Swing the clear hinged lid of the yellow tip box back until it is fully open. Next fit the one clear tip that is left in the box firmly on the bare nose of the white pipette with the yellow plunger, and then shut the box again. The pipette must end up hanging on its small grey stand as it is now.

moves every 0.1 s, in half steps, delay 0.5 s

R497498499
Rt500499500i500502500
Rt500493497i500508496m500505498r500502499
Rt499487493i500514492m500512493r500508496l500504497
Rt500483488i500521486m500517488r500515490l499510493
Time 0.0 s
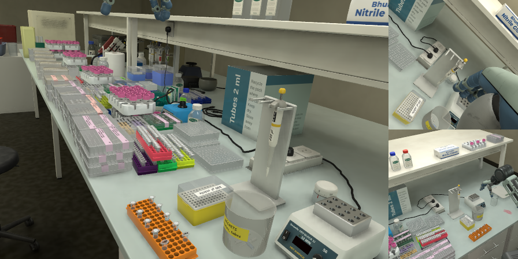C519 R473500392499600500585501552081t513490603i518589604m503590605r489590602l476588586e389523330

Rt499486489i500515489r500516489l498515486
Rt499491492i500511491m500511492l498513488
Rt501496496i500506494r500508494
Rt501498498i500502497
Rt501500500i500498501m500499501r500500499l500501498
R501506502499496498500t500507506i500490507m500489508r500489508l501495505
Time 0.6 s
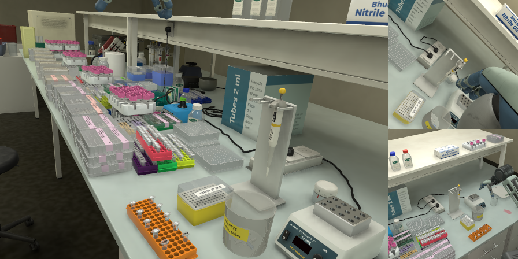C519 R473500392499600500585501552081t512478597i518600599m503600599r489597598l476590584e389523330

R503518503500490494500t500511509i500487509m500487509r500488509
R507532506497482488500t500511508i500493505m500494504r500493506l501495504
R512546508496476484500i500495504m500496503r500496503
R515554511495472483500t500504502i500496502m500497501
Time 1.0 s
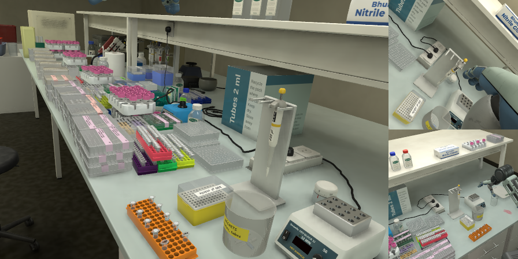C519 R473500392499600500585501552081t513469589i518611590m503611591r489611588l475602574e389523330

R515556511496468480500t500495497i500498502m500498502
R516556509496468480500t500499499i500499500
R514556509497470482500t500504502i500497501m500499500
R514556509497470482500t500518506i500489503m500493501
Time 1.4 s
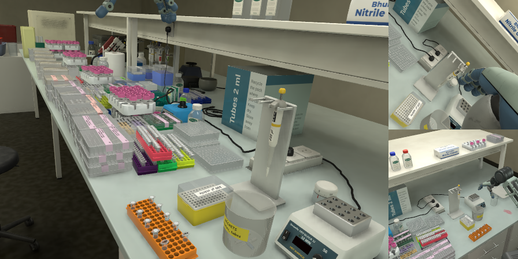C519 R474504393504600499581498558081t513478597i518600598m503600599r489600596l476596580e387524328

R514558509496470480500t500499500i500501500m500499500
R514556509496470480500t500499500i500501500m500500501
R516556509495468483500t500492497i500506497m500504499l499503498
R516556509495468483500
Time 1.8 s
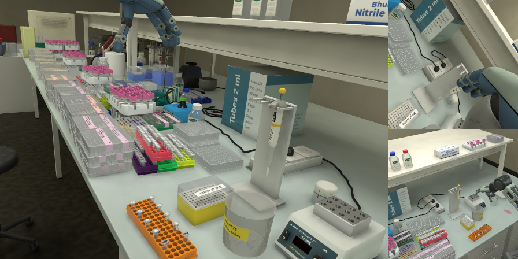C519 R479518395519598498563489577081t513479597i518597600m503598601r489598598l477593582e382526319

R514558509497470482500i500502499
R516558509496470480500
R516556509496470480500
R516556509495470483500
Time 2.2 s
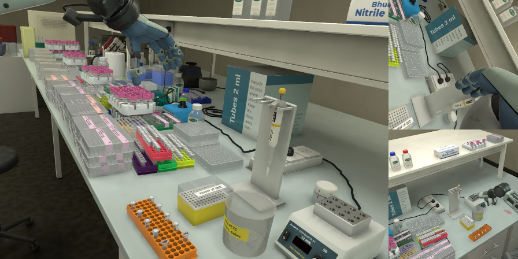C519 R483530398533594502541484590081t513484600i518595601m503596601r489598598l477593582e382528311

R516558509495470483500
R517558511496468480500
R516556509497468482500
R516558509495470483500
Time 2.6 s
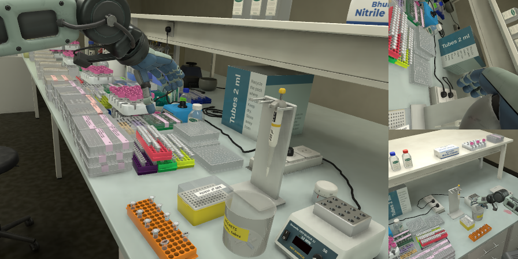C519 R487543400545589508517482597081t513481599i518597599m503598600r489598598l476596580e387529303

R516558509496470480500
R516558509496470480500
R516556509495470483500
R517558511495468483500
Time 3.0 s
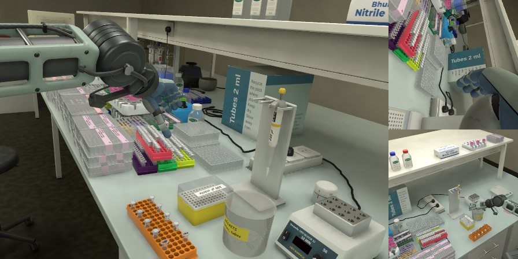C519 R491556402554582518491485598081t513481599i518597599m503598600r489598598l476596580e397531295

R519558510496470480500
R516550507498474484500
R509536505497480488500
R504520505497488493500e525506497
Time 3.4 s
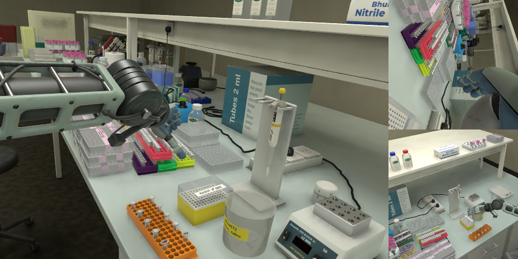C519 R495568404560575528468491594081t513481599i518597599m503598600r489598598l476596580e410534288

R501506502
hold
hold
hold
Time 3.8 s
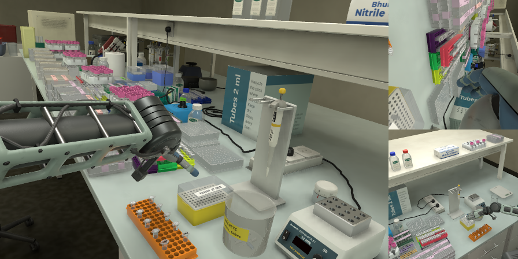C519 R499580406562568540448498585081t513481599i518597599m503598600r489598598l476596580e425538282

hold
hold
R496496500
hold
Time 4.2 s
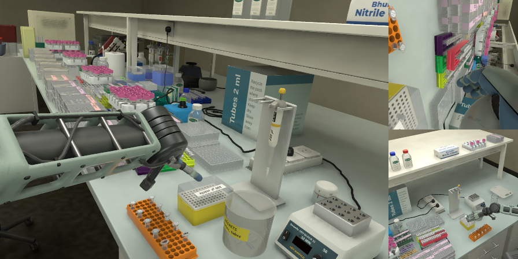C519 R500581407562567541445500583081t513481599i518597599m503598600r489598598l476596580e426538282

hold
R496500501
R499510503
R499526503
R500546504
R501562504
R504564505
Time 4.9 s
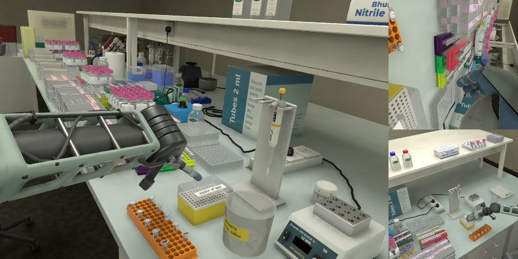C519 R499581406562567541445500583081t513481599i518597599m503598600r489598598l476596580e426538282

R507556506
R511544511
R514532514
R513520512
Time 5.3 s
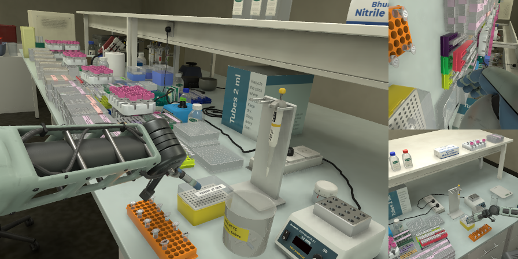C519 R500591407562567541445500583081t513481599i518597599m503598600r489598598l476596580e430539282

R509512507
hold
hold
R498498501
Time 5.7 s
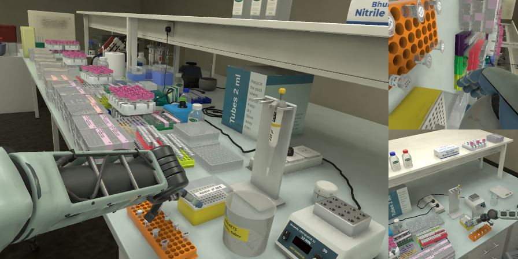C519 R503601409562567541445500583081t513481599i518597599m503598600r489598598l476596580e438541283

hold
Rt500504502i500497502m500496502r500495503l500496503
Rt500505503i500496503m500495503r500494503
Ri500496503r500494503l500496503
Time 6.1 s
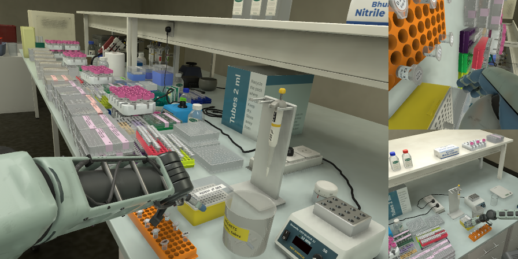C519 R504603410562567541445500583081t513481599i518597599m503598600r489598598l476596580e440541283

Ri500494503m500496503r500495502l500496503
Rt500497498i500496502m500496502r500496502l500496503
Rt500497498i500498501m500495502r500496501l500495503
Rm500495501r500494500l501495503
Rm500495501r500495500
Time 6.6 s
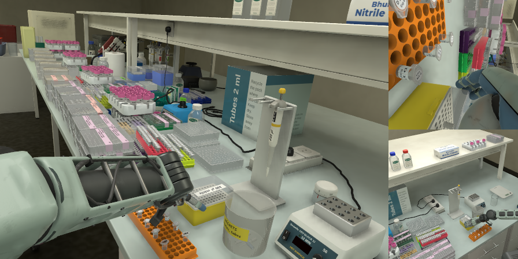C519 R504603410562567541445500583081t513484601i517595601m503594602r489594600l476592582e441541283

Rm500495500r500495500l500499501
Rm500495500r500494500l500497501
Rm500496500l500496502
Rm500495500r500495500l500496502
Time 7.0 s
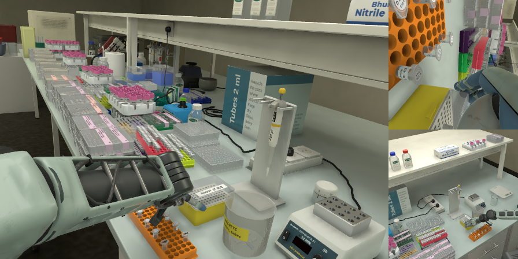C519 R504603410562567541445500583081t513483599i517592603m503589605r490587602l476587586e441541283

Rm500495500r500500501l500495502
Rm500495500r500501500l500495502
Rt500509503i500494502m500499500r500499500l500501500
Rt500527506i500484504m500494500r500497500
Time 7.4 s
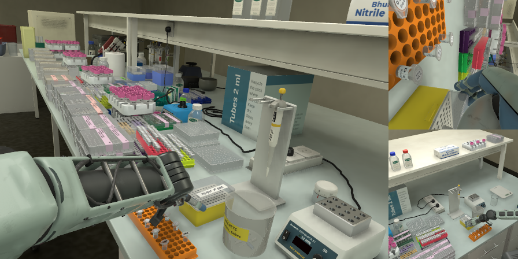C519 R504603410562567541445500583081t513482599i517592603m503583605r490581602l477582589e441541283

Rt501543504i500476504m500488499r500494501
Rt501544501i499477503m500483498r501491501
Rt501544501i499477503m500479498r501490501l500501500
Rt501543500
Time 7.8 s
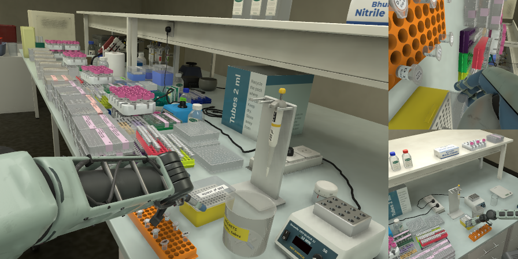C519 R504603410562567541445500583081t513481599i517592603m503580605r489581602l477577591e441541283

Ri499476503
Ri499475503m501479498
hold
Rt500542500i498474503
hold
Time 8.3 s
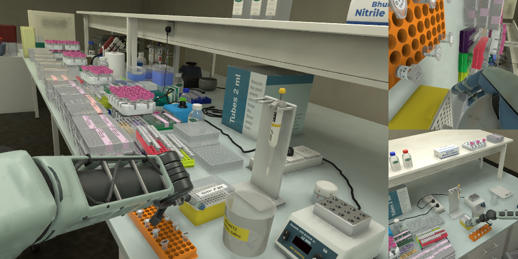C519 R504603410562567541445501583081t513489602i518585605m503582605r488582602l477579590e440541283

Ri497473503m501476497r503492500
hold
Rt499541499
hold
hold
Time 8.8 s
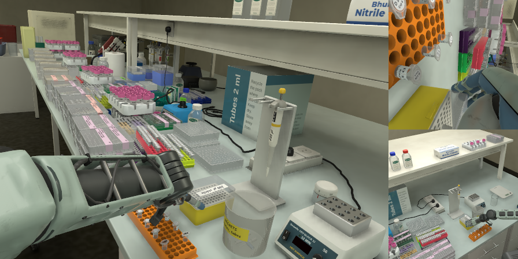C519 R504603410562567541445500583081t513490603i519586605m502584606r488579602l477580590e440541283

R496490501497500508500
R494480500492500514500t499540499i497472503m502476497r504491500
R492472501489500517500
R490472502488500518500
R490472502486500520500t498539500e474472544
R489472500485500521500
R489472500485500521500
R489474500485500523500t497538500
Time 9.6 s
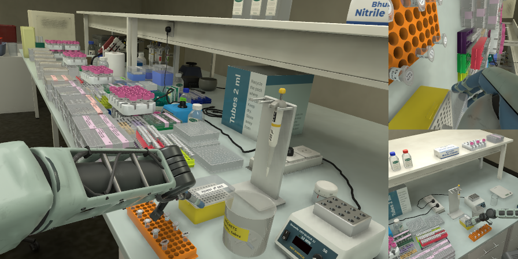C519 R503600410558572538445500584081t513490603i519586605m503584606r488580602l477580590e437538287

R490474502484500526500
R488476503482500526500
R489478504482500524500
R491478504482500526500
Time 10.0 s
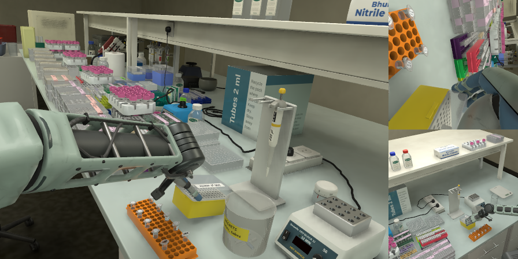C519 R501595410546584530445500583081t513490603i519586605m503584606r489579602l477580590e432532297

R491480506482500526500
R494484507482500526500
R497486508483500528500t496537500i496471502m501475497
R500486506481500529500
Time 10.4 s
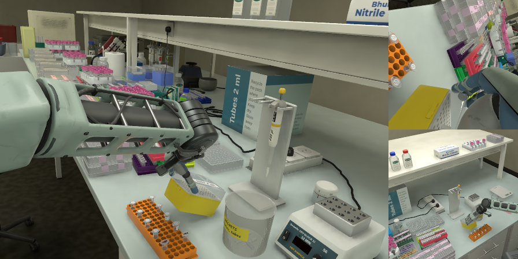C519 R499590409528594519445500583081t513490603i519586605m503584606r489579602l477580590e431528307

R502488510480500527500
R505492513482500526500
R511496513482500526500
R516500513482500526500
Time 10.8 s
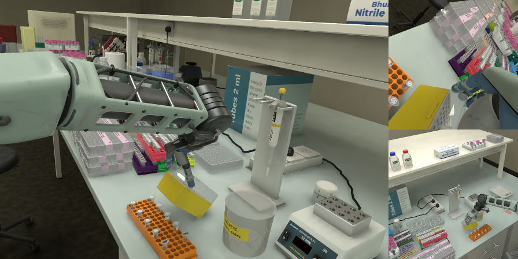C519 R497587410509599506445500583081t513490603i519586605m503584606r489579602l477580590e434525320

R519502516482500526500e585532514
R523504519482500526500t497537500r504490501
R523508521483500524500
R524508518485500523500
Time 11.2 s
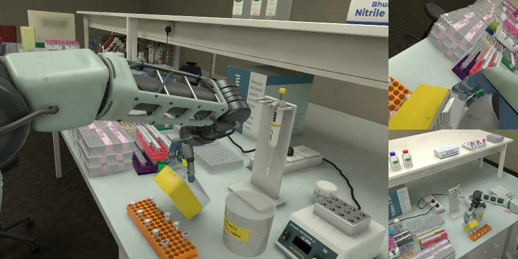C519 R497585412488599493445500583081t513490603i517585605m503584606r489579602l477580590e447528325

R524510517485500523500r504492500
R524512517485500523500
R520512518486500520500
R518512514488500518500e545532527
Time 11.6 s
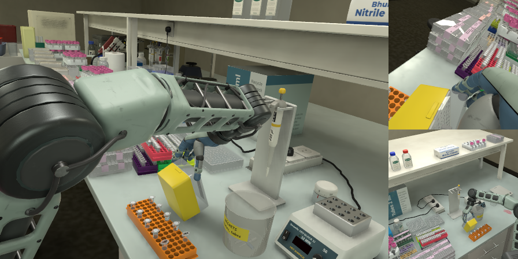C519 R502586415469593479445500583081t513490603i517585605m503584606r489579602l477580590e465536329

R516510513489500517500e538528526
R513510512491500514500
R509510505493500509500
hold
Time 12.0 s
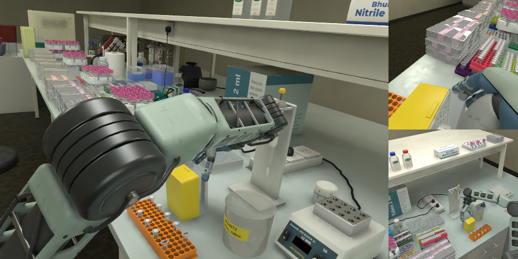C519 R507588419454583469445500583081t513490603i517585605m503584606r489579603l477580590e480545334

Rt500545498i499475503m499481498r499495500
hold
R495506498501502497500
R490502495503502492500i497472503m500479498r500493500
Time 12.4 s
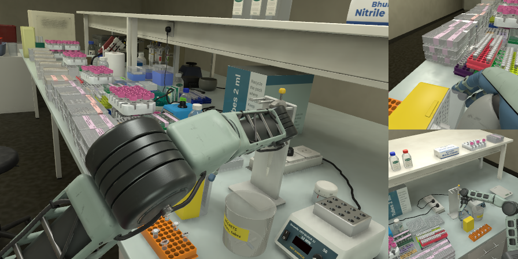C519 R510589421445575463445499583081t515490603i518585605m504584606r491579603l477580590e487550339

R481498490508500486500
R479496491509500484500t496542497r501493500
R483494489507500484500
R489496494505500490500
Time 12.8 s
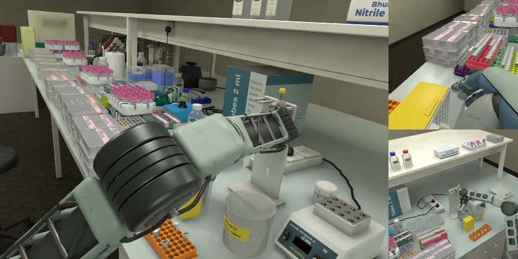C519 R511589421444574463444499583081t517492603i520587605m504585606r490580602l477580590e487550339

hold
R496498500t496541497i498470503m501477498r503491501
hold
Rt496533501i498477504m501483500r502493500
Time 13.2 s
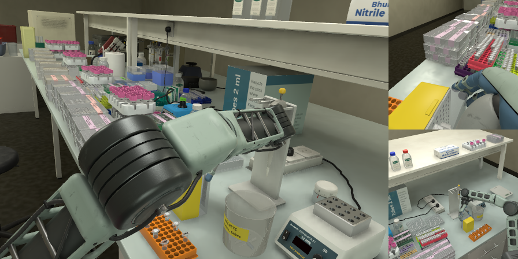C519 R508589420450580468445499583081t517493604i519588605m503586605r489580602l477580590e481546335

Rt499511502i499493502m500494500r500498500
Rt501500500i500501500m500501500r499501500l500501500
Rt501499500i500502499m500502500r500502500l500502499
Rt501498500i500502499m500503500r500504500l500503499
Rt501497499i500505497m500504498r500505500l500504498
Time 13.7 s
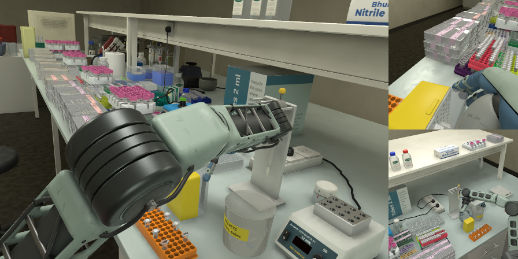C519 R507588419452582469445500583081t516493604i519588604m504586605r489581602l477580590e480545334

Rt499491496i499511493m500508496r500515496l500512493
Rt497491495i499513491l500510494
Rt496495497i499510493
Ri500500499r501503499l500504497
Ri500494503
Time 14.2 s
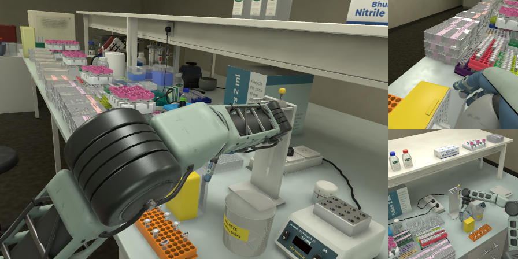C519 R507588419452582469445500583081t516488603i519591604m503589605r489584602l477581589e480545334

hold
Rt500501500
R501490502
R503478503l499502499
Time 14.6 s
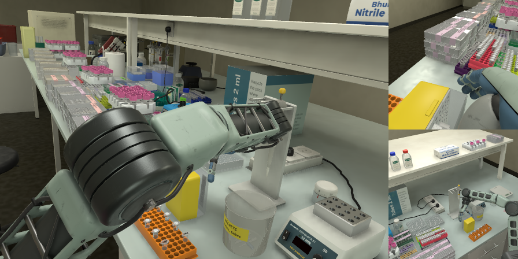C519 R507588419452582469445500583081t513480599i518602596m503597602r489597599l477592583e480545334

R504466505499510496500e483486507
R504458505499522492500e465474503
R503458503497528488500e454468497
R502466499497528486500
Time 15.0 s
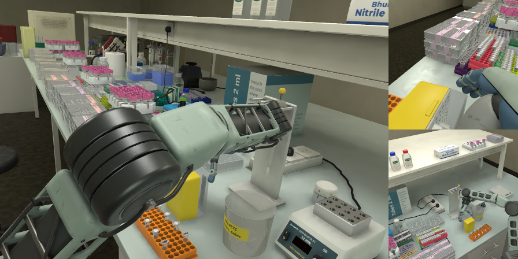C519 R507588419452582469445500583081t513481599i518596600m503597602r490598599l477593582e480545334

R499480498498518490500
hold
R498498501500502500500
hold
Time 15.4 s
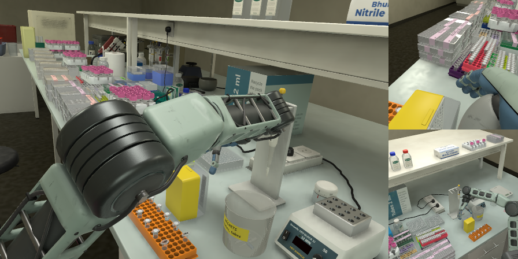C519 R509582420452583472452502587081t513482600i518596600m503597602r490598599l476594581e476542335

hold
R497498497499506498500t500504502i500497502m500495502r500493503l500497502
R495498498500514494500t500512505i500490505m500487504r500486504l501491506
R490498497498522490500i500490505r500486503l501491506
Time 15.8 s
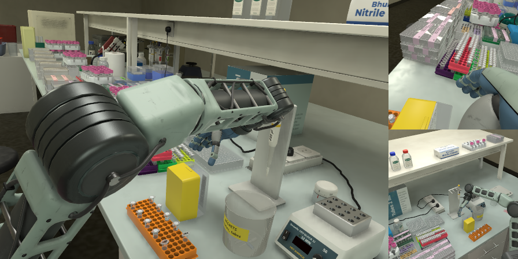C519 R509578420454586477464506593081t513482600i518596600m503597602r490598599l476595581e470538334

R490498497497528486500t500510503i500489503m500490502r500490501l500491506
R490498497497532486500t500508501i500491501m500489500r500488500l500493504e427464505
R490498497497532486500i500487500m500488500r500488500l500493503e420464510
R490498497497532486500i500488500m500488500r500488500l501491503
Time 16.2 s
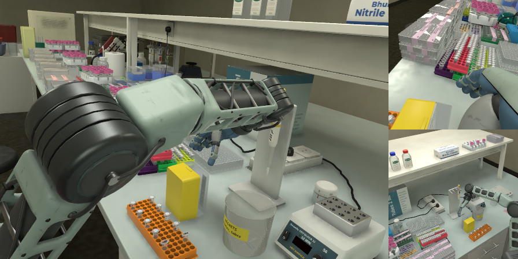C519 R509578420454586478468506594081t513484600i518595601m503594603r490594600l476593582e467536333

R489498498499532486500t500504500i500487500m500488500r500488500l500491502
R489498498499532486500t500512500i500487500m500488500r500488500l500487501
R490498497496532484500t500512500i500489500m500490500r500495500l500487500
R490498495496532484500t500511500i500495500m500495500r500496500l500495500
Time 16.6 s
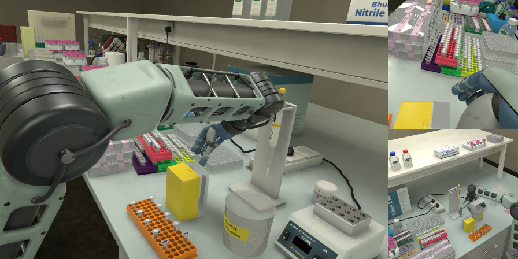C519 R508578420458590486489511599070t512497605i518581605m503579605r490578602l476582589e452529334

R488498496497532486500t500511500i500497500m500497500l500496500
R489498498497532486500t500504500i500497500m500498500
R489498498497532486500t501517497i500489498m500494499
R489498498497532486500t500502500i500499500m500499500e414500555
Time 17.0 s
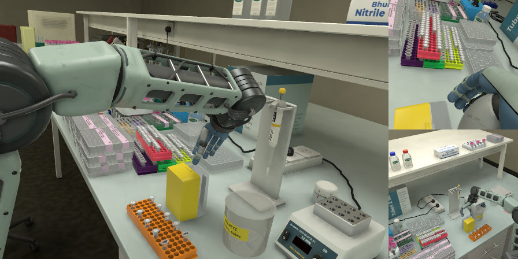C519 R506579420466594493514512598046t512505605i518564605m504564605r490563602l477568592e435523338

R490498497497532486500t501516497i500494499m500497499e420504553
R490498497497532486500t500496501i500506501m500503500e422508552
R490500497496534484500e422512554
R489500498496532484500
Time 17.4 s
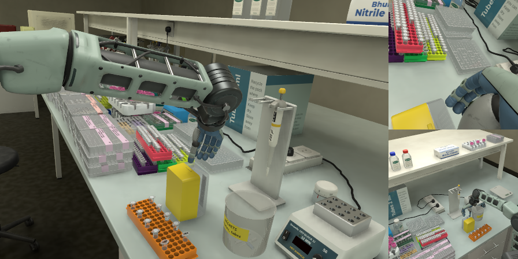C519 R505579419475597498539512591031t512516605i518559605m504559605r490560602l477562592e415521349

R489498498497532486500
R490500497497532486500
R491500499497530486500
R491500499497524488500
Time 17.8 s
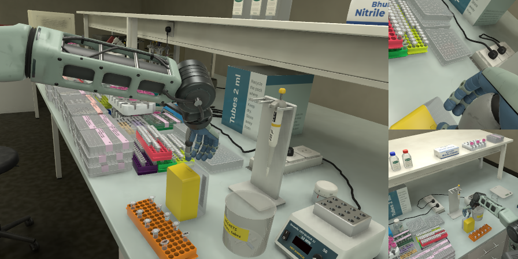C519 R504579419484599501561509579020t513525604i518556605m504558605r490560602l477562592e398523360

R493498498499518492500
hold
hold
hold
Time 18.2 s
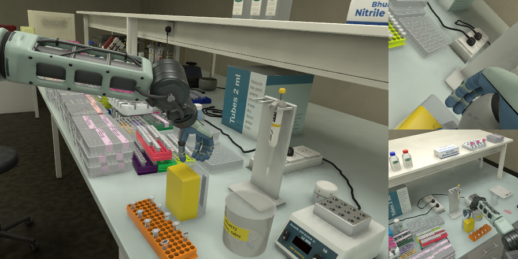C519 R502580419495600501579503561028t513519604i518560605m504560605r490560602l477562592e384528373

hold
R499510498
R499520498
R499524498
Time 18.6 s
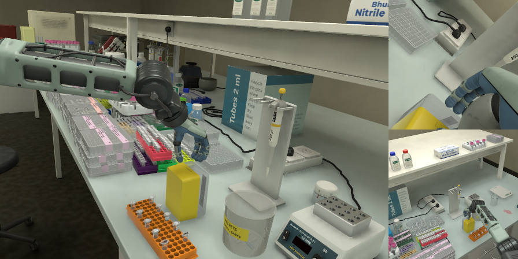C519 R501580419500600500585500553028t513519604i518560605m504560605r490560602l477562592e379530378

R497522499
R497520499
R497522499
R497530499
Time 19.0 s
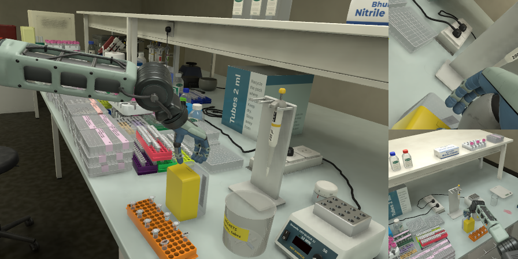C519 R501582419500600500585500553028t513519604i518560605m504560605r490560602l477562592e380530377

R497536499m500500501
R497538499
Rt500505500i500500501
Rt501512498i500497500m500499500
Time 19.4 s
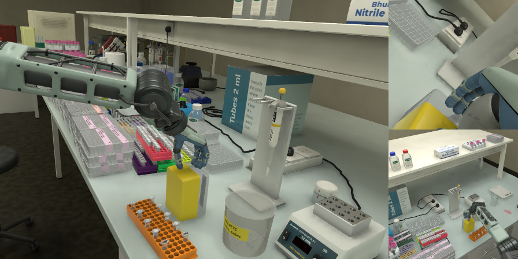C519 R502584419501600501585499553028t513519604i518559605m504559605r490560602l477562592e380530377

Rt502520495i499493499m500497499
Rt502522494i499491498m500496499
R497536497t501513497i500495500m500499500r500501500l500501500
Rt499489503i500504502m500506502r500504500l500504500
Rt498477505i500509503m500510503r500506500l500506500
Rt499479504i500510503m500511503
Rt499478503i500510503m500512503
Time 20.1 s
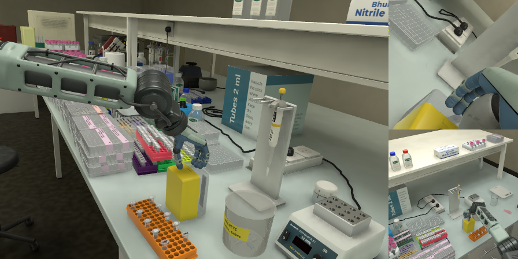C519 R502585419501600501585499552024t513521603i518559604m504558604r490560602l477562592e380530377

Rt499477503i500511503m500512503
Rt498476502i500512502m499512502
Rt498476501i500513502m499511502
Rt498476501i500514502
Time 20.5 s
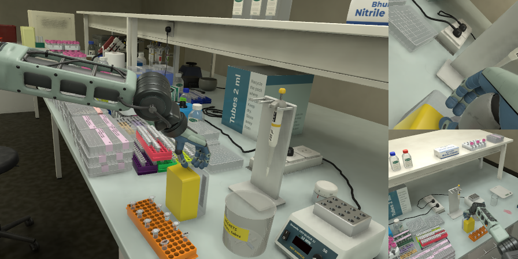C519 R502585419502600502585497552016t514530602i518559603m504558603r490565602l477567592e380530377

Rt498477501i500515502
Rt498480500i500516501m500507502
Rt499499501i500505501m500500501
Rt500517498i500496500m500495500
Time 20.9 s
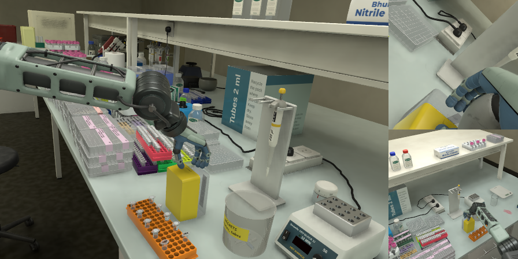C519 R502585419502600502585498553030t514520603i518560604m503565604r490566602l477568592e380530377

Rt502536493i499487498m500491499
Rt504549483i499480495m501487498
R497538499t504542485i499482495
R494538496t499480504i500507502m500505502
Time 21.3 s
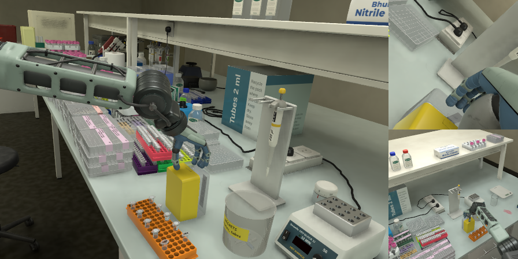C519 R502585419501600501585498553048t513506604i518563605m503569605r490566602l477568592e380530377

R492536497i501517505
Ri501521505m499513505
R500500500500500500500t498477505i501522505m499513505
Rt498476504i501524504m499514505
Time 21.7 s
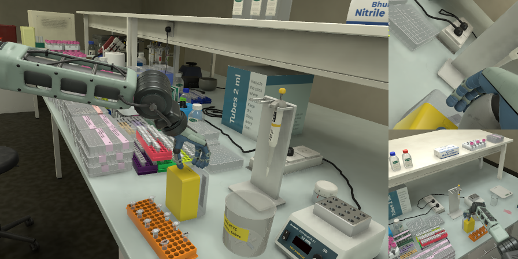C519 R502585419502600502585498552003t515542596i517555602m504559602r490566602l477568592e380530377

Rt499483502i501515501m500507502
Rt499491500i500497499m500498499
Rt499491500i500491499m500495498
Rt499493500i499491499
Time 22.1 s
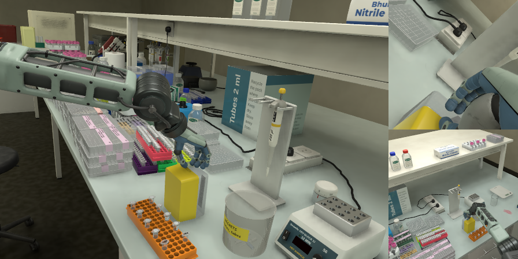C519 R502585419502600502585497552018t514527601i517555603m504561603r490567602l477568592e379530377

Ri500495500m500497500
Rt499496501i500498500r500498500l500498500
R497498499t500508501i500491500m500491500r500490500l500489500
R497484497500500500500t500511501i500488500m500487500r500488500l500487500
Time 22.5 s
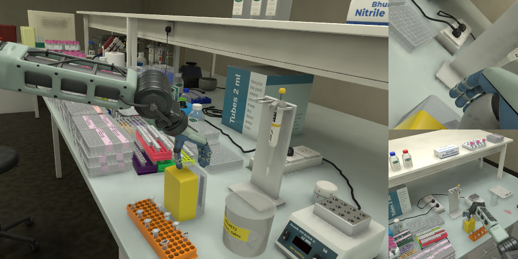C519 R502584419502600502585497552048t513513604i518576606m503571607r490567602l477568592e380530377

R494480491t500511500i500488500m500487500r500488500l500488500
R493484483498498501500t500512500i500490500m500494500r500494500l500495500
R492494484t500505500i500495500m500494500r500495500l500496500
R492500486t500504500i500496500
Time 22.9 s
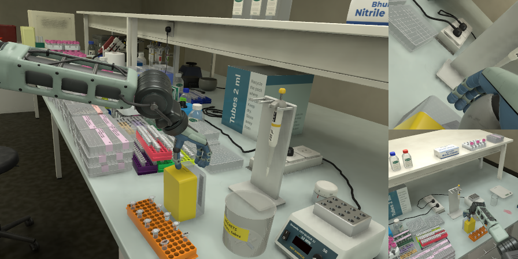C519 R502584419501600501585498552042t513512604i518566605m503566606r490566602l477568592e380530377

R494502490498500501500t500506498i500496499m500497499
Rt500502500i500499500
Rt500502500
hold
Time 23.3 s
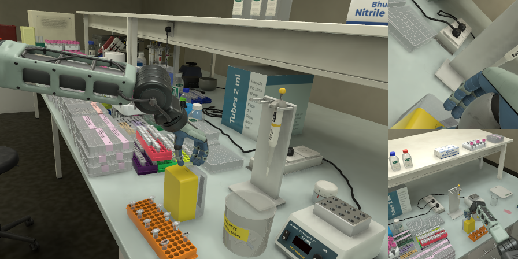C519 R501582417501600501585499553018t513523605i518553605m503553606r490553602l476554592e379530377

hold
hold
hold
hold
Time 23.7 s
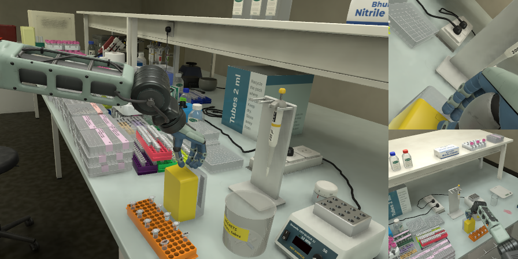C519 R500582415500600500585500553007t513529604i518549605m503549605r490550602l476552592e378531377

R499498498
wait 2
R497506499
R497516499
R498520501
R498520501
R497526499
R497532499
R497538499
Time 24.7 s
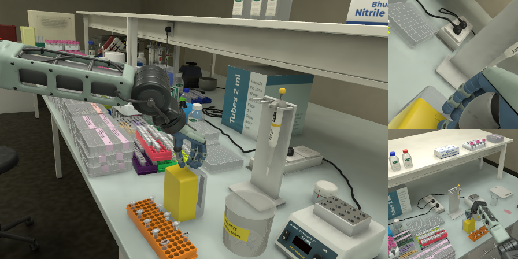C519 R500583415500600500585500553008t513529605i518550605m503550605r490550602l476552592e378531377

R497542499
R497546499i500502501m500500501
R497550499t500504499i500500501
R496552500t501510497i500497499m500499500
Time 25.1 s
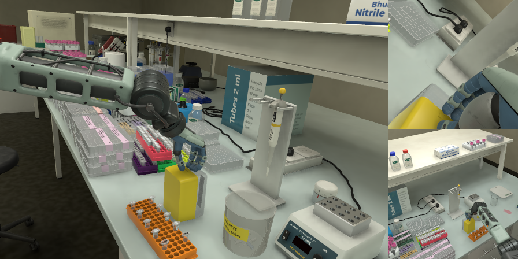C519 R501584416501600500585499553008t513529604i518548605m503549605r490550602l476552592e378530377

R496554500t502516495i500494498m501498499
hold
R498554501t502518494i499494498m500498499
Rt503518493i499495498m500498500
Rm500499500
hold
Rt503505499i500502502m500504502r500504501l500503500
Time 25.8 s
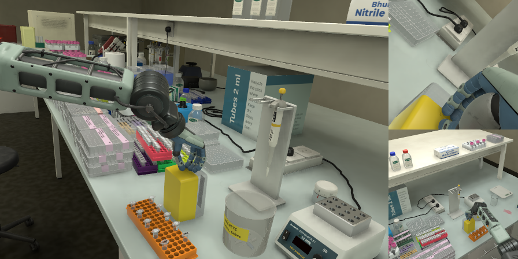C519 R500585415500600500585500553000t513534602i518543603m504546603r490550602l476552592e378531377

Rt502489503i500512503m500512503r500509501l500508500
Rt502479505i500519504m500515503r500513501l501509500
Rt502475506i500521505m500514504l500509500
Rt503471507i500524506m499519506r500514502l500505500
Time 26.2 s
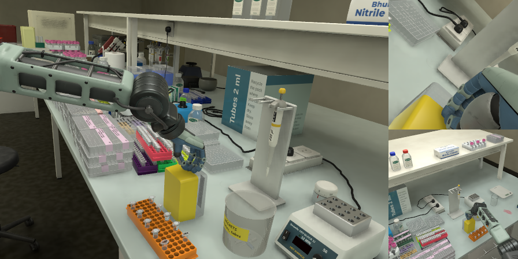C519 R500585416501600500585499553000t511540600i517542601m504544602r490549601l476552592e378531377

Rt504467507i500526506m499519506r499513503l500503500
Rt504464506i500528506m499521506r499514502
Rt505463505i500529505m499521506r499511502
Rt505463504i501527504m499522505r499509501
Rt505465503i501529503m499521505
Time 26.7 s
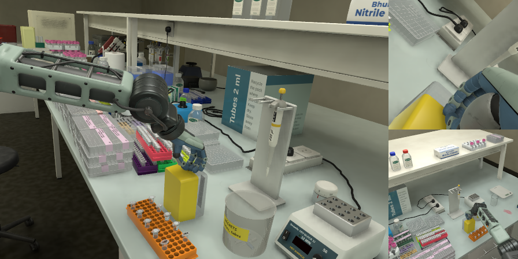C519 R500586416502600500585498553000t511539598i517544600m504549600r490552600l477561592e378531377

Ri501526502m499516505r500498500
Rt501500501i500500501m500499502r501494500
Rt502531495i500479497m500482500r501493500
Rt504555485i499465492m501469498
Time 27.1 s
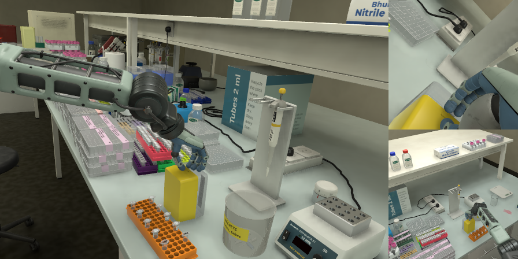C519 R500585415502600500585498553012t512529600i517551602m504556602r489565602l477563592e378531377

Rt505556480i499473491m501471498
Rt505536484i500488495
Rt498476508i501516505m500500504r500502502
R494544496m500505505r500504503
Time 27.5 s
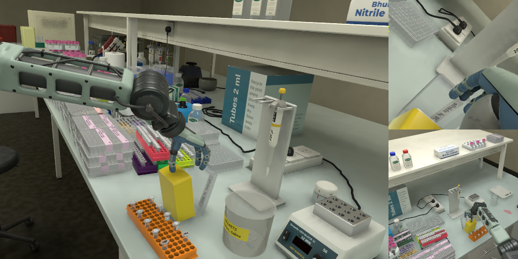C519 R501585416502600500585498553069t513499604i518575606m503586604r489567602l477563592e378531377

Ri500516505m499508506r499504503
Rt499475507i500519505m499508506
Rt500472507i500521505m499509507r499504503
Rt500469507i501524505m499510507
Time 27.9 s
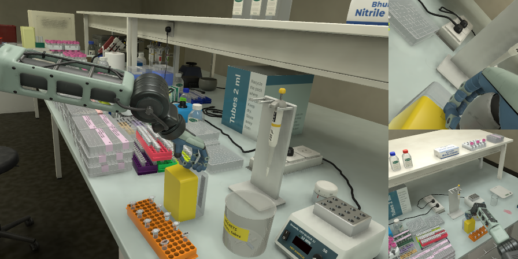C519 R501586416503600500585497553000t513543596i517546600m504554599r490559600l477563592e378531377

Rt501467506i501525504m499510508
Rt501466505i501527503m499512508
Rt502467503i501527501m499512507
Rt503467502i501527500r500499499
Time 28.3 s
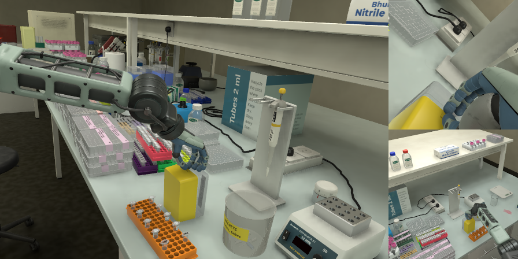C519 R501586416504600500585497553004t513535598i517548602m504556600r490561601l477563592e377531377

Rt503468501i501525500r500498499
R495558498498500507500t503471500i501522499
Rt503476500i501518499m499500505
R494560496t502486499i501512499m499493505
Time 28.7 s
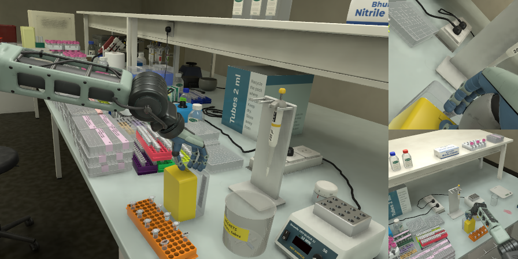C519 R501585416503600500585497553016t512528602i517553605m503560603r489564603l477563592e378531377

Rt501499500i501504500m499484505
Rt501510502i500487501m500471505
Rt501519503i499482501m501457502
Rt500525503i499485500
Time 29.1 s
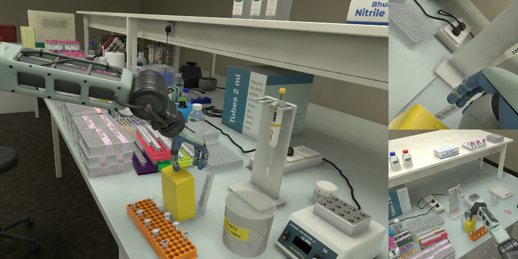C519 R501584416504600501585497553052t513507605i517569606m503574605r489563603l477563592e378531377

Rt500531502i500492499m502450500
Rt500536500m502446497
Rt500540499m502440493
Rt500540497m502443490
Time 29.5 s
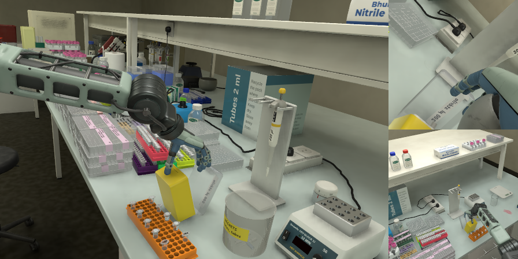C519 R501586416504600501584496553081t514488602i518573606m502600605r489562602l477563592e377531377

Rt500538496m503450489
Rt501523496m502486494
Rt500513500i500509503m500513506
Rt500506502i500512504m499520509r500500501
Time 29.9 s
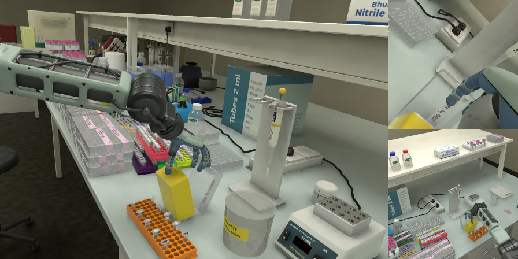C519 R501585416505600501585496553074t514492603i518562605m502595606r489562602l477563592e377531377

Rt500500503i500514504m499518507
Rt500493504i500516504m499513504r501501502
Rt499487505i500519504m499514505
Rt499483506i500521504m499515505
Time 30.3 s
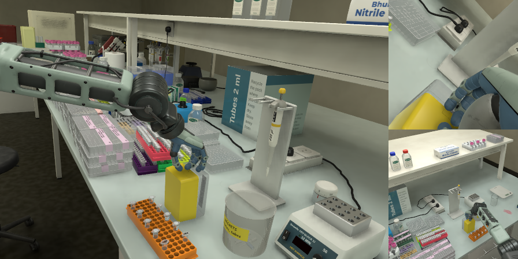C519 R500585415501600500585499553006t513528600i518553602m505539596r489562601l477563592e378531377

Rt499479506i500523504m499515505r501502502
Rt499475506i500525503m499516505
Rt499471506i500527503m500518505r501502502
Rt499469505i500526501m500517505
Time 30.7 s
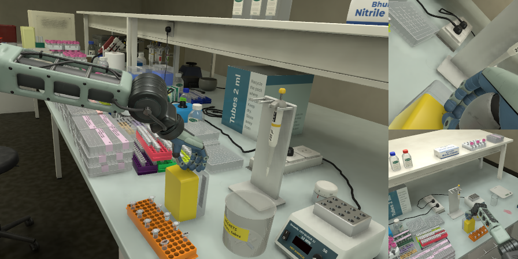C519 R500586416503600501585497553002t514537599i518552603m504552601r489561601l477563592e377531377

Rt499468505i500524501r501496501
Rt498467504i500521500r500493500
R498550501t498467503i500518499m499509503r500490500
R498546501t498466502i500514498m499506502r500489500
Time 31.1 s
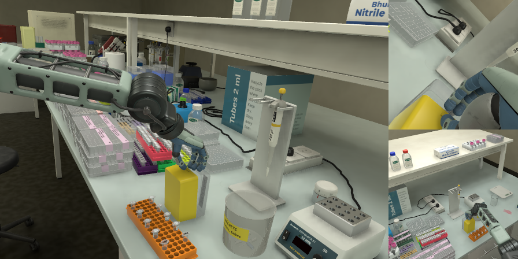C519 R500585416504600501585496553013t514533601i517557605m503559603r489566603l477563592e377531377

R499544498t498466502i500510499m500503502r500492499
R499540498i500504499m500498500r500499498
R497540499t498471501i500499500m500491498r500501499
Ri500489500m500491497r500502499
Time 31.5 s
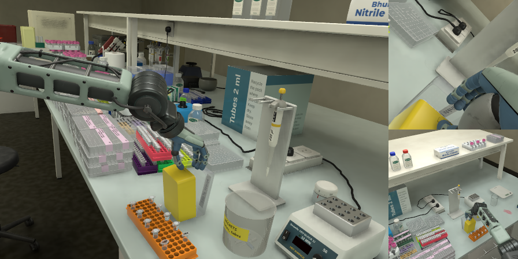C519 R500584416503600501585497553028t514527602i517567607m503567606r490571604l477563592e377531377

Rt499503501i500486500m500493498
Rt498518504i500488500
Rt498526505
Rt498534505
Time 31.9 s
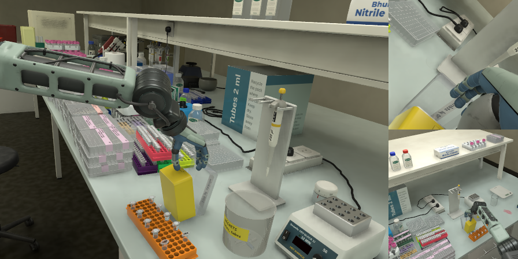C519 R500585416498600499585502553068t513492603i517577606m503569608r490560602l477563592e379530378

Rt499539503
Rt499543500
Rt499542497
Rt499538496
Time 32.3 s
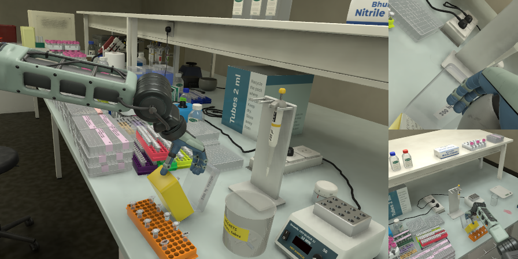C519 R500587415497600498585504553069t513481600i517563606m503562606r490561602l477563592e379530378

Rt500535495
Rt500529495
Rt499510499
Rt499501503i501501500
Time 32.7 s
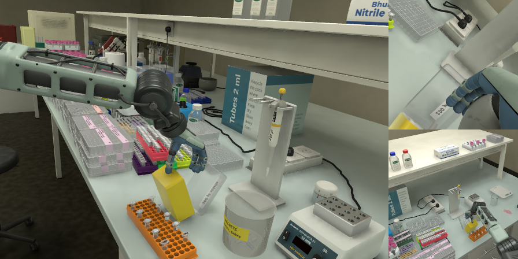C519 R500585415496600497585505552049t512501604i517562606m503562606r490561602l477563592e380531379

Rt499493506m500504502
Rt499486508m501505502
Rt499479509
Rt497488506m500500499
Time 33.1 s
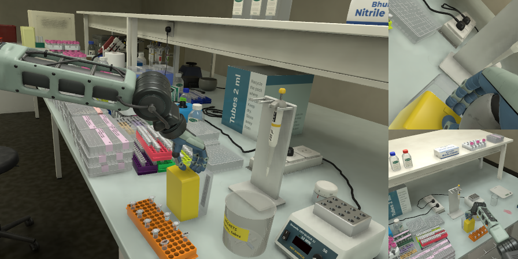C519 R500586415500600499585501553010t513538597i517561606m503559604r490561602l477563592e379530377

Rt496484508
Rt494477509m499500500
Rt494473510
Rt494470509m500500501
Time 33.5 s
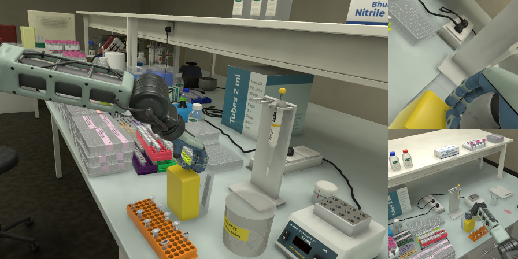C519 R501586415501600501585498553006t513542596i518562606m503559604r490561602l477563592e378531377

Rt494466508
Rt493461507
hold
hold
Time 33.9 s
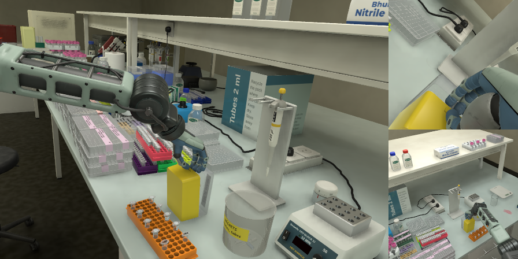C519 R501586416501600501585498553006t512542597i518561606m503558604r490561602l477563592e378530377

Rt498489506
Rt498486507
Rt497482507
Rt496475508
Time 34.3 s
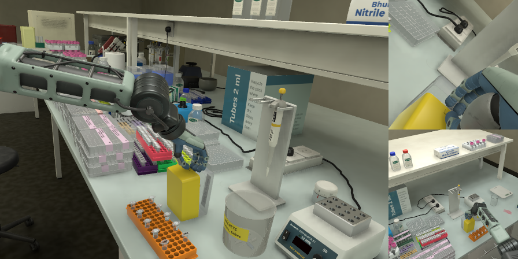C519 R501586416501600501585498553007t511540597i518560606m503558604r490561602l477563592e378530377

R497524497t495468508
R497516497t495462508
R497506497t500489505
R497498497t499484507
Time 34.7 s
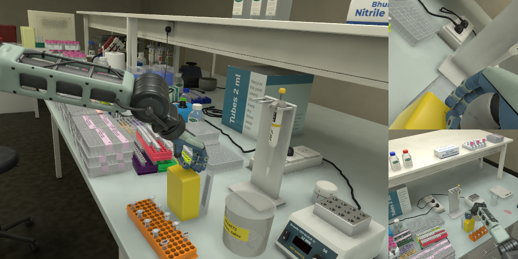C519 R501586416501600501585498553005t511542597i518560606m503558604r490561602l477563592e378530377

R499492496t498485505
R499480498t498484505e500498496
R500470500500498500500t500500501
R503468501500488500500t504518496
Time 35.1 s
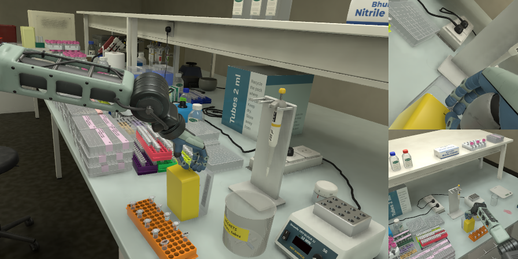C519 R501585416501600500585499553011t511536600i518561606m503559604r490561602l477563592e378531377

R504474500499482498500t505524493
R502484499499488498500t505521493
R498494501500496500500t503513494
Rt502507496
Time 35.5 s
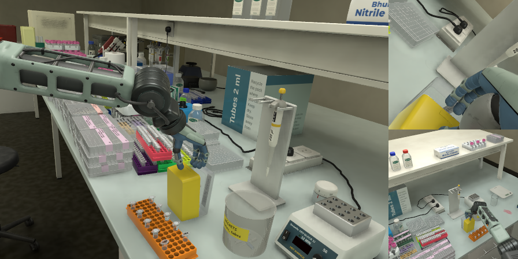C519 R501582416500600500585500553025t509522605i518561606m503559604r490561602l477563592e378530377

Rt501504498
R499498498500498500500t498483506i500499499m500501501r500499500l500499500
R500498500500492500500t497460509i500507500m500510501r500508500l500507500
R500498500499484498500t497454507i500516500m500518501r500515501l501512500
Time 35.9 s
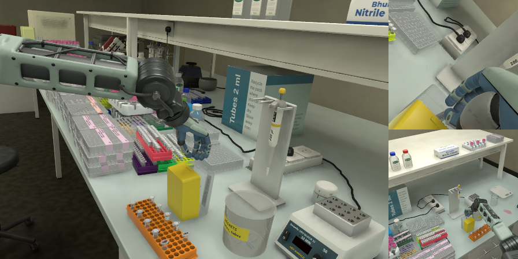C519 R501578416501600499579500561000t515547598i518561606m503559604r490561602l477563592e381529373

R503500501501476497500t499458502i500523500m500524500r500520501l500518497
R503502503501468497500t500468497i500525496m500525498r500522499l500521491
R505502502499464498500t500476494i500520494m500520496r500517497l500516491
R505502502499464498500t500486495m500513496r500515495
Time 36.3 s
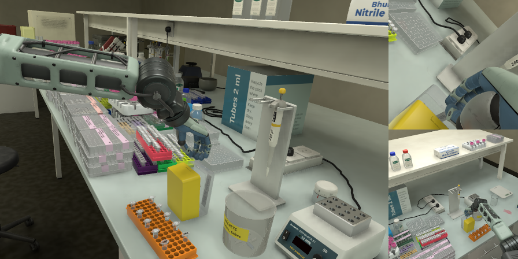C519 R501578416501600500578500563014t514535602i518562605m503561605r490562602l477564592e382528372

R505500502499464498500
R505500502499464498500e537492479
R505500502501466497500
R504500500501466497500r500501500
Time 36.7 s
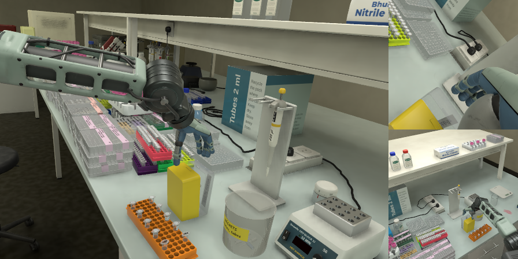C519 R502579417502600500562499578081t513489603i518591603m503590604r490588602l477587586e388525364

R503500503499464498500e541494484
R505500502499464498500
R505502502499466498500
R503502503499464498500
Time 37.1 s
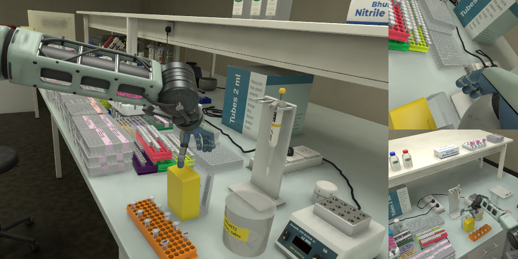C519 R504579417504600500542499591081t513483600i518596600m503596601r490596598l478589585e395523359

R503500503499464498500
R505500502499464498500
R503500503499466498500
R505502502501466497500
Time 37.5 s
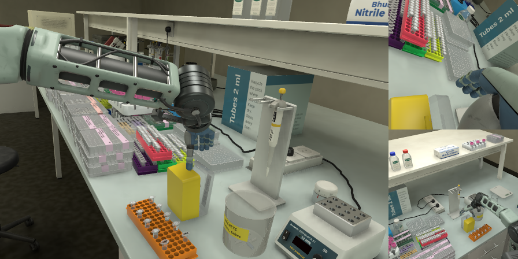C519 R505580418506600501513498599081t513483599i518596600m503596601r490597598l477590584e406521353

R505502502501466497500
R505500502499464498500
R503500503499464498500e556508478
R503500503499468498500e550508485
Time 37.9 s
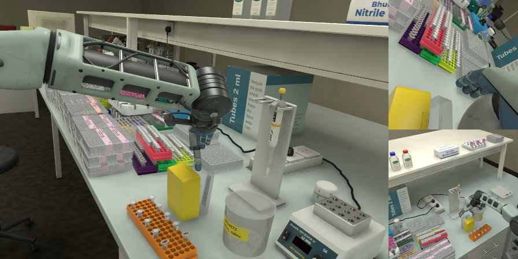C519 R506580419507600502489499599081t513483599i518596600m503596601r490597598l477590584e415521349

R503500501499474498500e541508488
R502500499499482498500
R498498501500490500500
hold
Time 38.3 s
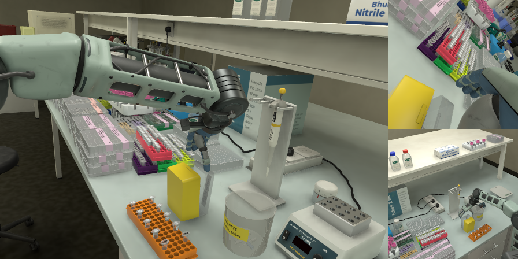C519 R508581420508600504460499592081t513483599i518596600m503596601r490597598l477590584e429522341

hold
hold
hold
hold
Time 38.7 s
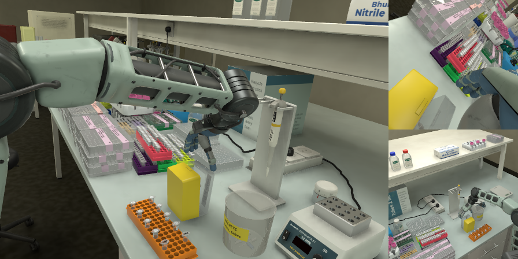C519 R509581420508600504448500585081t513483599i518596600m503596601r490597598l477590584e435524339

hold
R496498501
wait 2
R497500499
R499514498
R500530500
R500538500501500497500
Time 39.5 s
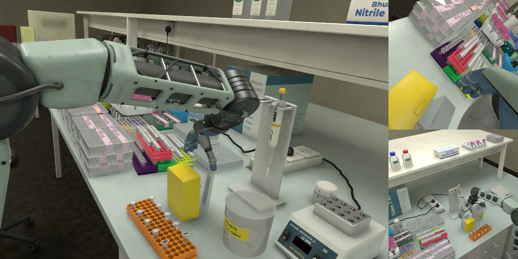C519 R509581420508600505447500585081t513483599i518596600m503596601r490597598l477590584e436524339

R500536500
R500520500
hold
R497498499
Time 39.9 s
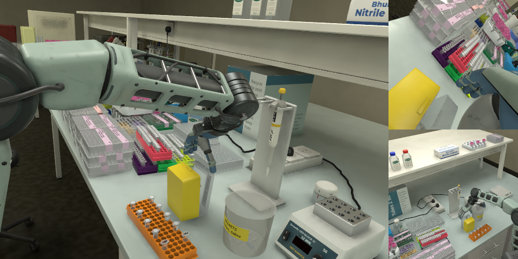C519 R509583420508600505447500585081t513483599i518596600m503596601r490597598l477590584e436524339

hold
Rt500504502i499496502m501496502r500496502l499496502
Rt500505503i499496503m501496503r500495503l499495503
Ri500496503m500496503l499495503
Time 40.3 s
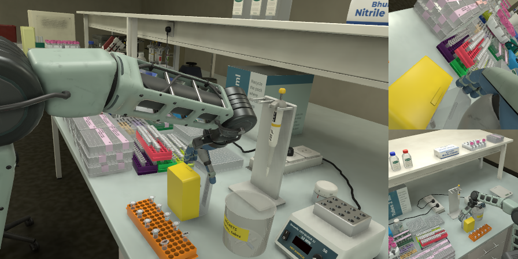C519 R509590420509600505447500585081t513483599i518596600m503596601r490597598l477590584e439524338

Rt500504502i500494503m500495502r500496502l500495503
Rt500501500i500498501m500494501r500495502l500495502
Rt500500499m500495501r500495501
Rm500495500l500498501
Rm500494500r500495500l500492502
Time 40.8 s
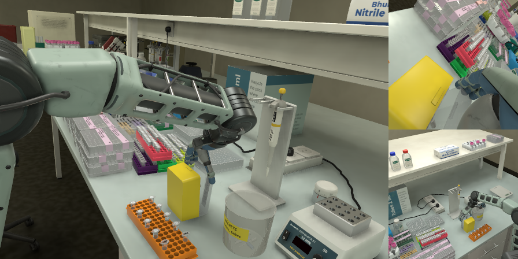C519 R509590420509600505447500585081t513486602i517594602m504593604r490593601l477583588e438524338

Rt500498499r500495500l500491501
Rm500494500r500495500
Rt500507503i500492503m500498501l500510497
Rt500527505i500483505m500494501
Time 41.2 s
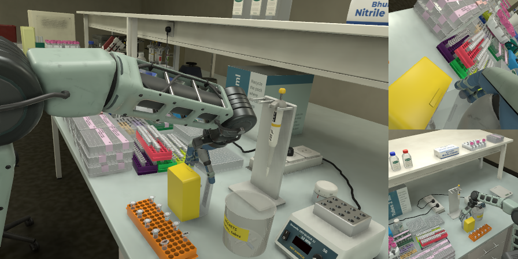C519 R509590420508600505447500585081t513486601i518593603m503587605r490588602l477578590e438524338

Rt501544503i500476505m500490500
Rt502548500i499475504m500487499
Ri499474504m500485499r500499500
Rt502542499i499473504m500483499r500498500
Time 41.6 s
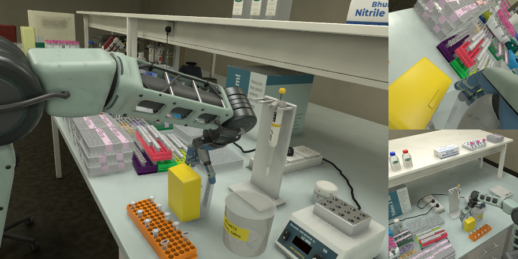C519 R509590420509600505447500585081t513484600i517591603m503582605r490582602l477572591e438524338

Ri499472504m500482499
Rm500481499
hold
hold
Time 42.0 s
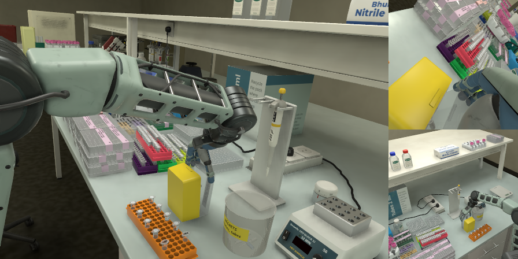C519 R509589420509600505447501585081t512491603i518590604m503584605r490582602l477582589e438524338

R496494500507500495500
R495488498510500487500
R495486498511500483500
R495488498512500482500
R492488497514500482500t499539498m500479499
R492488497514500480500
R492488497513500478500
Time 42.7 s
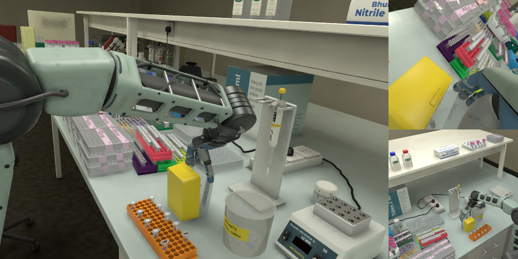C519 R509589420512599507447500585081t513492603i517590604m504586605r489581602l477582589e434523339

R491490495513500478500e431498542
R492492497512500480500
R496490501511500483500
R503490501508500488500t499538498i499471504r501498501
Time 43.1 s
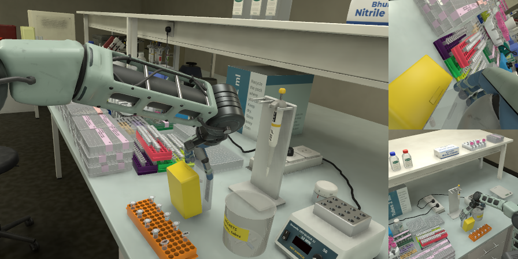C519 R509587420523596514447500585081t514493603i517590604m504586605r489581602l477582589e425522342

R504490505506500493500
R509490505
R509488507
R512488508498500501500
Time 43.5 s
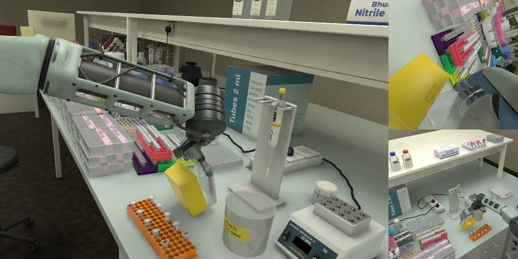C519 R508585419539589524447500585081t513493603i517590604m504586605r489581602l477582589e410521352

R515488511497500503500
R516488513495500509500
R518486512494500511500t499537499r502498500
R520486512492500514500
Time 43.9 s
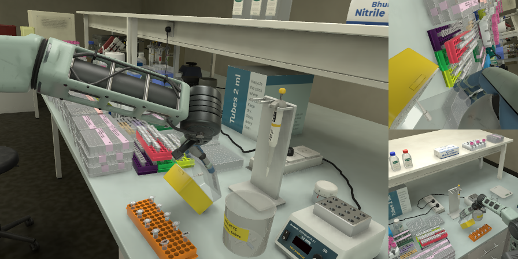C519 R510583420543586527447500585081t513493603i517589604m504586605r489581603l477582589e410521352

R520488514493500516500
R521490515491500516500
R521492515489500517500
R523494515488500520500
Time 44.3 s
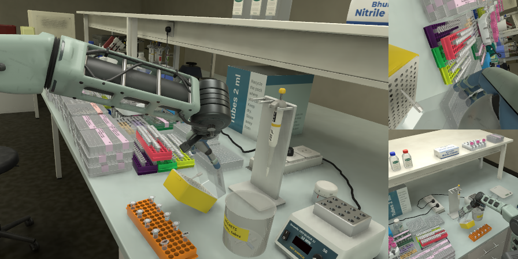C519 R513581423540588525447500585081t512493603i517589604m504586605r489581603l477582589e417521347

R521494515486500520500
R521496515486500520500t501537499r501499500e576526507
R520500514489500521500
R518502514489500521500
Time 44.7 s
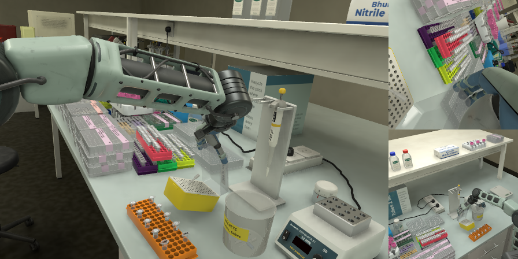C519 R518579426529594518447500585081t511492603i518589604m504586605r490581602l477582589e438524338

R518502512486500520500e578536506
R515504511488500520500e571538507
R514506508490500519500e561534508
R505504507494500511500t501536499m499478499r501498500e536522505
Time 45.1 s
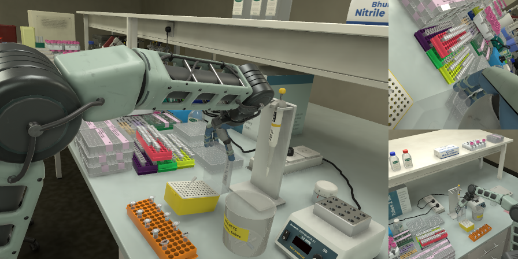C519 R522578429514599508447500585081t511492603i517589604m504586605r490581602l477582589e455530338

hold
hold
hold
R494492496504500499500
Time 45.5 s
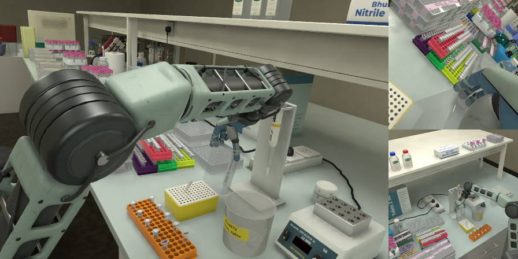C519 R526579431500600500447500585081t512493603i517589604m504586605r490581602l477582589e467536339

R490486495t502536499
R484478493503500497500
R484472491503500497500
R480468488505500496500
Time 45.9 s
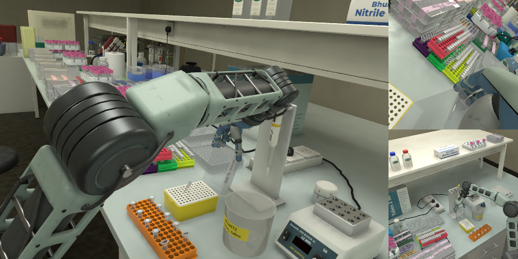C519 R527579431495600496447501585081t512492603i517589604m504586605r490581602l477582589e472539340

R478468487504500494500
R478468487502500495500
R479472489503500497500
R481478490503500497500e470484499
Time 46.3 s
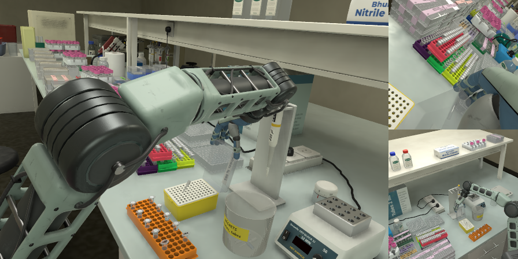C519 R525575430497600498447500585081t514493603i517589604m503586605r490581602l477582589e468537338

R482480492t498535499i499471504
R486486492
R491490495
R493494498499500498500
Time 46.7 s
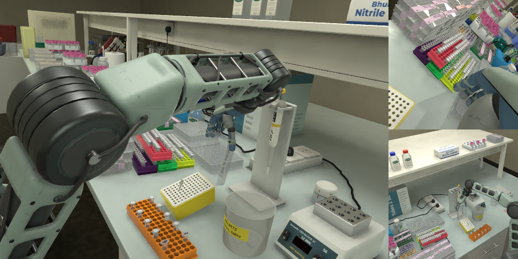C519 R521570428500600500447500585081t514492604i517589604m503586605r490581602l477582589e462533336

hold
Rt497536499
hold
hold
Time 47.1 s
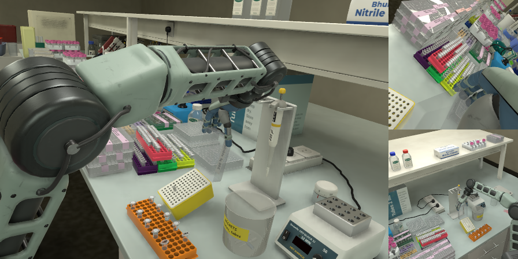C519 R518567426501600501447500585081t514492603i517589604m503586605r489581602l477582589e457531336

R503502501
R508506503501500502500
R511512506499500503500
R514518509497500503500
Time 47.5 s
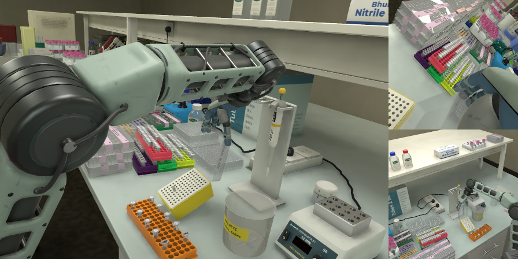C519 R518567426502600501447501585081t513492603i517589604m503586605r489581602l477582589e457531336

R518522512497500503500
R520526512498500505500
R517526511498500505500
R514526509497500503500e523512510
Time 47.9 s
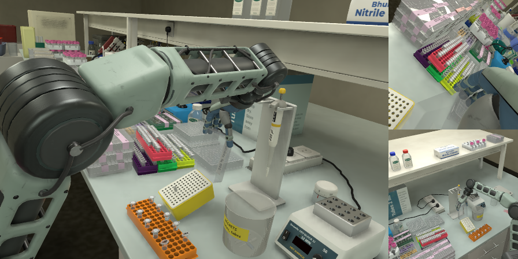C519 R520568427501600501447500585081t513492603i517589604m503586605r489581602l477582589e458532336

R511522506499500503500t497536499i500470504m501477500r502498501
R509516505499500503500
R506512504
R501508504498500501500
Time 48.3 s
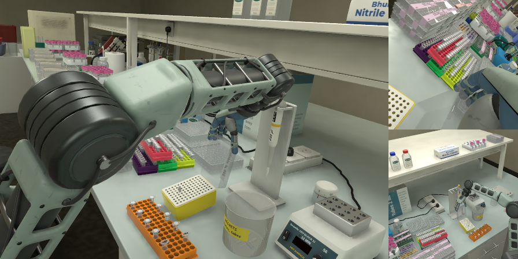C519 R524575429497600498447500585081t513492603i517589604m503586605r489581602l477582589e468536338

R500504500
hold
Rt501535499i498470504m499476499
hold
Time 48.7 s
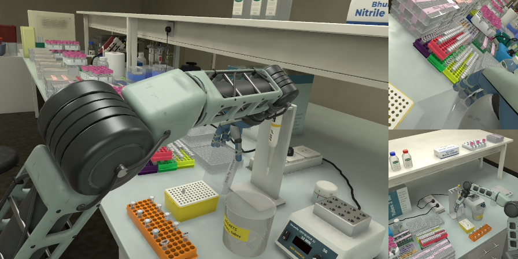C519 R527579431495600497447500585081t511492603i518589604m504587605r490581603l477582589e471538339

Rt502531500i498473504m498482500
Rt502522501i499478504m498485500
R498500501502500499500t502513501i499484504m498487500
R501502502503500497500t502507501i499488504m499490501r501499500
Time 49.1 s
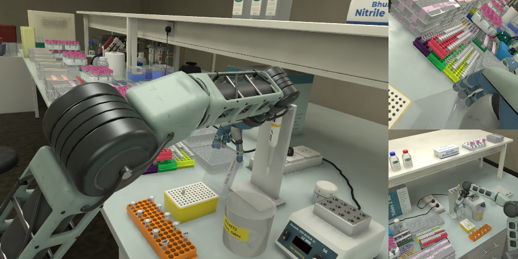C519 R527579431495600496447501585081t510493603i518589604m505586606r490581603l477582589e472539339

R503504503504500494500t501504500i499489503m499491500r501500499
R504506505507500491500t500502500i499488504m499492500r501501499
R507508506510500487500t499501500i500489504m499493500
R509508507509500486500t499501499i501492502m499496500r501500500
R511512506509500486500t499501500i501493502m499496500r500499500
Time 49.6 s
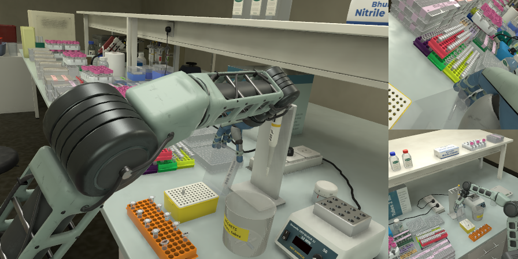C519 R527579431495600496447501585081t512492603i518590604m504586606r490581603l477582589e472539339

R509512507509500486500m500498500r499499500e487492494
R509510505509500486500t498502501i501495502
R504508505508500486500i501497501
R505506502505500490500t498503500
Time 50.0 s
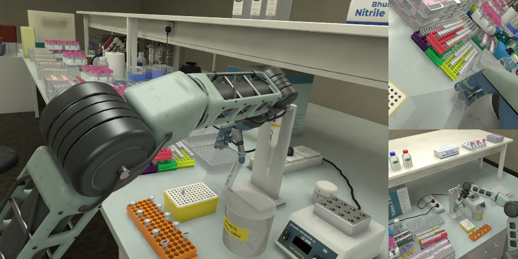C519 R529580432502600500447501585081t513488602i516591603m504584605r490582602l477582589e471538338

R501504504503500492500
R501504502502500495500m500501500
R498500501m500500499
Ri500498501
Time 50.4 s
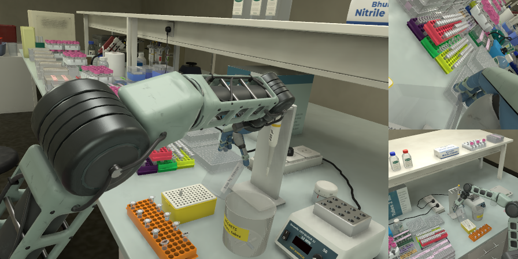C519 R532583434512599508448500585081t513485601i517589604m503582605r490581602l477582589e469537336

hold
hold
Rt500501500i500499500
R498494501t500499500i500499500
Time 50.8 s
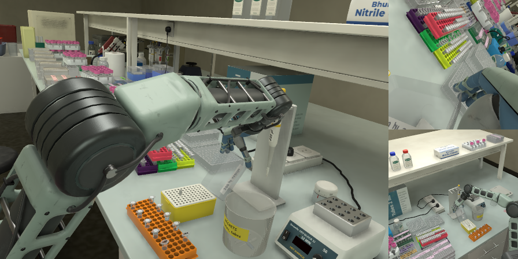C519 R533585435517598510448500585081t512485600i518589604m503582605r490581602l477582589e468537336

R498484501t500498499i500501499m500501500r500502500l500501499
R500474500501500497500t500497498i500504498m500503500r500503500l500502499
R498466501505500491500t500496498i500505498m500504500r500505500l500504498
R497462497509500486500t499496498i500507497m500510499r500509499l500507496
R495464493511498479500t500499500m500512497r500513496l500506496e457478489
R496470491512498476500t503502501i500503498r500511496l500506496
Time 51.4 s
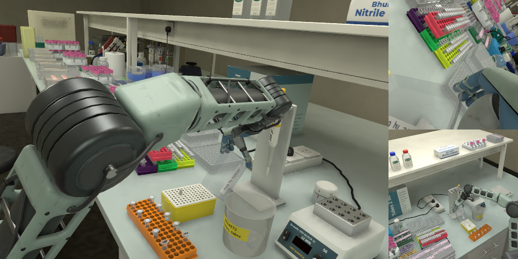C519 R533584435517598510447500585081t512485600i517588604m503582604r490581602l477582589e468537336

R495480493509500484500l499506496
hold
hold
Rl500501499
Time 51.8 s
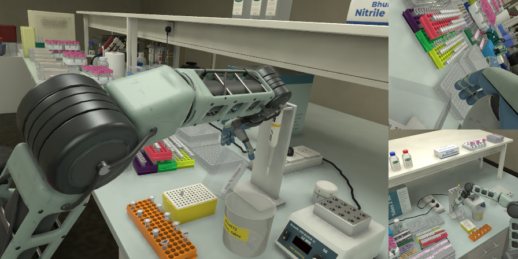C519 R534577434524596515447500585081t512480598i518595601m503590604r490588602l477587586e463534334

Rt498500500i500496502m500495502r500496502l500496503
R499496498504498494500t498509505i500488506m500487504r500488504l501490507
R502494495508498486500t498510505
R505492490512500476500t499510504i500488503m500489502r500490502l501491505
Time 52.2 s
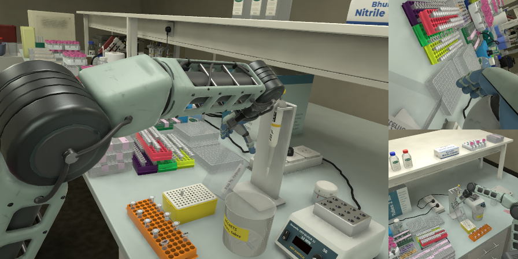C519 R534574434533592519447501585081t515483599i518596600m503597602r490597598l476593582e459532333

R506490487516498470500t500511502i500490501m500488500r500488501l500494503e459486477
R508488486517498467500i500491500m500488500r500488500l500492503
R508488488517498467500m500488500r500488500l500492503
R506490489518498469500t500506500i500494499m500488500r500488500l500490502
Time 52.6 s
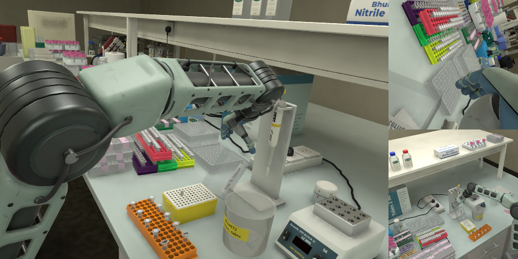C519 R534574433536591521446501584081t513486602i518590604m503589604r490590601l476588586e457531331

R508492488520498469500t500510500i500491500m500490500r500489500
R510490487519498467500t500510500i500490500m500495500r500495500l500495500e500510446
R508490488517498467500t500510500i500491500m500497500r500496500l500496500e509518441
R508492488517498467500t500509500i500495500l500496500e523528433
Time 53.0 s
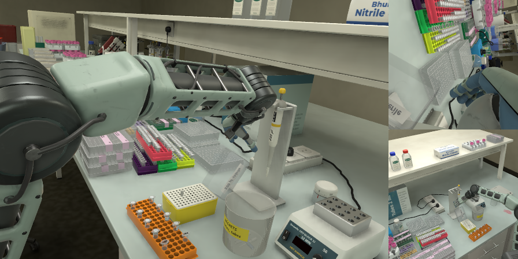C519 R537572431554578531446504584064t513499605i517576606m503574605r490575602l477578590e449529326

R510492487517498467500t500504499i500496499m500497499l500496500e537538425
R508492488517498467500t501518496i500488497m500494498e547548423
R509492490520498469500t500504499i500497499m500499499e556558424
R511492489520498469500t500499501i500503501m500502501
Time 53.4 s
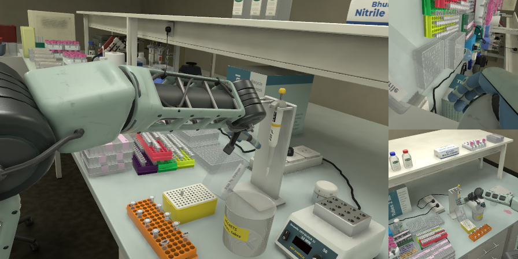C519 R540570429570558542446505584044t513508605i517566606m503564605r490565602l477569592e449531314

R511492489518498469500
R507494491513498473500t500496501
R502494495510498481500i500501500
R499496498
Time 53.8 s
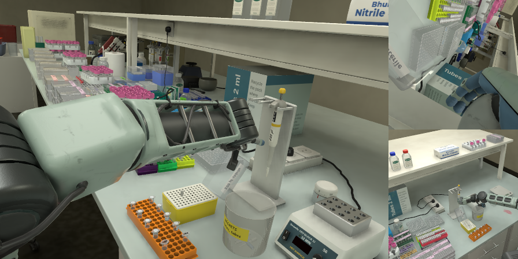C519 R542568427580537548446507584030t513517604i517560605m503561604r490563602l477565592e456538302

R500498500501500497500
hold
hold
R501498504
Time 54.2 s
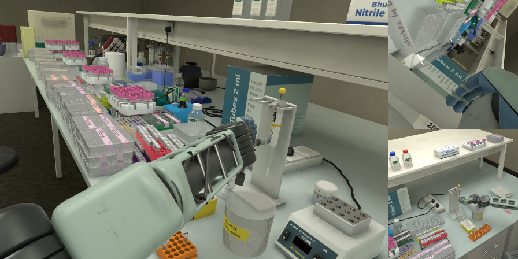C519 R545567425584512552447508584033t513517605i517562606m503562605r490563602l477565592e469552288

R510498509
R519498516
R523498521
R526498522
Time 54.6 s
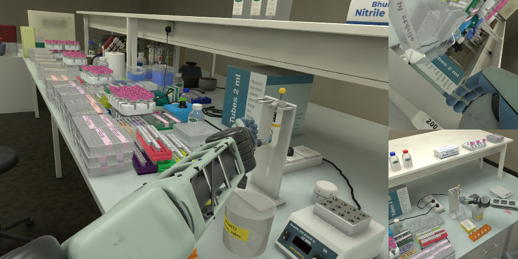C519 R546566425584508553447509584033t513516605i517562606m503562605r490563602l477565592e472556286

R527498520
R521496515
R513498512
hold
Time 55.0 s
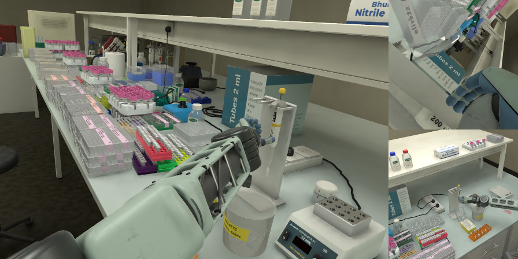C519 R550566428584508553446509584033t513516605i517562606m503562605r490563602l477565592e475556289

hold
hold
Rt500505500i500495500m500495500r500496500l500496500
Rt500506500i500494500r500495500
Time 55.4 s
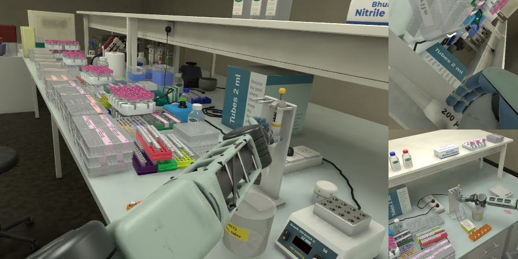C519 R555566431584508553446509584033t513516605i517562606m503562605r490563602l477565592e479557294

R498496501i500494500m500495500r500495500l500496500
Rt500505500i500494500m500495500r500495500l500495500
Rt500505500i500494500m500495500r500495500l500495500
Rt500502500i500494500m500495500r500495500l500495500
Rt500499500i500499500m500494500r500495500l500495500
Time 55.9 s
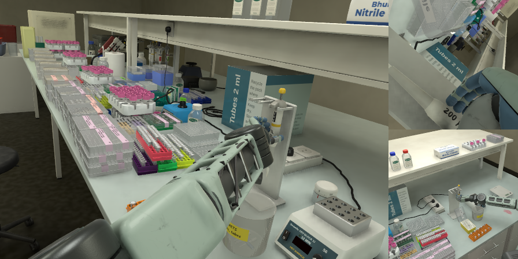C519 R555566431584508553446509584032t513517605i517561606m503562605r490562602l477564592e479557294

Rm500494499r500495500l500494500
Rt502519494i500489496m500497498r500494500l500493500
Rt504536484i499480492m500494496
Rt506545474i499475489m501491495r501493497
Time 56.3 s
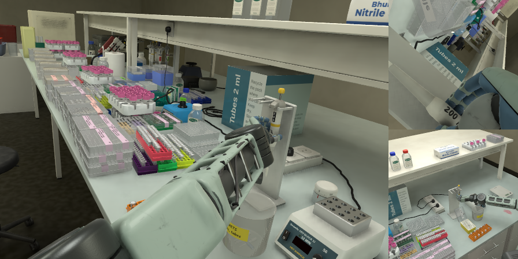C519 R555566431584508553447509584019t513523605i517555606m503555606r490555602l477558592e479557294

Rt506542475i499475488m501490495r501491496
Rt505540476m501489495l501497499
Rm500489495
hold
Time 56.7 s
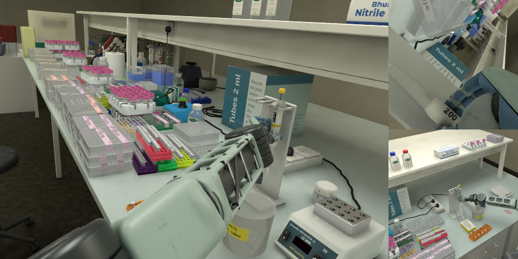C519 R555566431584508553446509584017t513522605i518552606m503551606r490550603l476551592e479557294

hold
R498492501499500498500
R500484500498500494500e502502499
R500478500500500494500e502502499
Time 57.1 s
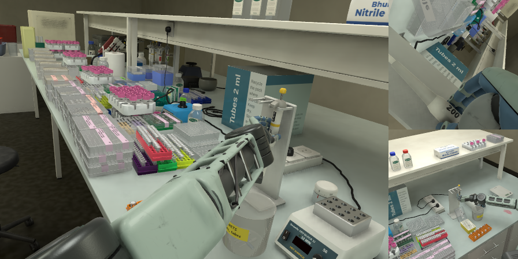C519 R555566431584508553446509584013t514526604i517552606m504551605r489550603l476548592e479557294

R497478499500500494500
R486486491
R472492483
R460494475t502539477i499474487
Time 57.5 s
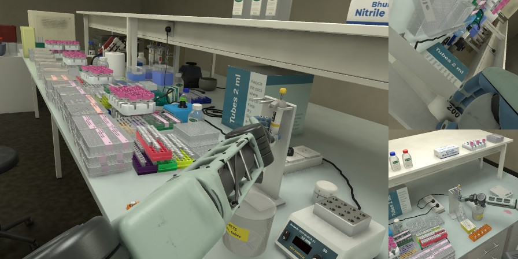C519 R555565431584507553446510584013t514526604i517552606m503551605r489549603l477547592e479556294

R452496470
R446494456
R442494445
R430496442
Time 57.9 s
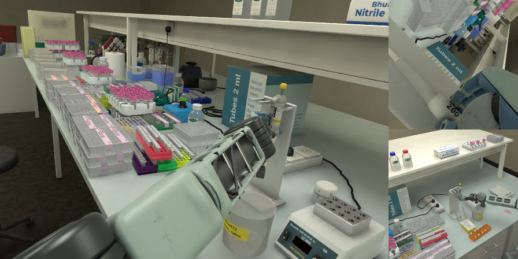C519 R555562430585505553447513584012t515526604i517552606m504550605r489548602l477546591e477556294

R420498450
R412500461
R408504474
R406508490t500539477m500491496
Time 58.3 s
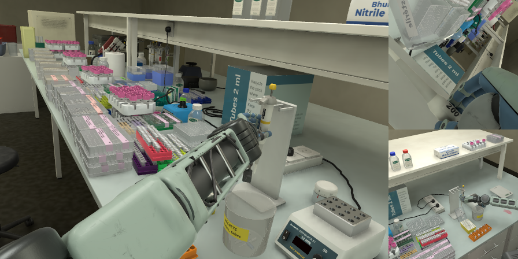C519 R544562422585505553447513584012t515526604i518552606m504550604r490548602l477546591e467555282

R405512503
R407514510
R414512512
R433510511
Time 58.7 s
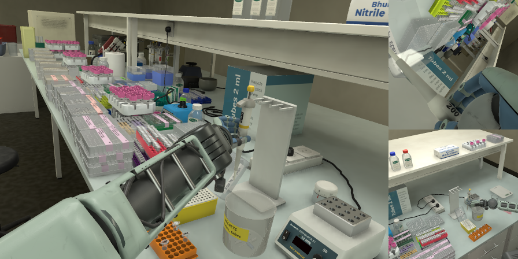C519 R529562412585505553447513584012t515526604i518552606m504550604r490548602l477546591e455554274

R456506509
R476502505
R486500503
hold
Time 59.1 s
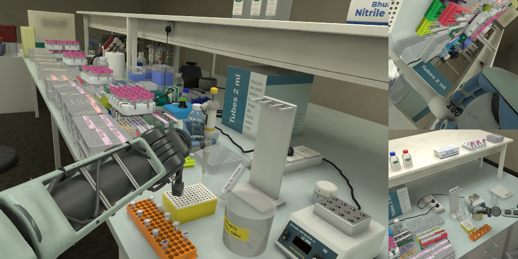C519 R510565412585505553447513584012t515526604i518552606m503550604r490548602l477546591e443551270

Rt499539477r501493497l500501500
hold
hold
R496500501497500499500
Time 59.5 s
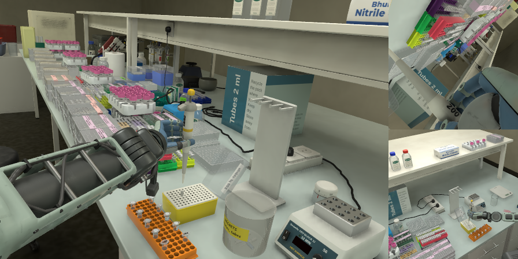C519 R500567414585505553447513584012t515526604i518552606m503550604r490548602l477546591e437549270

R497504503492500497500
R500510504490500497500
R500512504491500499500
R499510503493500498500
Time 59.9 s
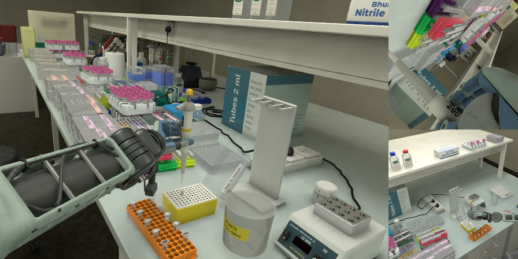C519 R499567414585505553447513584012t514526604i518552606m503550605r490548602l477547591e436549270

R499508503
hold
hold
hold
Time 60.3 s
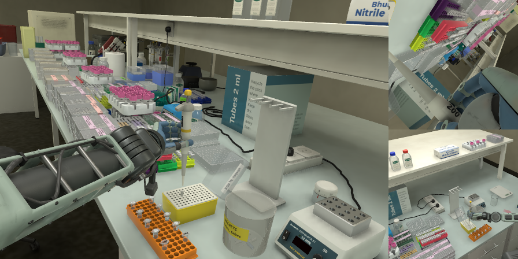C519 R499569414585507553447518583012t514526604i518552606m503550605r490548602l477547591e434546273

R494500502
R491504504t499539478r501492496l499499500
R493506503
R496506501
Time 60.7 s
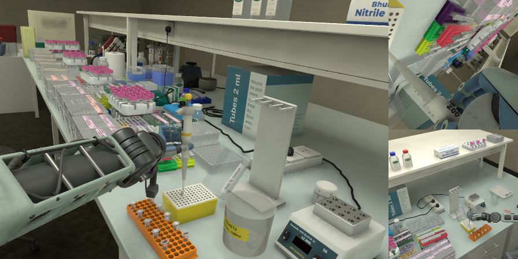C519 R500571415585507553447520582012t514526604i518552606m503550605r490548602l477547591e434546273

R498506501
R498506501
hold
hold
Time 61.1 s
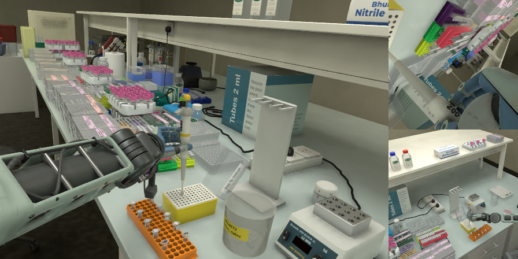C519 R499572415585507552447520583012t513526604i518552606m503550605r490548602l476547591e434546274

hold
R498506501
R498508501m501492497l501499500
R496510500
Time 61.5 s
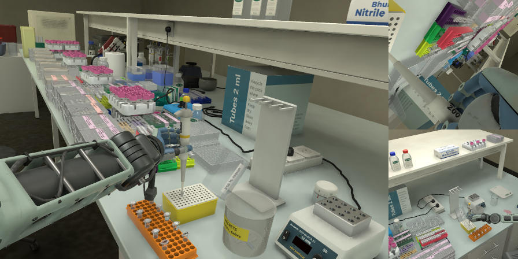C519 R499573415585507553447520583012t512526604i517551605m503550604r490548602l476547591e435546273

R496510500
R496510501e512506497
R498508501
R498506501
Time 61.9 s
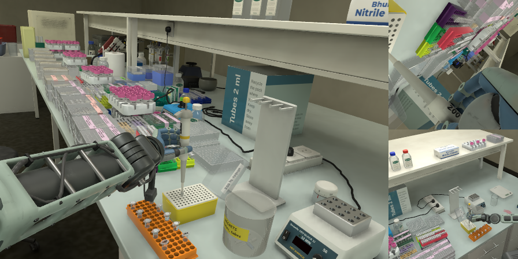C519 R499574415585507553447520583012t512526604i517551605m503550604r490548602l476547591e435546273

hold
hold
hold
R496506501
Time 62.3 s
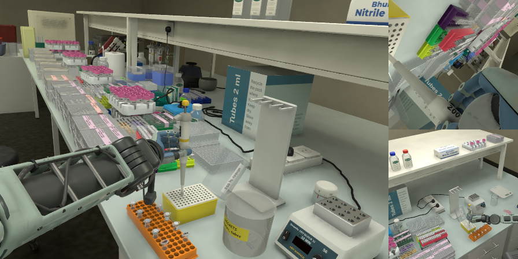C519 R499575415585507553447519583012t512526604i517551605m503550605r490548602l476547592e437547273

R496510501
R497512499
R497514499
R498516501
R498518501t504539478l503499499
Rt510540476i499476489m501490495r501495498l502499499
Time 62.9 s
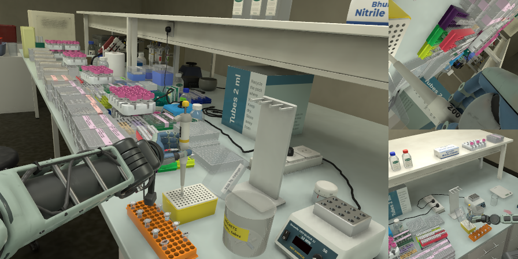C519 R499576415585507553447519583012t512526604i517551605m503550605r490548602l476547592e438548273

hold
hold
R496514500
R496516500
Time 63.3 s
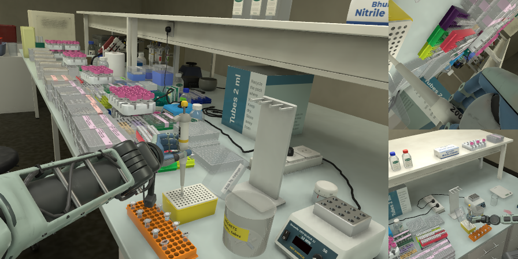C519 R499577415585507552447519583012t508526604i517551605m503550605r490548602l475548592e439548272

R496518501
R496520501
Rt509533480i499475488m500492497
Rt506523485i498482490l501499500
Ri498482491r500499500
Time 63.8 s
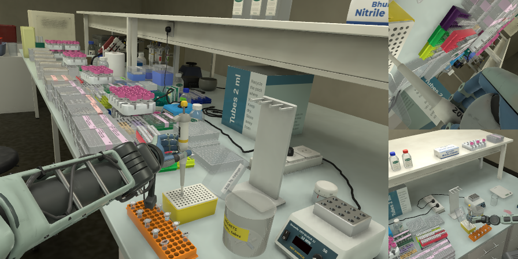C519 R499577415585506552448519583011t508527603i517551606m503550605r490549602l475549592e439548272

Rt507523485i498483491m502491496
hold
Rt505516490i498487494m501493497
R501498502498500505500t501505497i499495498m499497499
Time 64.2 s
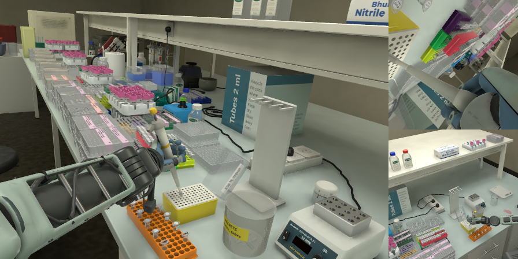C519 R499580415585507553447520583000t512544598i518542603m503546603r490544600l476547591e440549272

R503496503497500510500t499499499i500500499m499500499r500501500l500501500
R506496504498500511500t500498500i500501499m500502500r500502500l500502500
R507494506497502514500
R507494508495502515500t500499500m500501500
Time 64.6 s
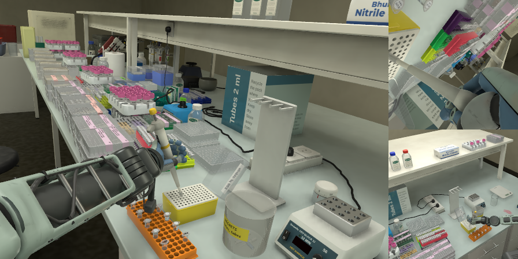C519 R499580415585507553447520583000t512548597i518540603m504545604r490543600l477546591e440549272

R510494509495502515500t500496502i499500500r500502500l500502500
R512496508496502517500t500495502l500502500
R511496506496502517500t500495503
R511498506496502517500t500494502i501500500
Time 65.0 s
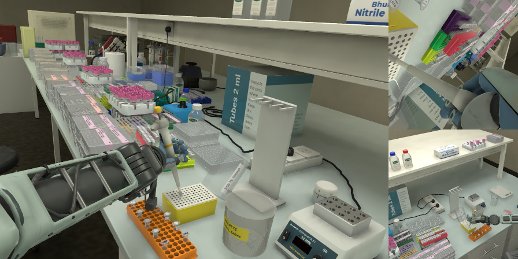C519 R500580415584513552446518582000t511546597i519542603m502546604r490543600l477547591e439547274

R512496508496502517500t499496501
R512496508496502517500
R511498506496502517500i500501501
R509498507496502517500t499494503i500502502m500502501r500501501
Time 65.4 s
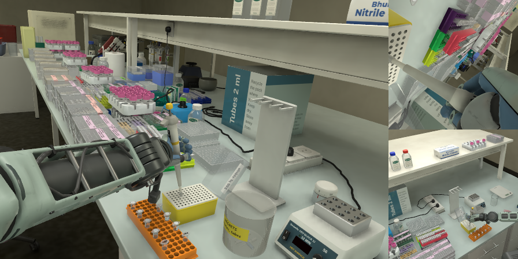C519 R503580417583526550446514583000t511545597i518543603m502546604r490545600l477550591e436542280

R507498508497500514500t499492503i500503502l500501500
R509498505498500511500r500501501
R506500504497502510500t500493503i500502500r500501501
Rt501493503i499503500m500501500r499502501
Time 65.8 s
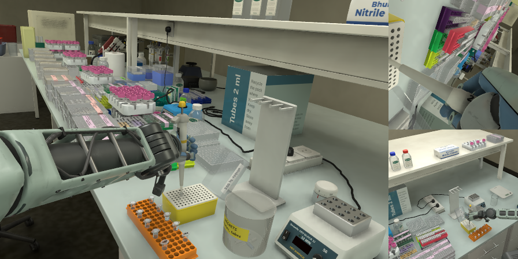C519 R506580419579538548445509583000t511544597i519543603m502546603r490546600l477550591e434538286

R499498503499500503500t501494503
Rt501496502
Rt502495503i499500500m501501501r500501500
Rt502500501i499498499m501500500
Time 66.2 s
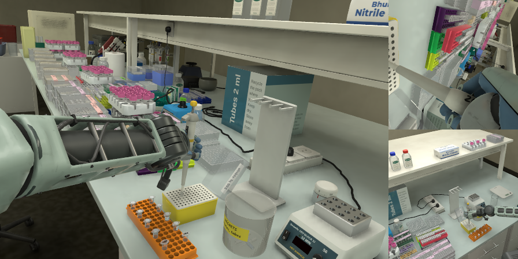C519 R508580420576546547445506583000t510539599i519546605m502547604r490547601l477551591e434536289

R495498498502500495500t501499501i499500500m501501501r500502500l500501501
R492496497505500490500t500498500i500502500m500502500r500503500l500503501
R492494497505498485500t500496500i500505500m500504500r500504500l500504500
R492492497505498485500
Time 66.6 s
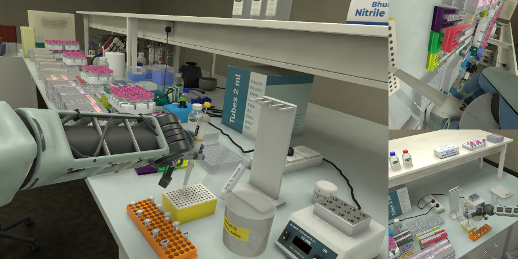C519 R508580420574549546445505584004t511532602i518549605m502548604r489548602l477551591e434535291

R491492495507500484500
R490492495506500483500
R490492495506498483500
R491492495506498483500
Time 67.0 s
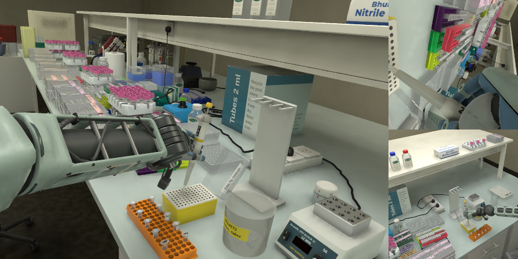C519 R508580420577544547446506584009t513529604i518549605m503550605r489551602l477553592e435537287

R491492495506498483500t500504500i500498500
R490494497507498484500t501510498i500495499m500498500
R492494497506500487500t501516495i500492498m500496499r500495500l500495500
R494496496505500490500t501511496m500497499
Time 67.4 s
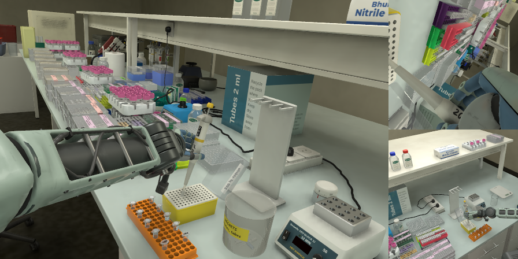C519 R506578419581532549446509583015t513526604i518553605m503553605r490553602l476555591e438541282

R496496500503500492500t500504499i500496499r500494500l501497500
Rt499500500i500498499l501499500
Rt498499501i500499500m500501501l501499500
Rt498498500i499500500
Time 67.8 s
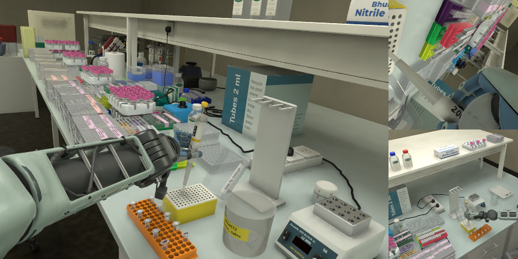C519 R505577418583521551446511583012t513528604i518552605m503552605r490553602l476555591e441545278

Rt499501500i500499500
Rt501509497i500495498m500498499
Rt502519492i500490497m501495498l500499500
Rt503521490i499489496m501494498
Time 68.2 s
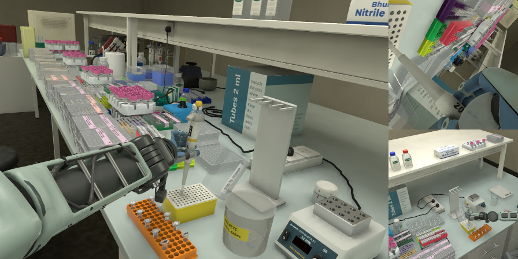C519 R505576418584515552446512584005t514532603i518550604m503549604r489548602l477552592e442547276

Rt502518491i499489496r500499500l500497499
Rt502514493i499488495
Rt502513494l501497499
Rm500498499r500499500
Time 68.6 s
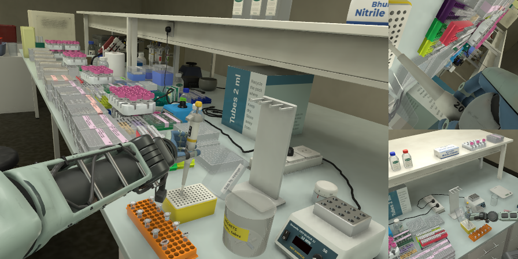C519 R505576418584515552446512584004t513533603i518549604m503549604r490547602l477552592e442547276

hold
hold
hold
hold
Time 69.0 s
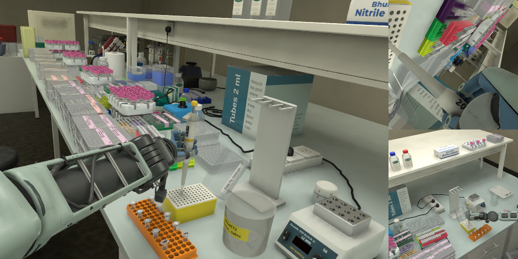C519 R505576418584515552446512584000t513538601i517548604m504545603r490546602l477551591e442547276

R498500501
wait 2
R496494501
R496486501t502513495i500488496
R499478503
R501476502
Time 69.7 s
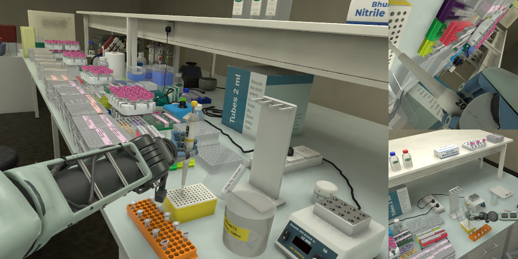C519 R505576418584515552446512584000t513538601i517547604m504544602r490545602l477550591e442547276

R500476500
R498478501
hold
hold
R498498501
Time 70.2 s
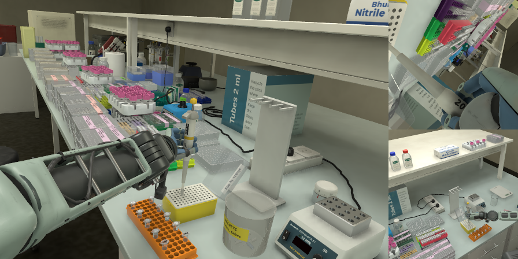C519 R505573418584515552446512584000t514537602i519547604m504544602r490545602l478550591e440546277

hold
R496496501
R496488501
R500478500
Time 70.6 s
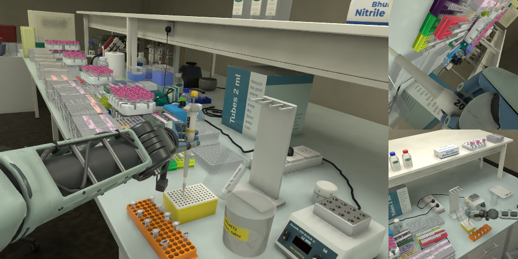C519 R505570418584515552446512584000t514537602i519547604m504544602r490545602l478550591e439545277

R509468496
R522464491502502499500
R544472481505502496500
R565484468507504495500
R579490465509504494500
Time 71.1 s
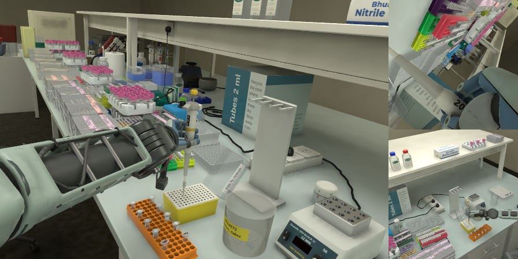C519 R505568418584515552446512584000t514537602i519547604m504544602r490545602l478550591e438544278

R578492474509504494500
R576496496506504498500t501514494i498487495r500499500l501498500
R570500520
R567502538
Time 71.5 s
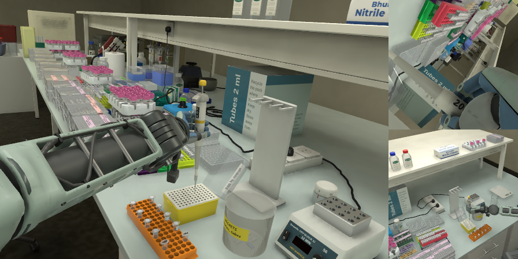C519 R513563415585513551448511584000t514537602i519547604m504544602r490545602l478550591e439545277

R565504545
R561504547
R559504546
R545502538
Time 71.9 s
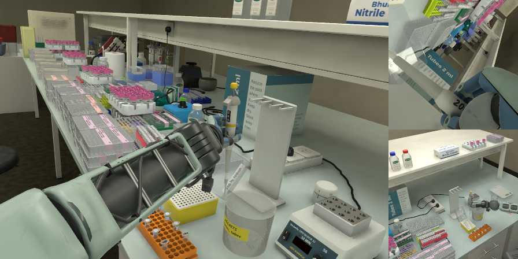C519 R532562412587508549450508586000t513537602i518547604m504544602r490544602l478550592e454552276

R530500527
R514498514
R502498506
R498498501
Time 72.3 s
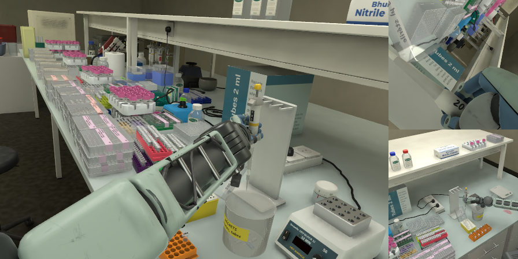C519 R546563422587508549450508586000t513537602i518547604m504544602r490544602l478550592e468553286

hold
hold
hold
R496496500
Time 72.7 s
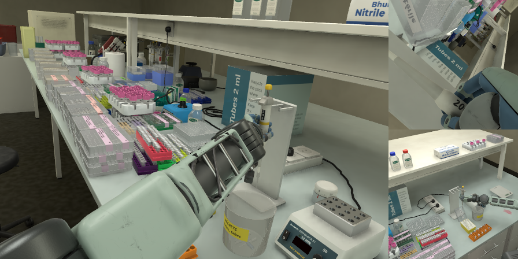C519 R551563425587508549450508586000t513537602i518547604m504544602r490544602l478550592e472554289

Rt501513495i499487494l500498499
R496496500
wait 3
R501498504501500502500
R507498506
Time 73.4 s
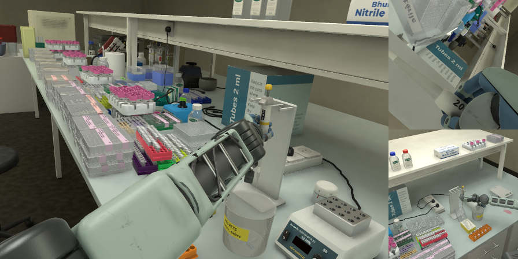C519 R551563425587508549450508586000t513536602i519546604m504544602r490544602l478550591e472554289

R513498510500500504500t502515494i498489496
R518498514500500506500
R520500518
R519500516
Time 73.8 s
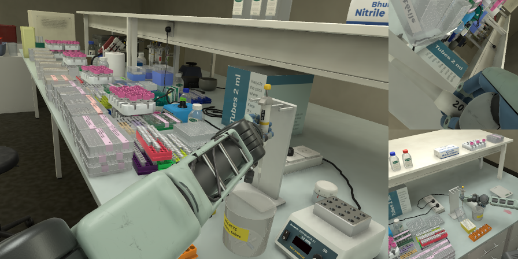C519 R551563425587508549450508586000t513536602i519545603m504543602r490544602l478550591e472554289

R517498517
R519500516
R513504512
R506508509
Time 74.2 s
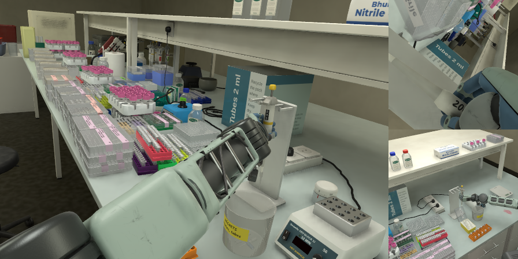C519 R554564427586511549450506586000t513536602i519547604m504543602r490544602l478550591e474554292

R501508504
R498504501
R497500499t502513494i498487494
hold
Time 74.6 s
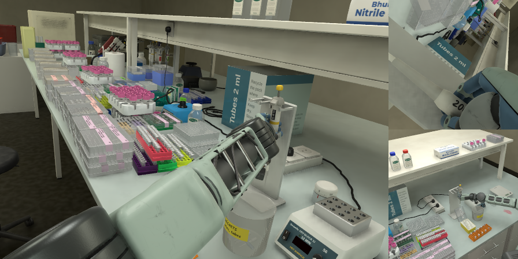C519 R559564431586511549450506586000t513537602i519547604m504543602r490544602l478550591e479556296

hold
hold
Rt501507498i500494498l501499500
Rt501500500i501500500l501500500
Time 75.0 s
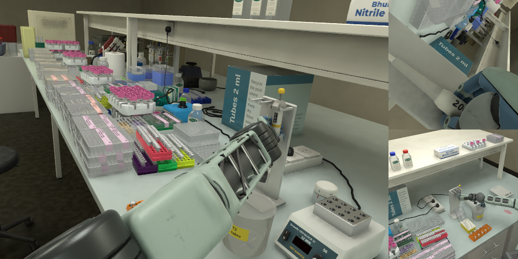C519 R560566432586511549450506586000t513537602i519547604m504543602r490544602l478550591e480556297

Rt500499500i500501500m500502500r500502500l500502500
Rt500498500i500502500m500503500r500503500l500503500
Rt500497500i499503500m500505501r500505500l500503500
R496498501t500490501i500509501m500510502r500511500l500508500
Rt500482502i500516501m500516502r500515500l500511501
Rt500484502i500513501m500515502l500511500
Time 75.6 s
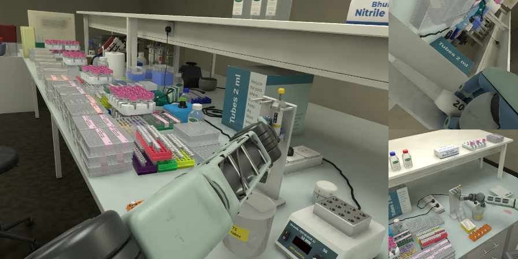C519 R560566431586511549450506586000t513535602i518548604m504543602r490544602l478550591e480556296

Rt500488501m499511501r500511500l499509500
hold
Ri500501500
hold
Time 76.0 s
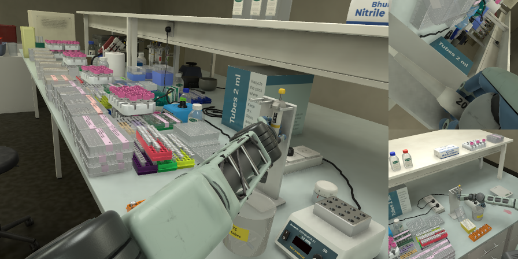C519 R560567432586511549450506586011t513529603i517554605m504551604r489552602l478556591e480556296

Rt500499500m500502501
hold
hold
hold
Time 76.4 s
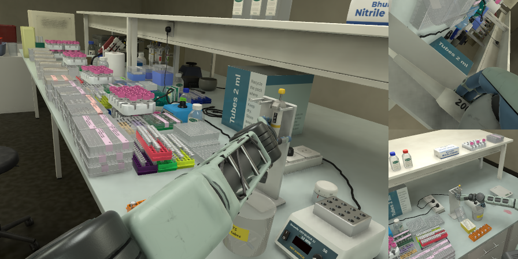C519 R560567432586511549450506586038t512514604i517565605m503564605r489566602l477567592e480556296

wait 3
R499498503
hold
Rm501501500
R496496501
R496496500
R486496492498502501500
R474496484499502503500
R458496476501502504500m499500500
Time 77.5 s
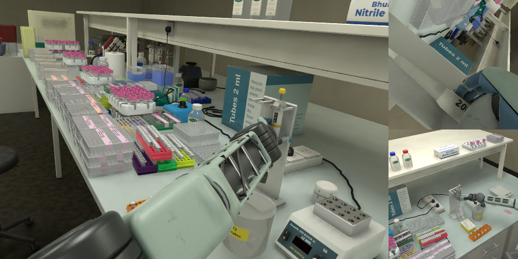C519 R560567432586511549450506586039t512514604i517565605m503565605r489566602l477567592e481557297

R449498468502504506500
R445496470504510511500
R448494477507516519500
R457494489509518524500
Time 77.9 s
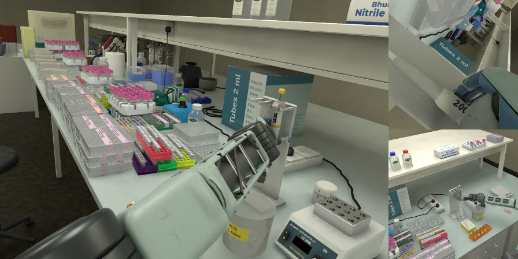C519 R559566431587512548451506587039t512514604i517565605m504566605r489566602l477567592e479556296

R465496499510520526500
R472496505511522528500
R476496505511522528500
R478496504508522527500
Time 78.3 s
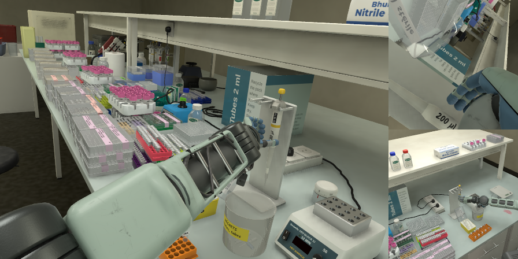C519 R547566424589518543457498590039t512513604i517565605m503566605r489566602l477567592e466549290

R477494507508522527500
R478496509511522528500
R479496506511522528500
R481496507510522526500
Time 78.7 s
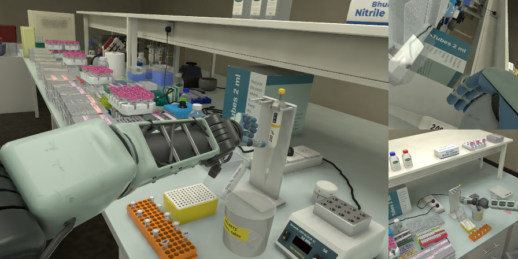C519 R542567423589532532471485595039t512513604i517565605m503566605r489566602l477567592e455540295

R482496509510522526500
R486498508509518522500
R490496506507516519500
R490498506507514517500
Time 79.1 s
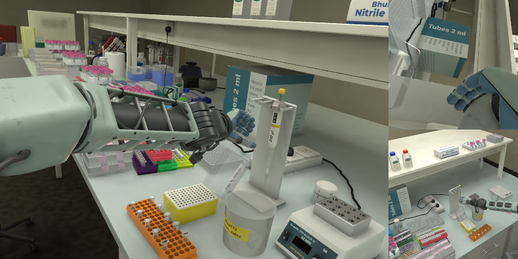C519 R537567424584550519494473596039t512513604i517565605m503566605r489566602l477567592e436528310

R490498506505512513500
R493496505504510511500
R495498504504508511500
R495500504504508509500
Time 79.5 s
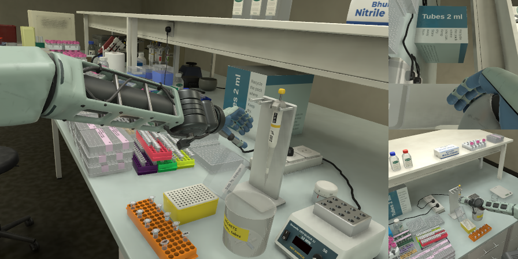C519 R535567426577563512513467593039t512513604i517565605m503566605r489566602l477567592e422523325

R495500504504508509500
R496500506504510511500
R496500506504512516500
R497502508505512517500
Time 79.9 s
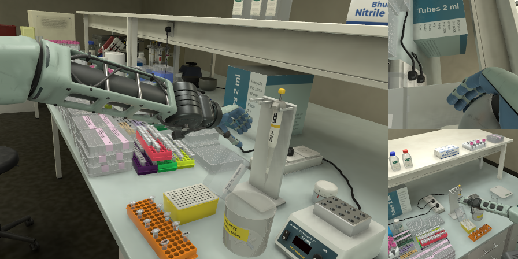C519 R533568427571570508524465591039t512513604i517565605m503566605r489566602l477567592e415521336

R495502510507514519500
R495504515509518522500
R500504515510522526500
R500506515511524528500
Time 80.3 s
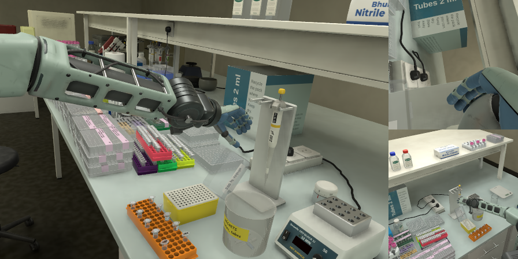C519 R533569428566575506532465588039t512513604i517565605m503566605r489566602l477567592e412521340

R500506515513524527500
R500506517513522527500
R500508517511522528500
R500512517510522526500
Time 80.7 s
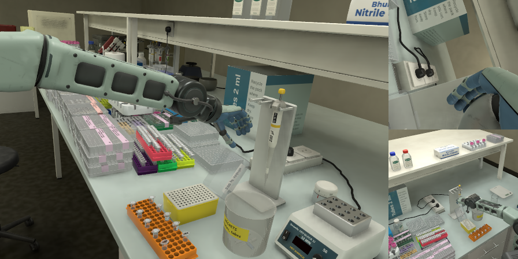C519 R532570431554584503547467582039t512513604i517565605m503566605r489566602l477567592e413521344

R500518515510520526500
R500530511509518524500
R500540506507516519500
R500546504505512513500
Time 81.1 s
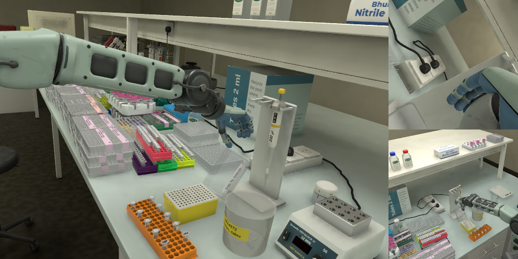C519 R532573435533594503569473567039t512513604i517565605m503566605r489566602l477567592e419521349

R499544503504506509500
R500536500502504506500
R499522498501504504500
R497508499
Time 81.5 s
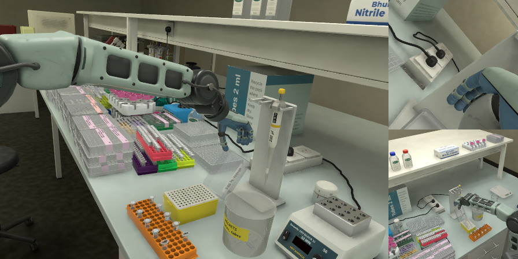C519 R532580437517598506582482555039t512513604i517565605m503566605r489566602l477567592e424522352

hold
hold
hold
hold
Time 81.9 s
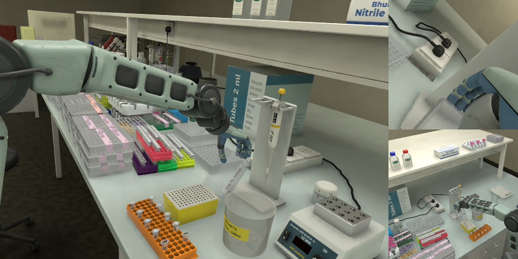C519 R532588438512599507585486551039t512513604i517565605m503566605r489566602l477567592e426522354

hold
R499498498
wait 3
R487506490
R476514483
R476502483
R480484486499500503500
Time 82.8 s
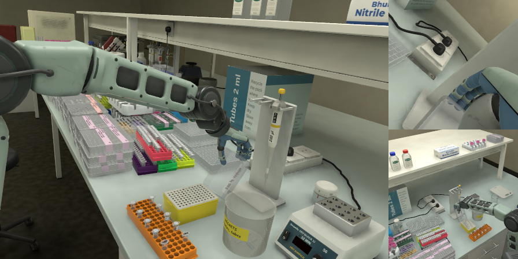C519 R532588437512599507585486551039t512513604i517565605m503566605r489566602l477567592e426522354

R477470485
R470466484497500503500
R462464479497500503500
R456466474497500503500
R450470470498500505500
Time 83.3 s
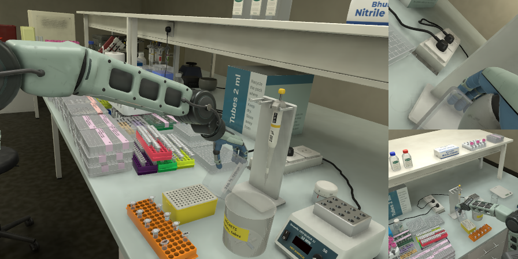C519 R529590435512599507585486551039t512513604i517565605m503566605r489566602l477568591e422522351

R444478466496500506500
R440486463496500506500
R439494464498500505500e454502460
R440504463498500505500e457502461
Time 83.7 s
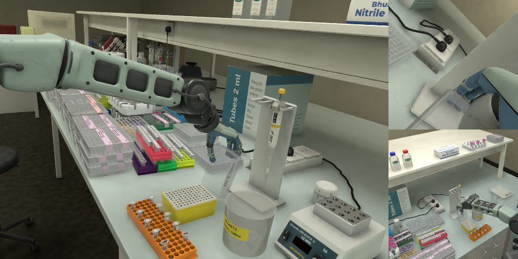C519 R522583431510599505585489551039t512513604i517565605m503566605r489566602l477568591e415521347

R443514464496500506500
R448522467
R453526473497500503500
R458532476497500503500
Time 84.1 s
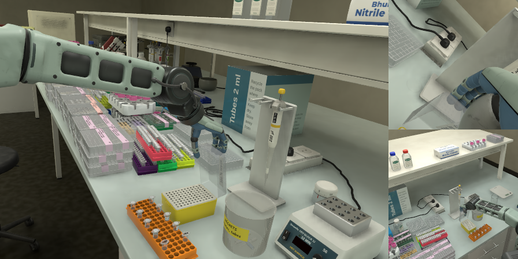C519 R510579423505600503586494551039t512513604i517565605m503566605r489566602l477568592e404521339

R463536478497500503500
R471536481
R478532487
R484528491
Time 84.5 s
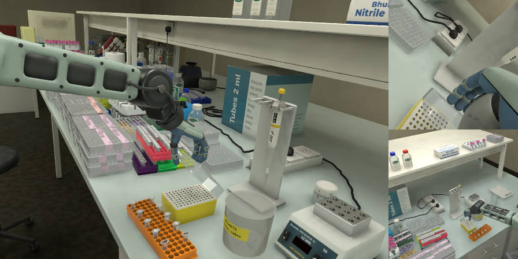C519 R499582417503600501586497551039t512513604i517565605m503566605r489566602l477568592e397522334

R489520494
R492510497
hold
hold
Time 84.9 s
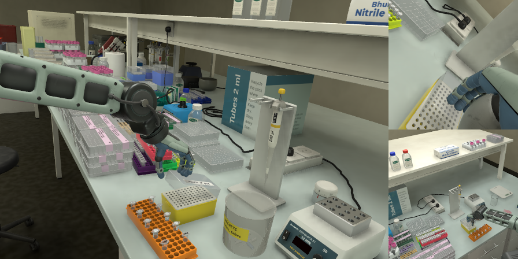C519 R492590412501600500586500551039t512513604i517565605m503566605r489566602l477568592e392523330

hold
R492500490
R486504482
R487510484
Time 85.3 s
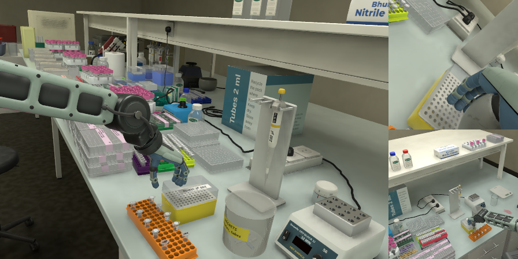C519 R489595411500600499586500551039t512513604i517565605m503566605r489566602l477568592e390523329

R493516492
R495518498m500499500
R497520499m500498500
R497520499
R497524499
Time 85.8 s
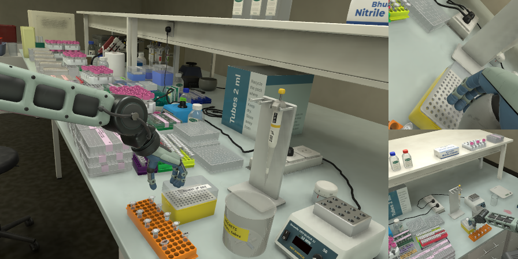C519 R487595409501600500586500551040t512513604i517565605m503566605r489566602l477568592e388524327

hold
Ri500501501m501500501
hold
Ri501502502m501500502
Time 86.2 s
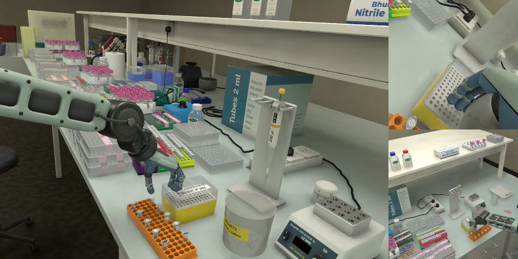C519 R487597408502600501586498551039t512513604i517564605m503565605r489566602l477568592e387524327

hold
R497514499496498506500
R497504499
R496486500i500502501m500500501
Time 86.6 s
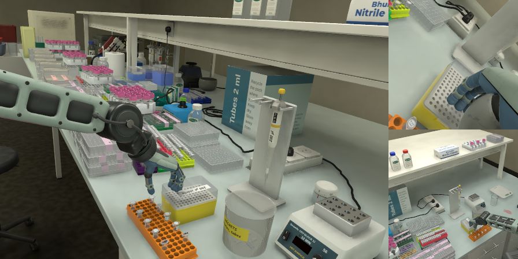C519 R487597408503600501586497551039t512513604i518564605m504565605r489566602l477568592e387524327

R495464498
R489442494i500500499m499500499
R479430489i500499499
R473426485
R471428481
R474440484
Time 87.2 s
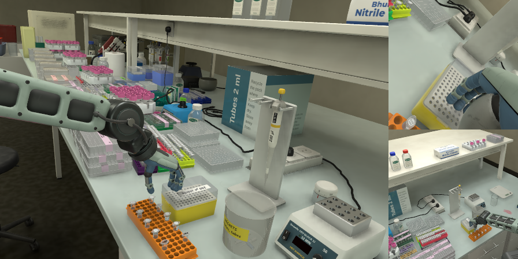C519 R487595408501600500586499552040t512513604i518566606m504565606r489566602l477568592e387524326

R481456490
R490476495
R497492497
hold
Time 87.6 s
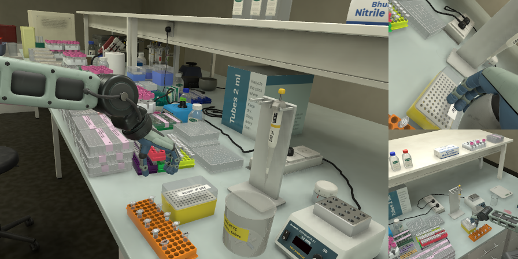C519 R482580405500600500585500552040t512513604i518566605m503565605r489566602l477568592e381526321

hold
hold
hold
R498500501
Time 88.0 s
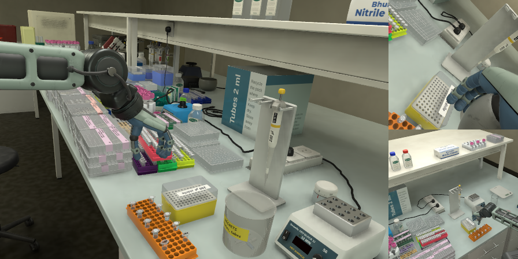C519 R479573404500600500585500552040t512513604i518565605m503565605r489566602l477568592e379527319

hold
hold
hold
hold
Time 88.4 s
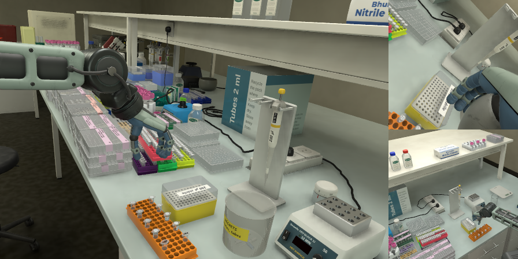C519 R479573403500600500585500552040t512513604i518565605m503565605r489566602l477568592e379527319

hold
hold
hold
hold
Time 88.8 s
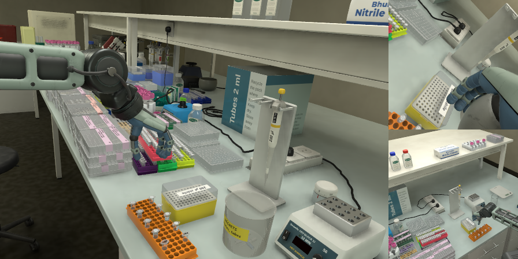C519 R479573403500600500585500552040t512513604i518565605m503565605r489566602l477568592e379527319

done
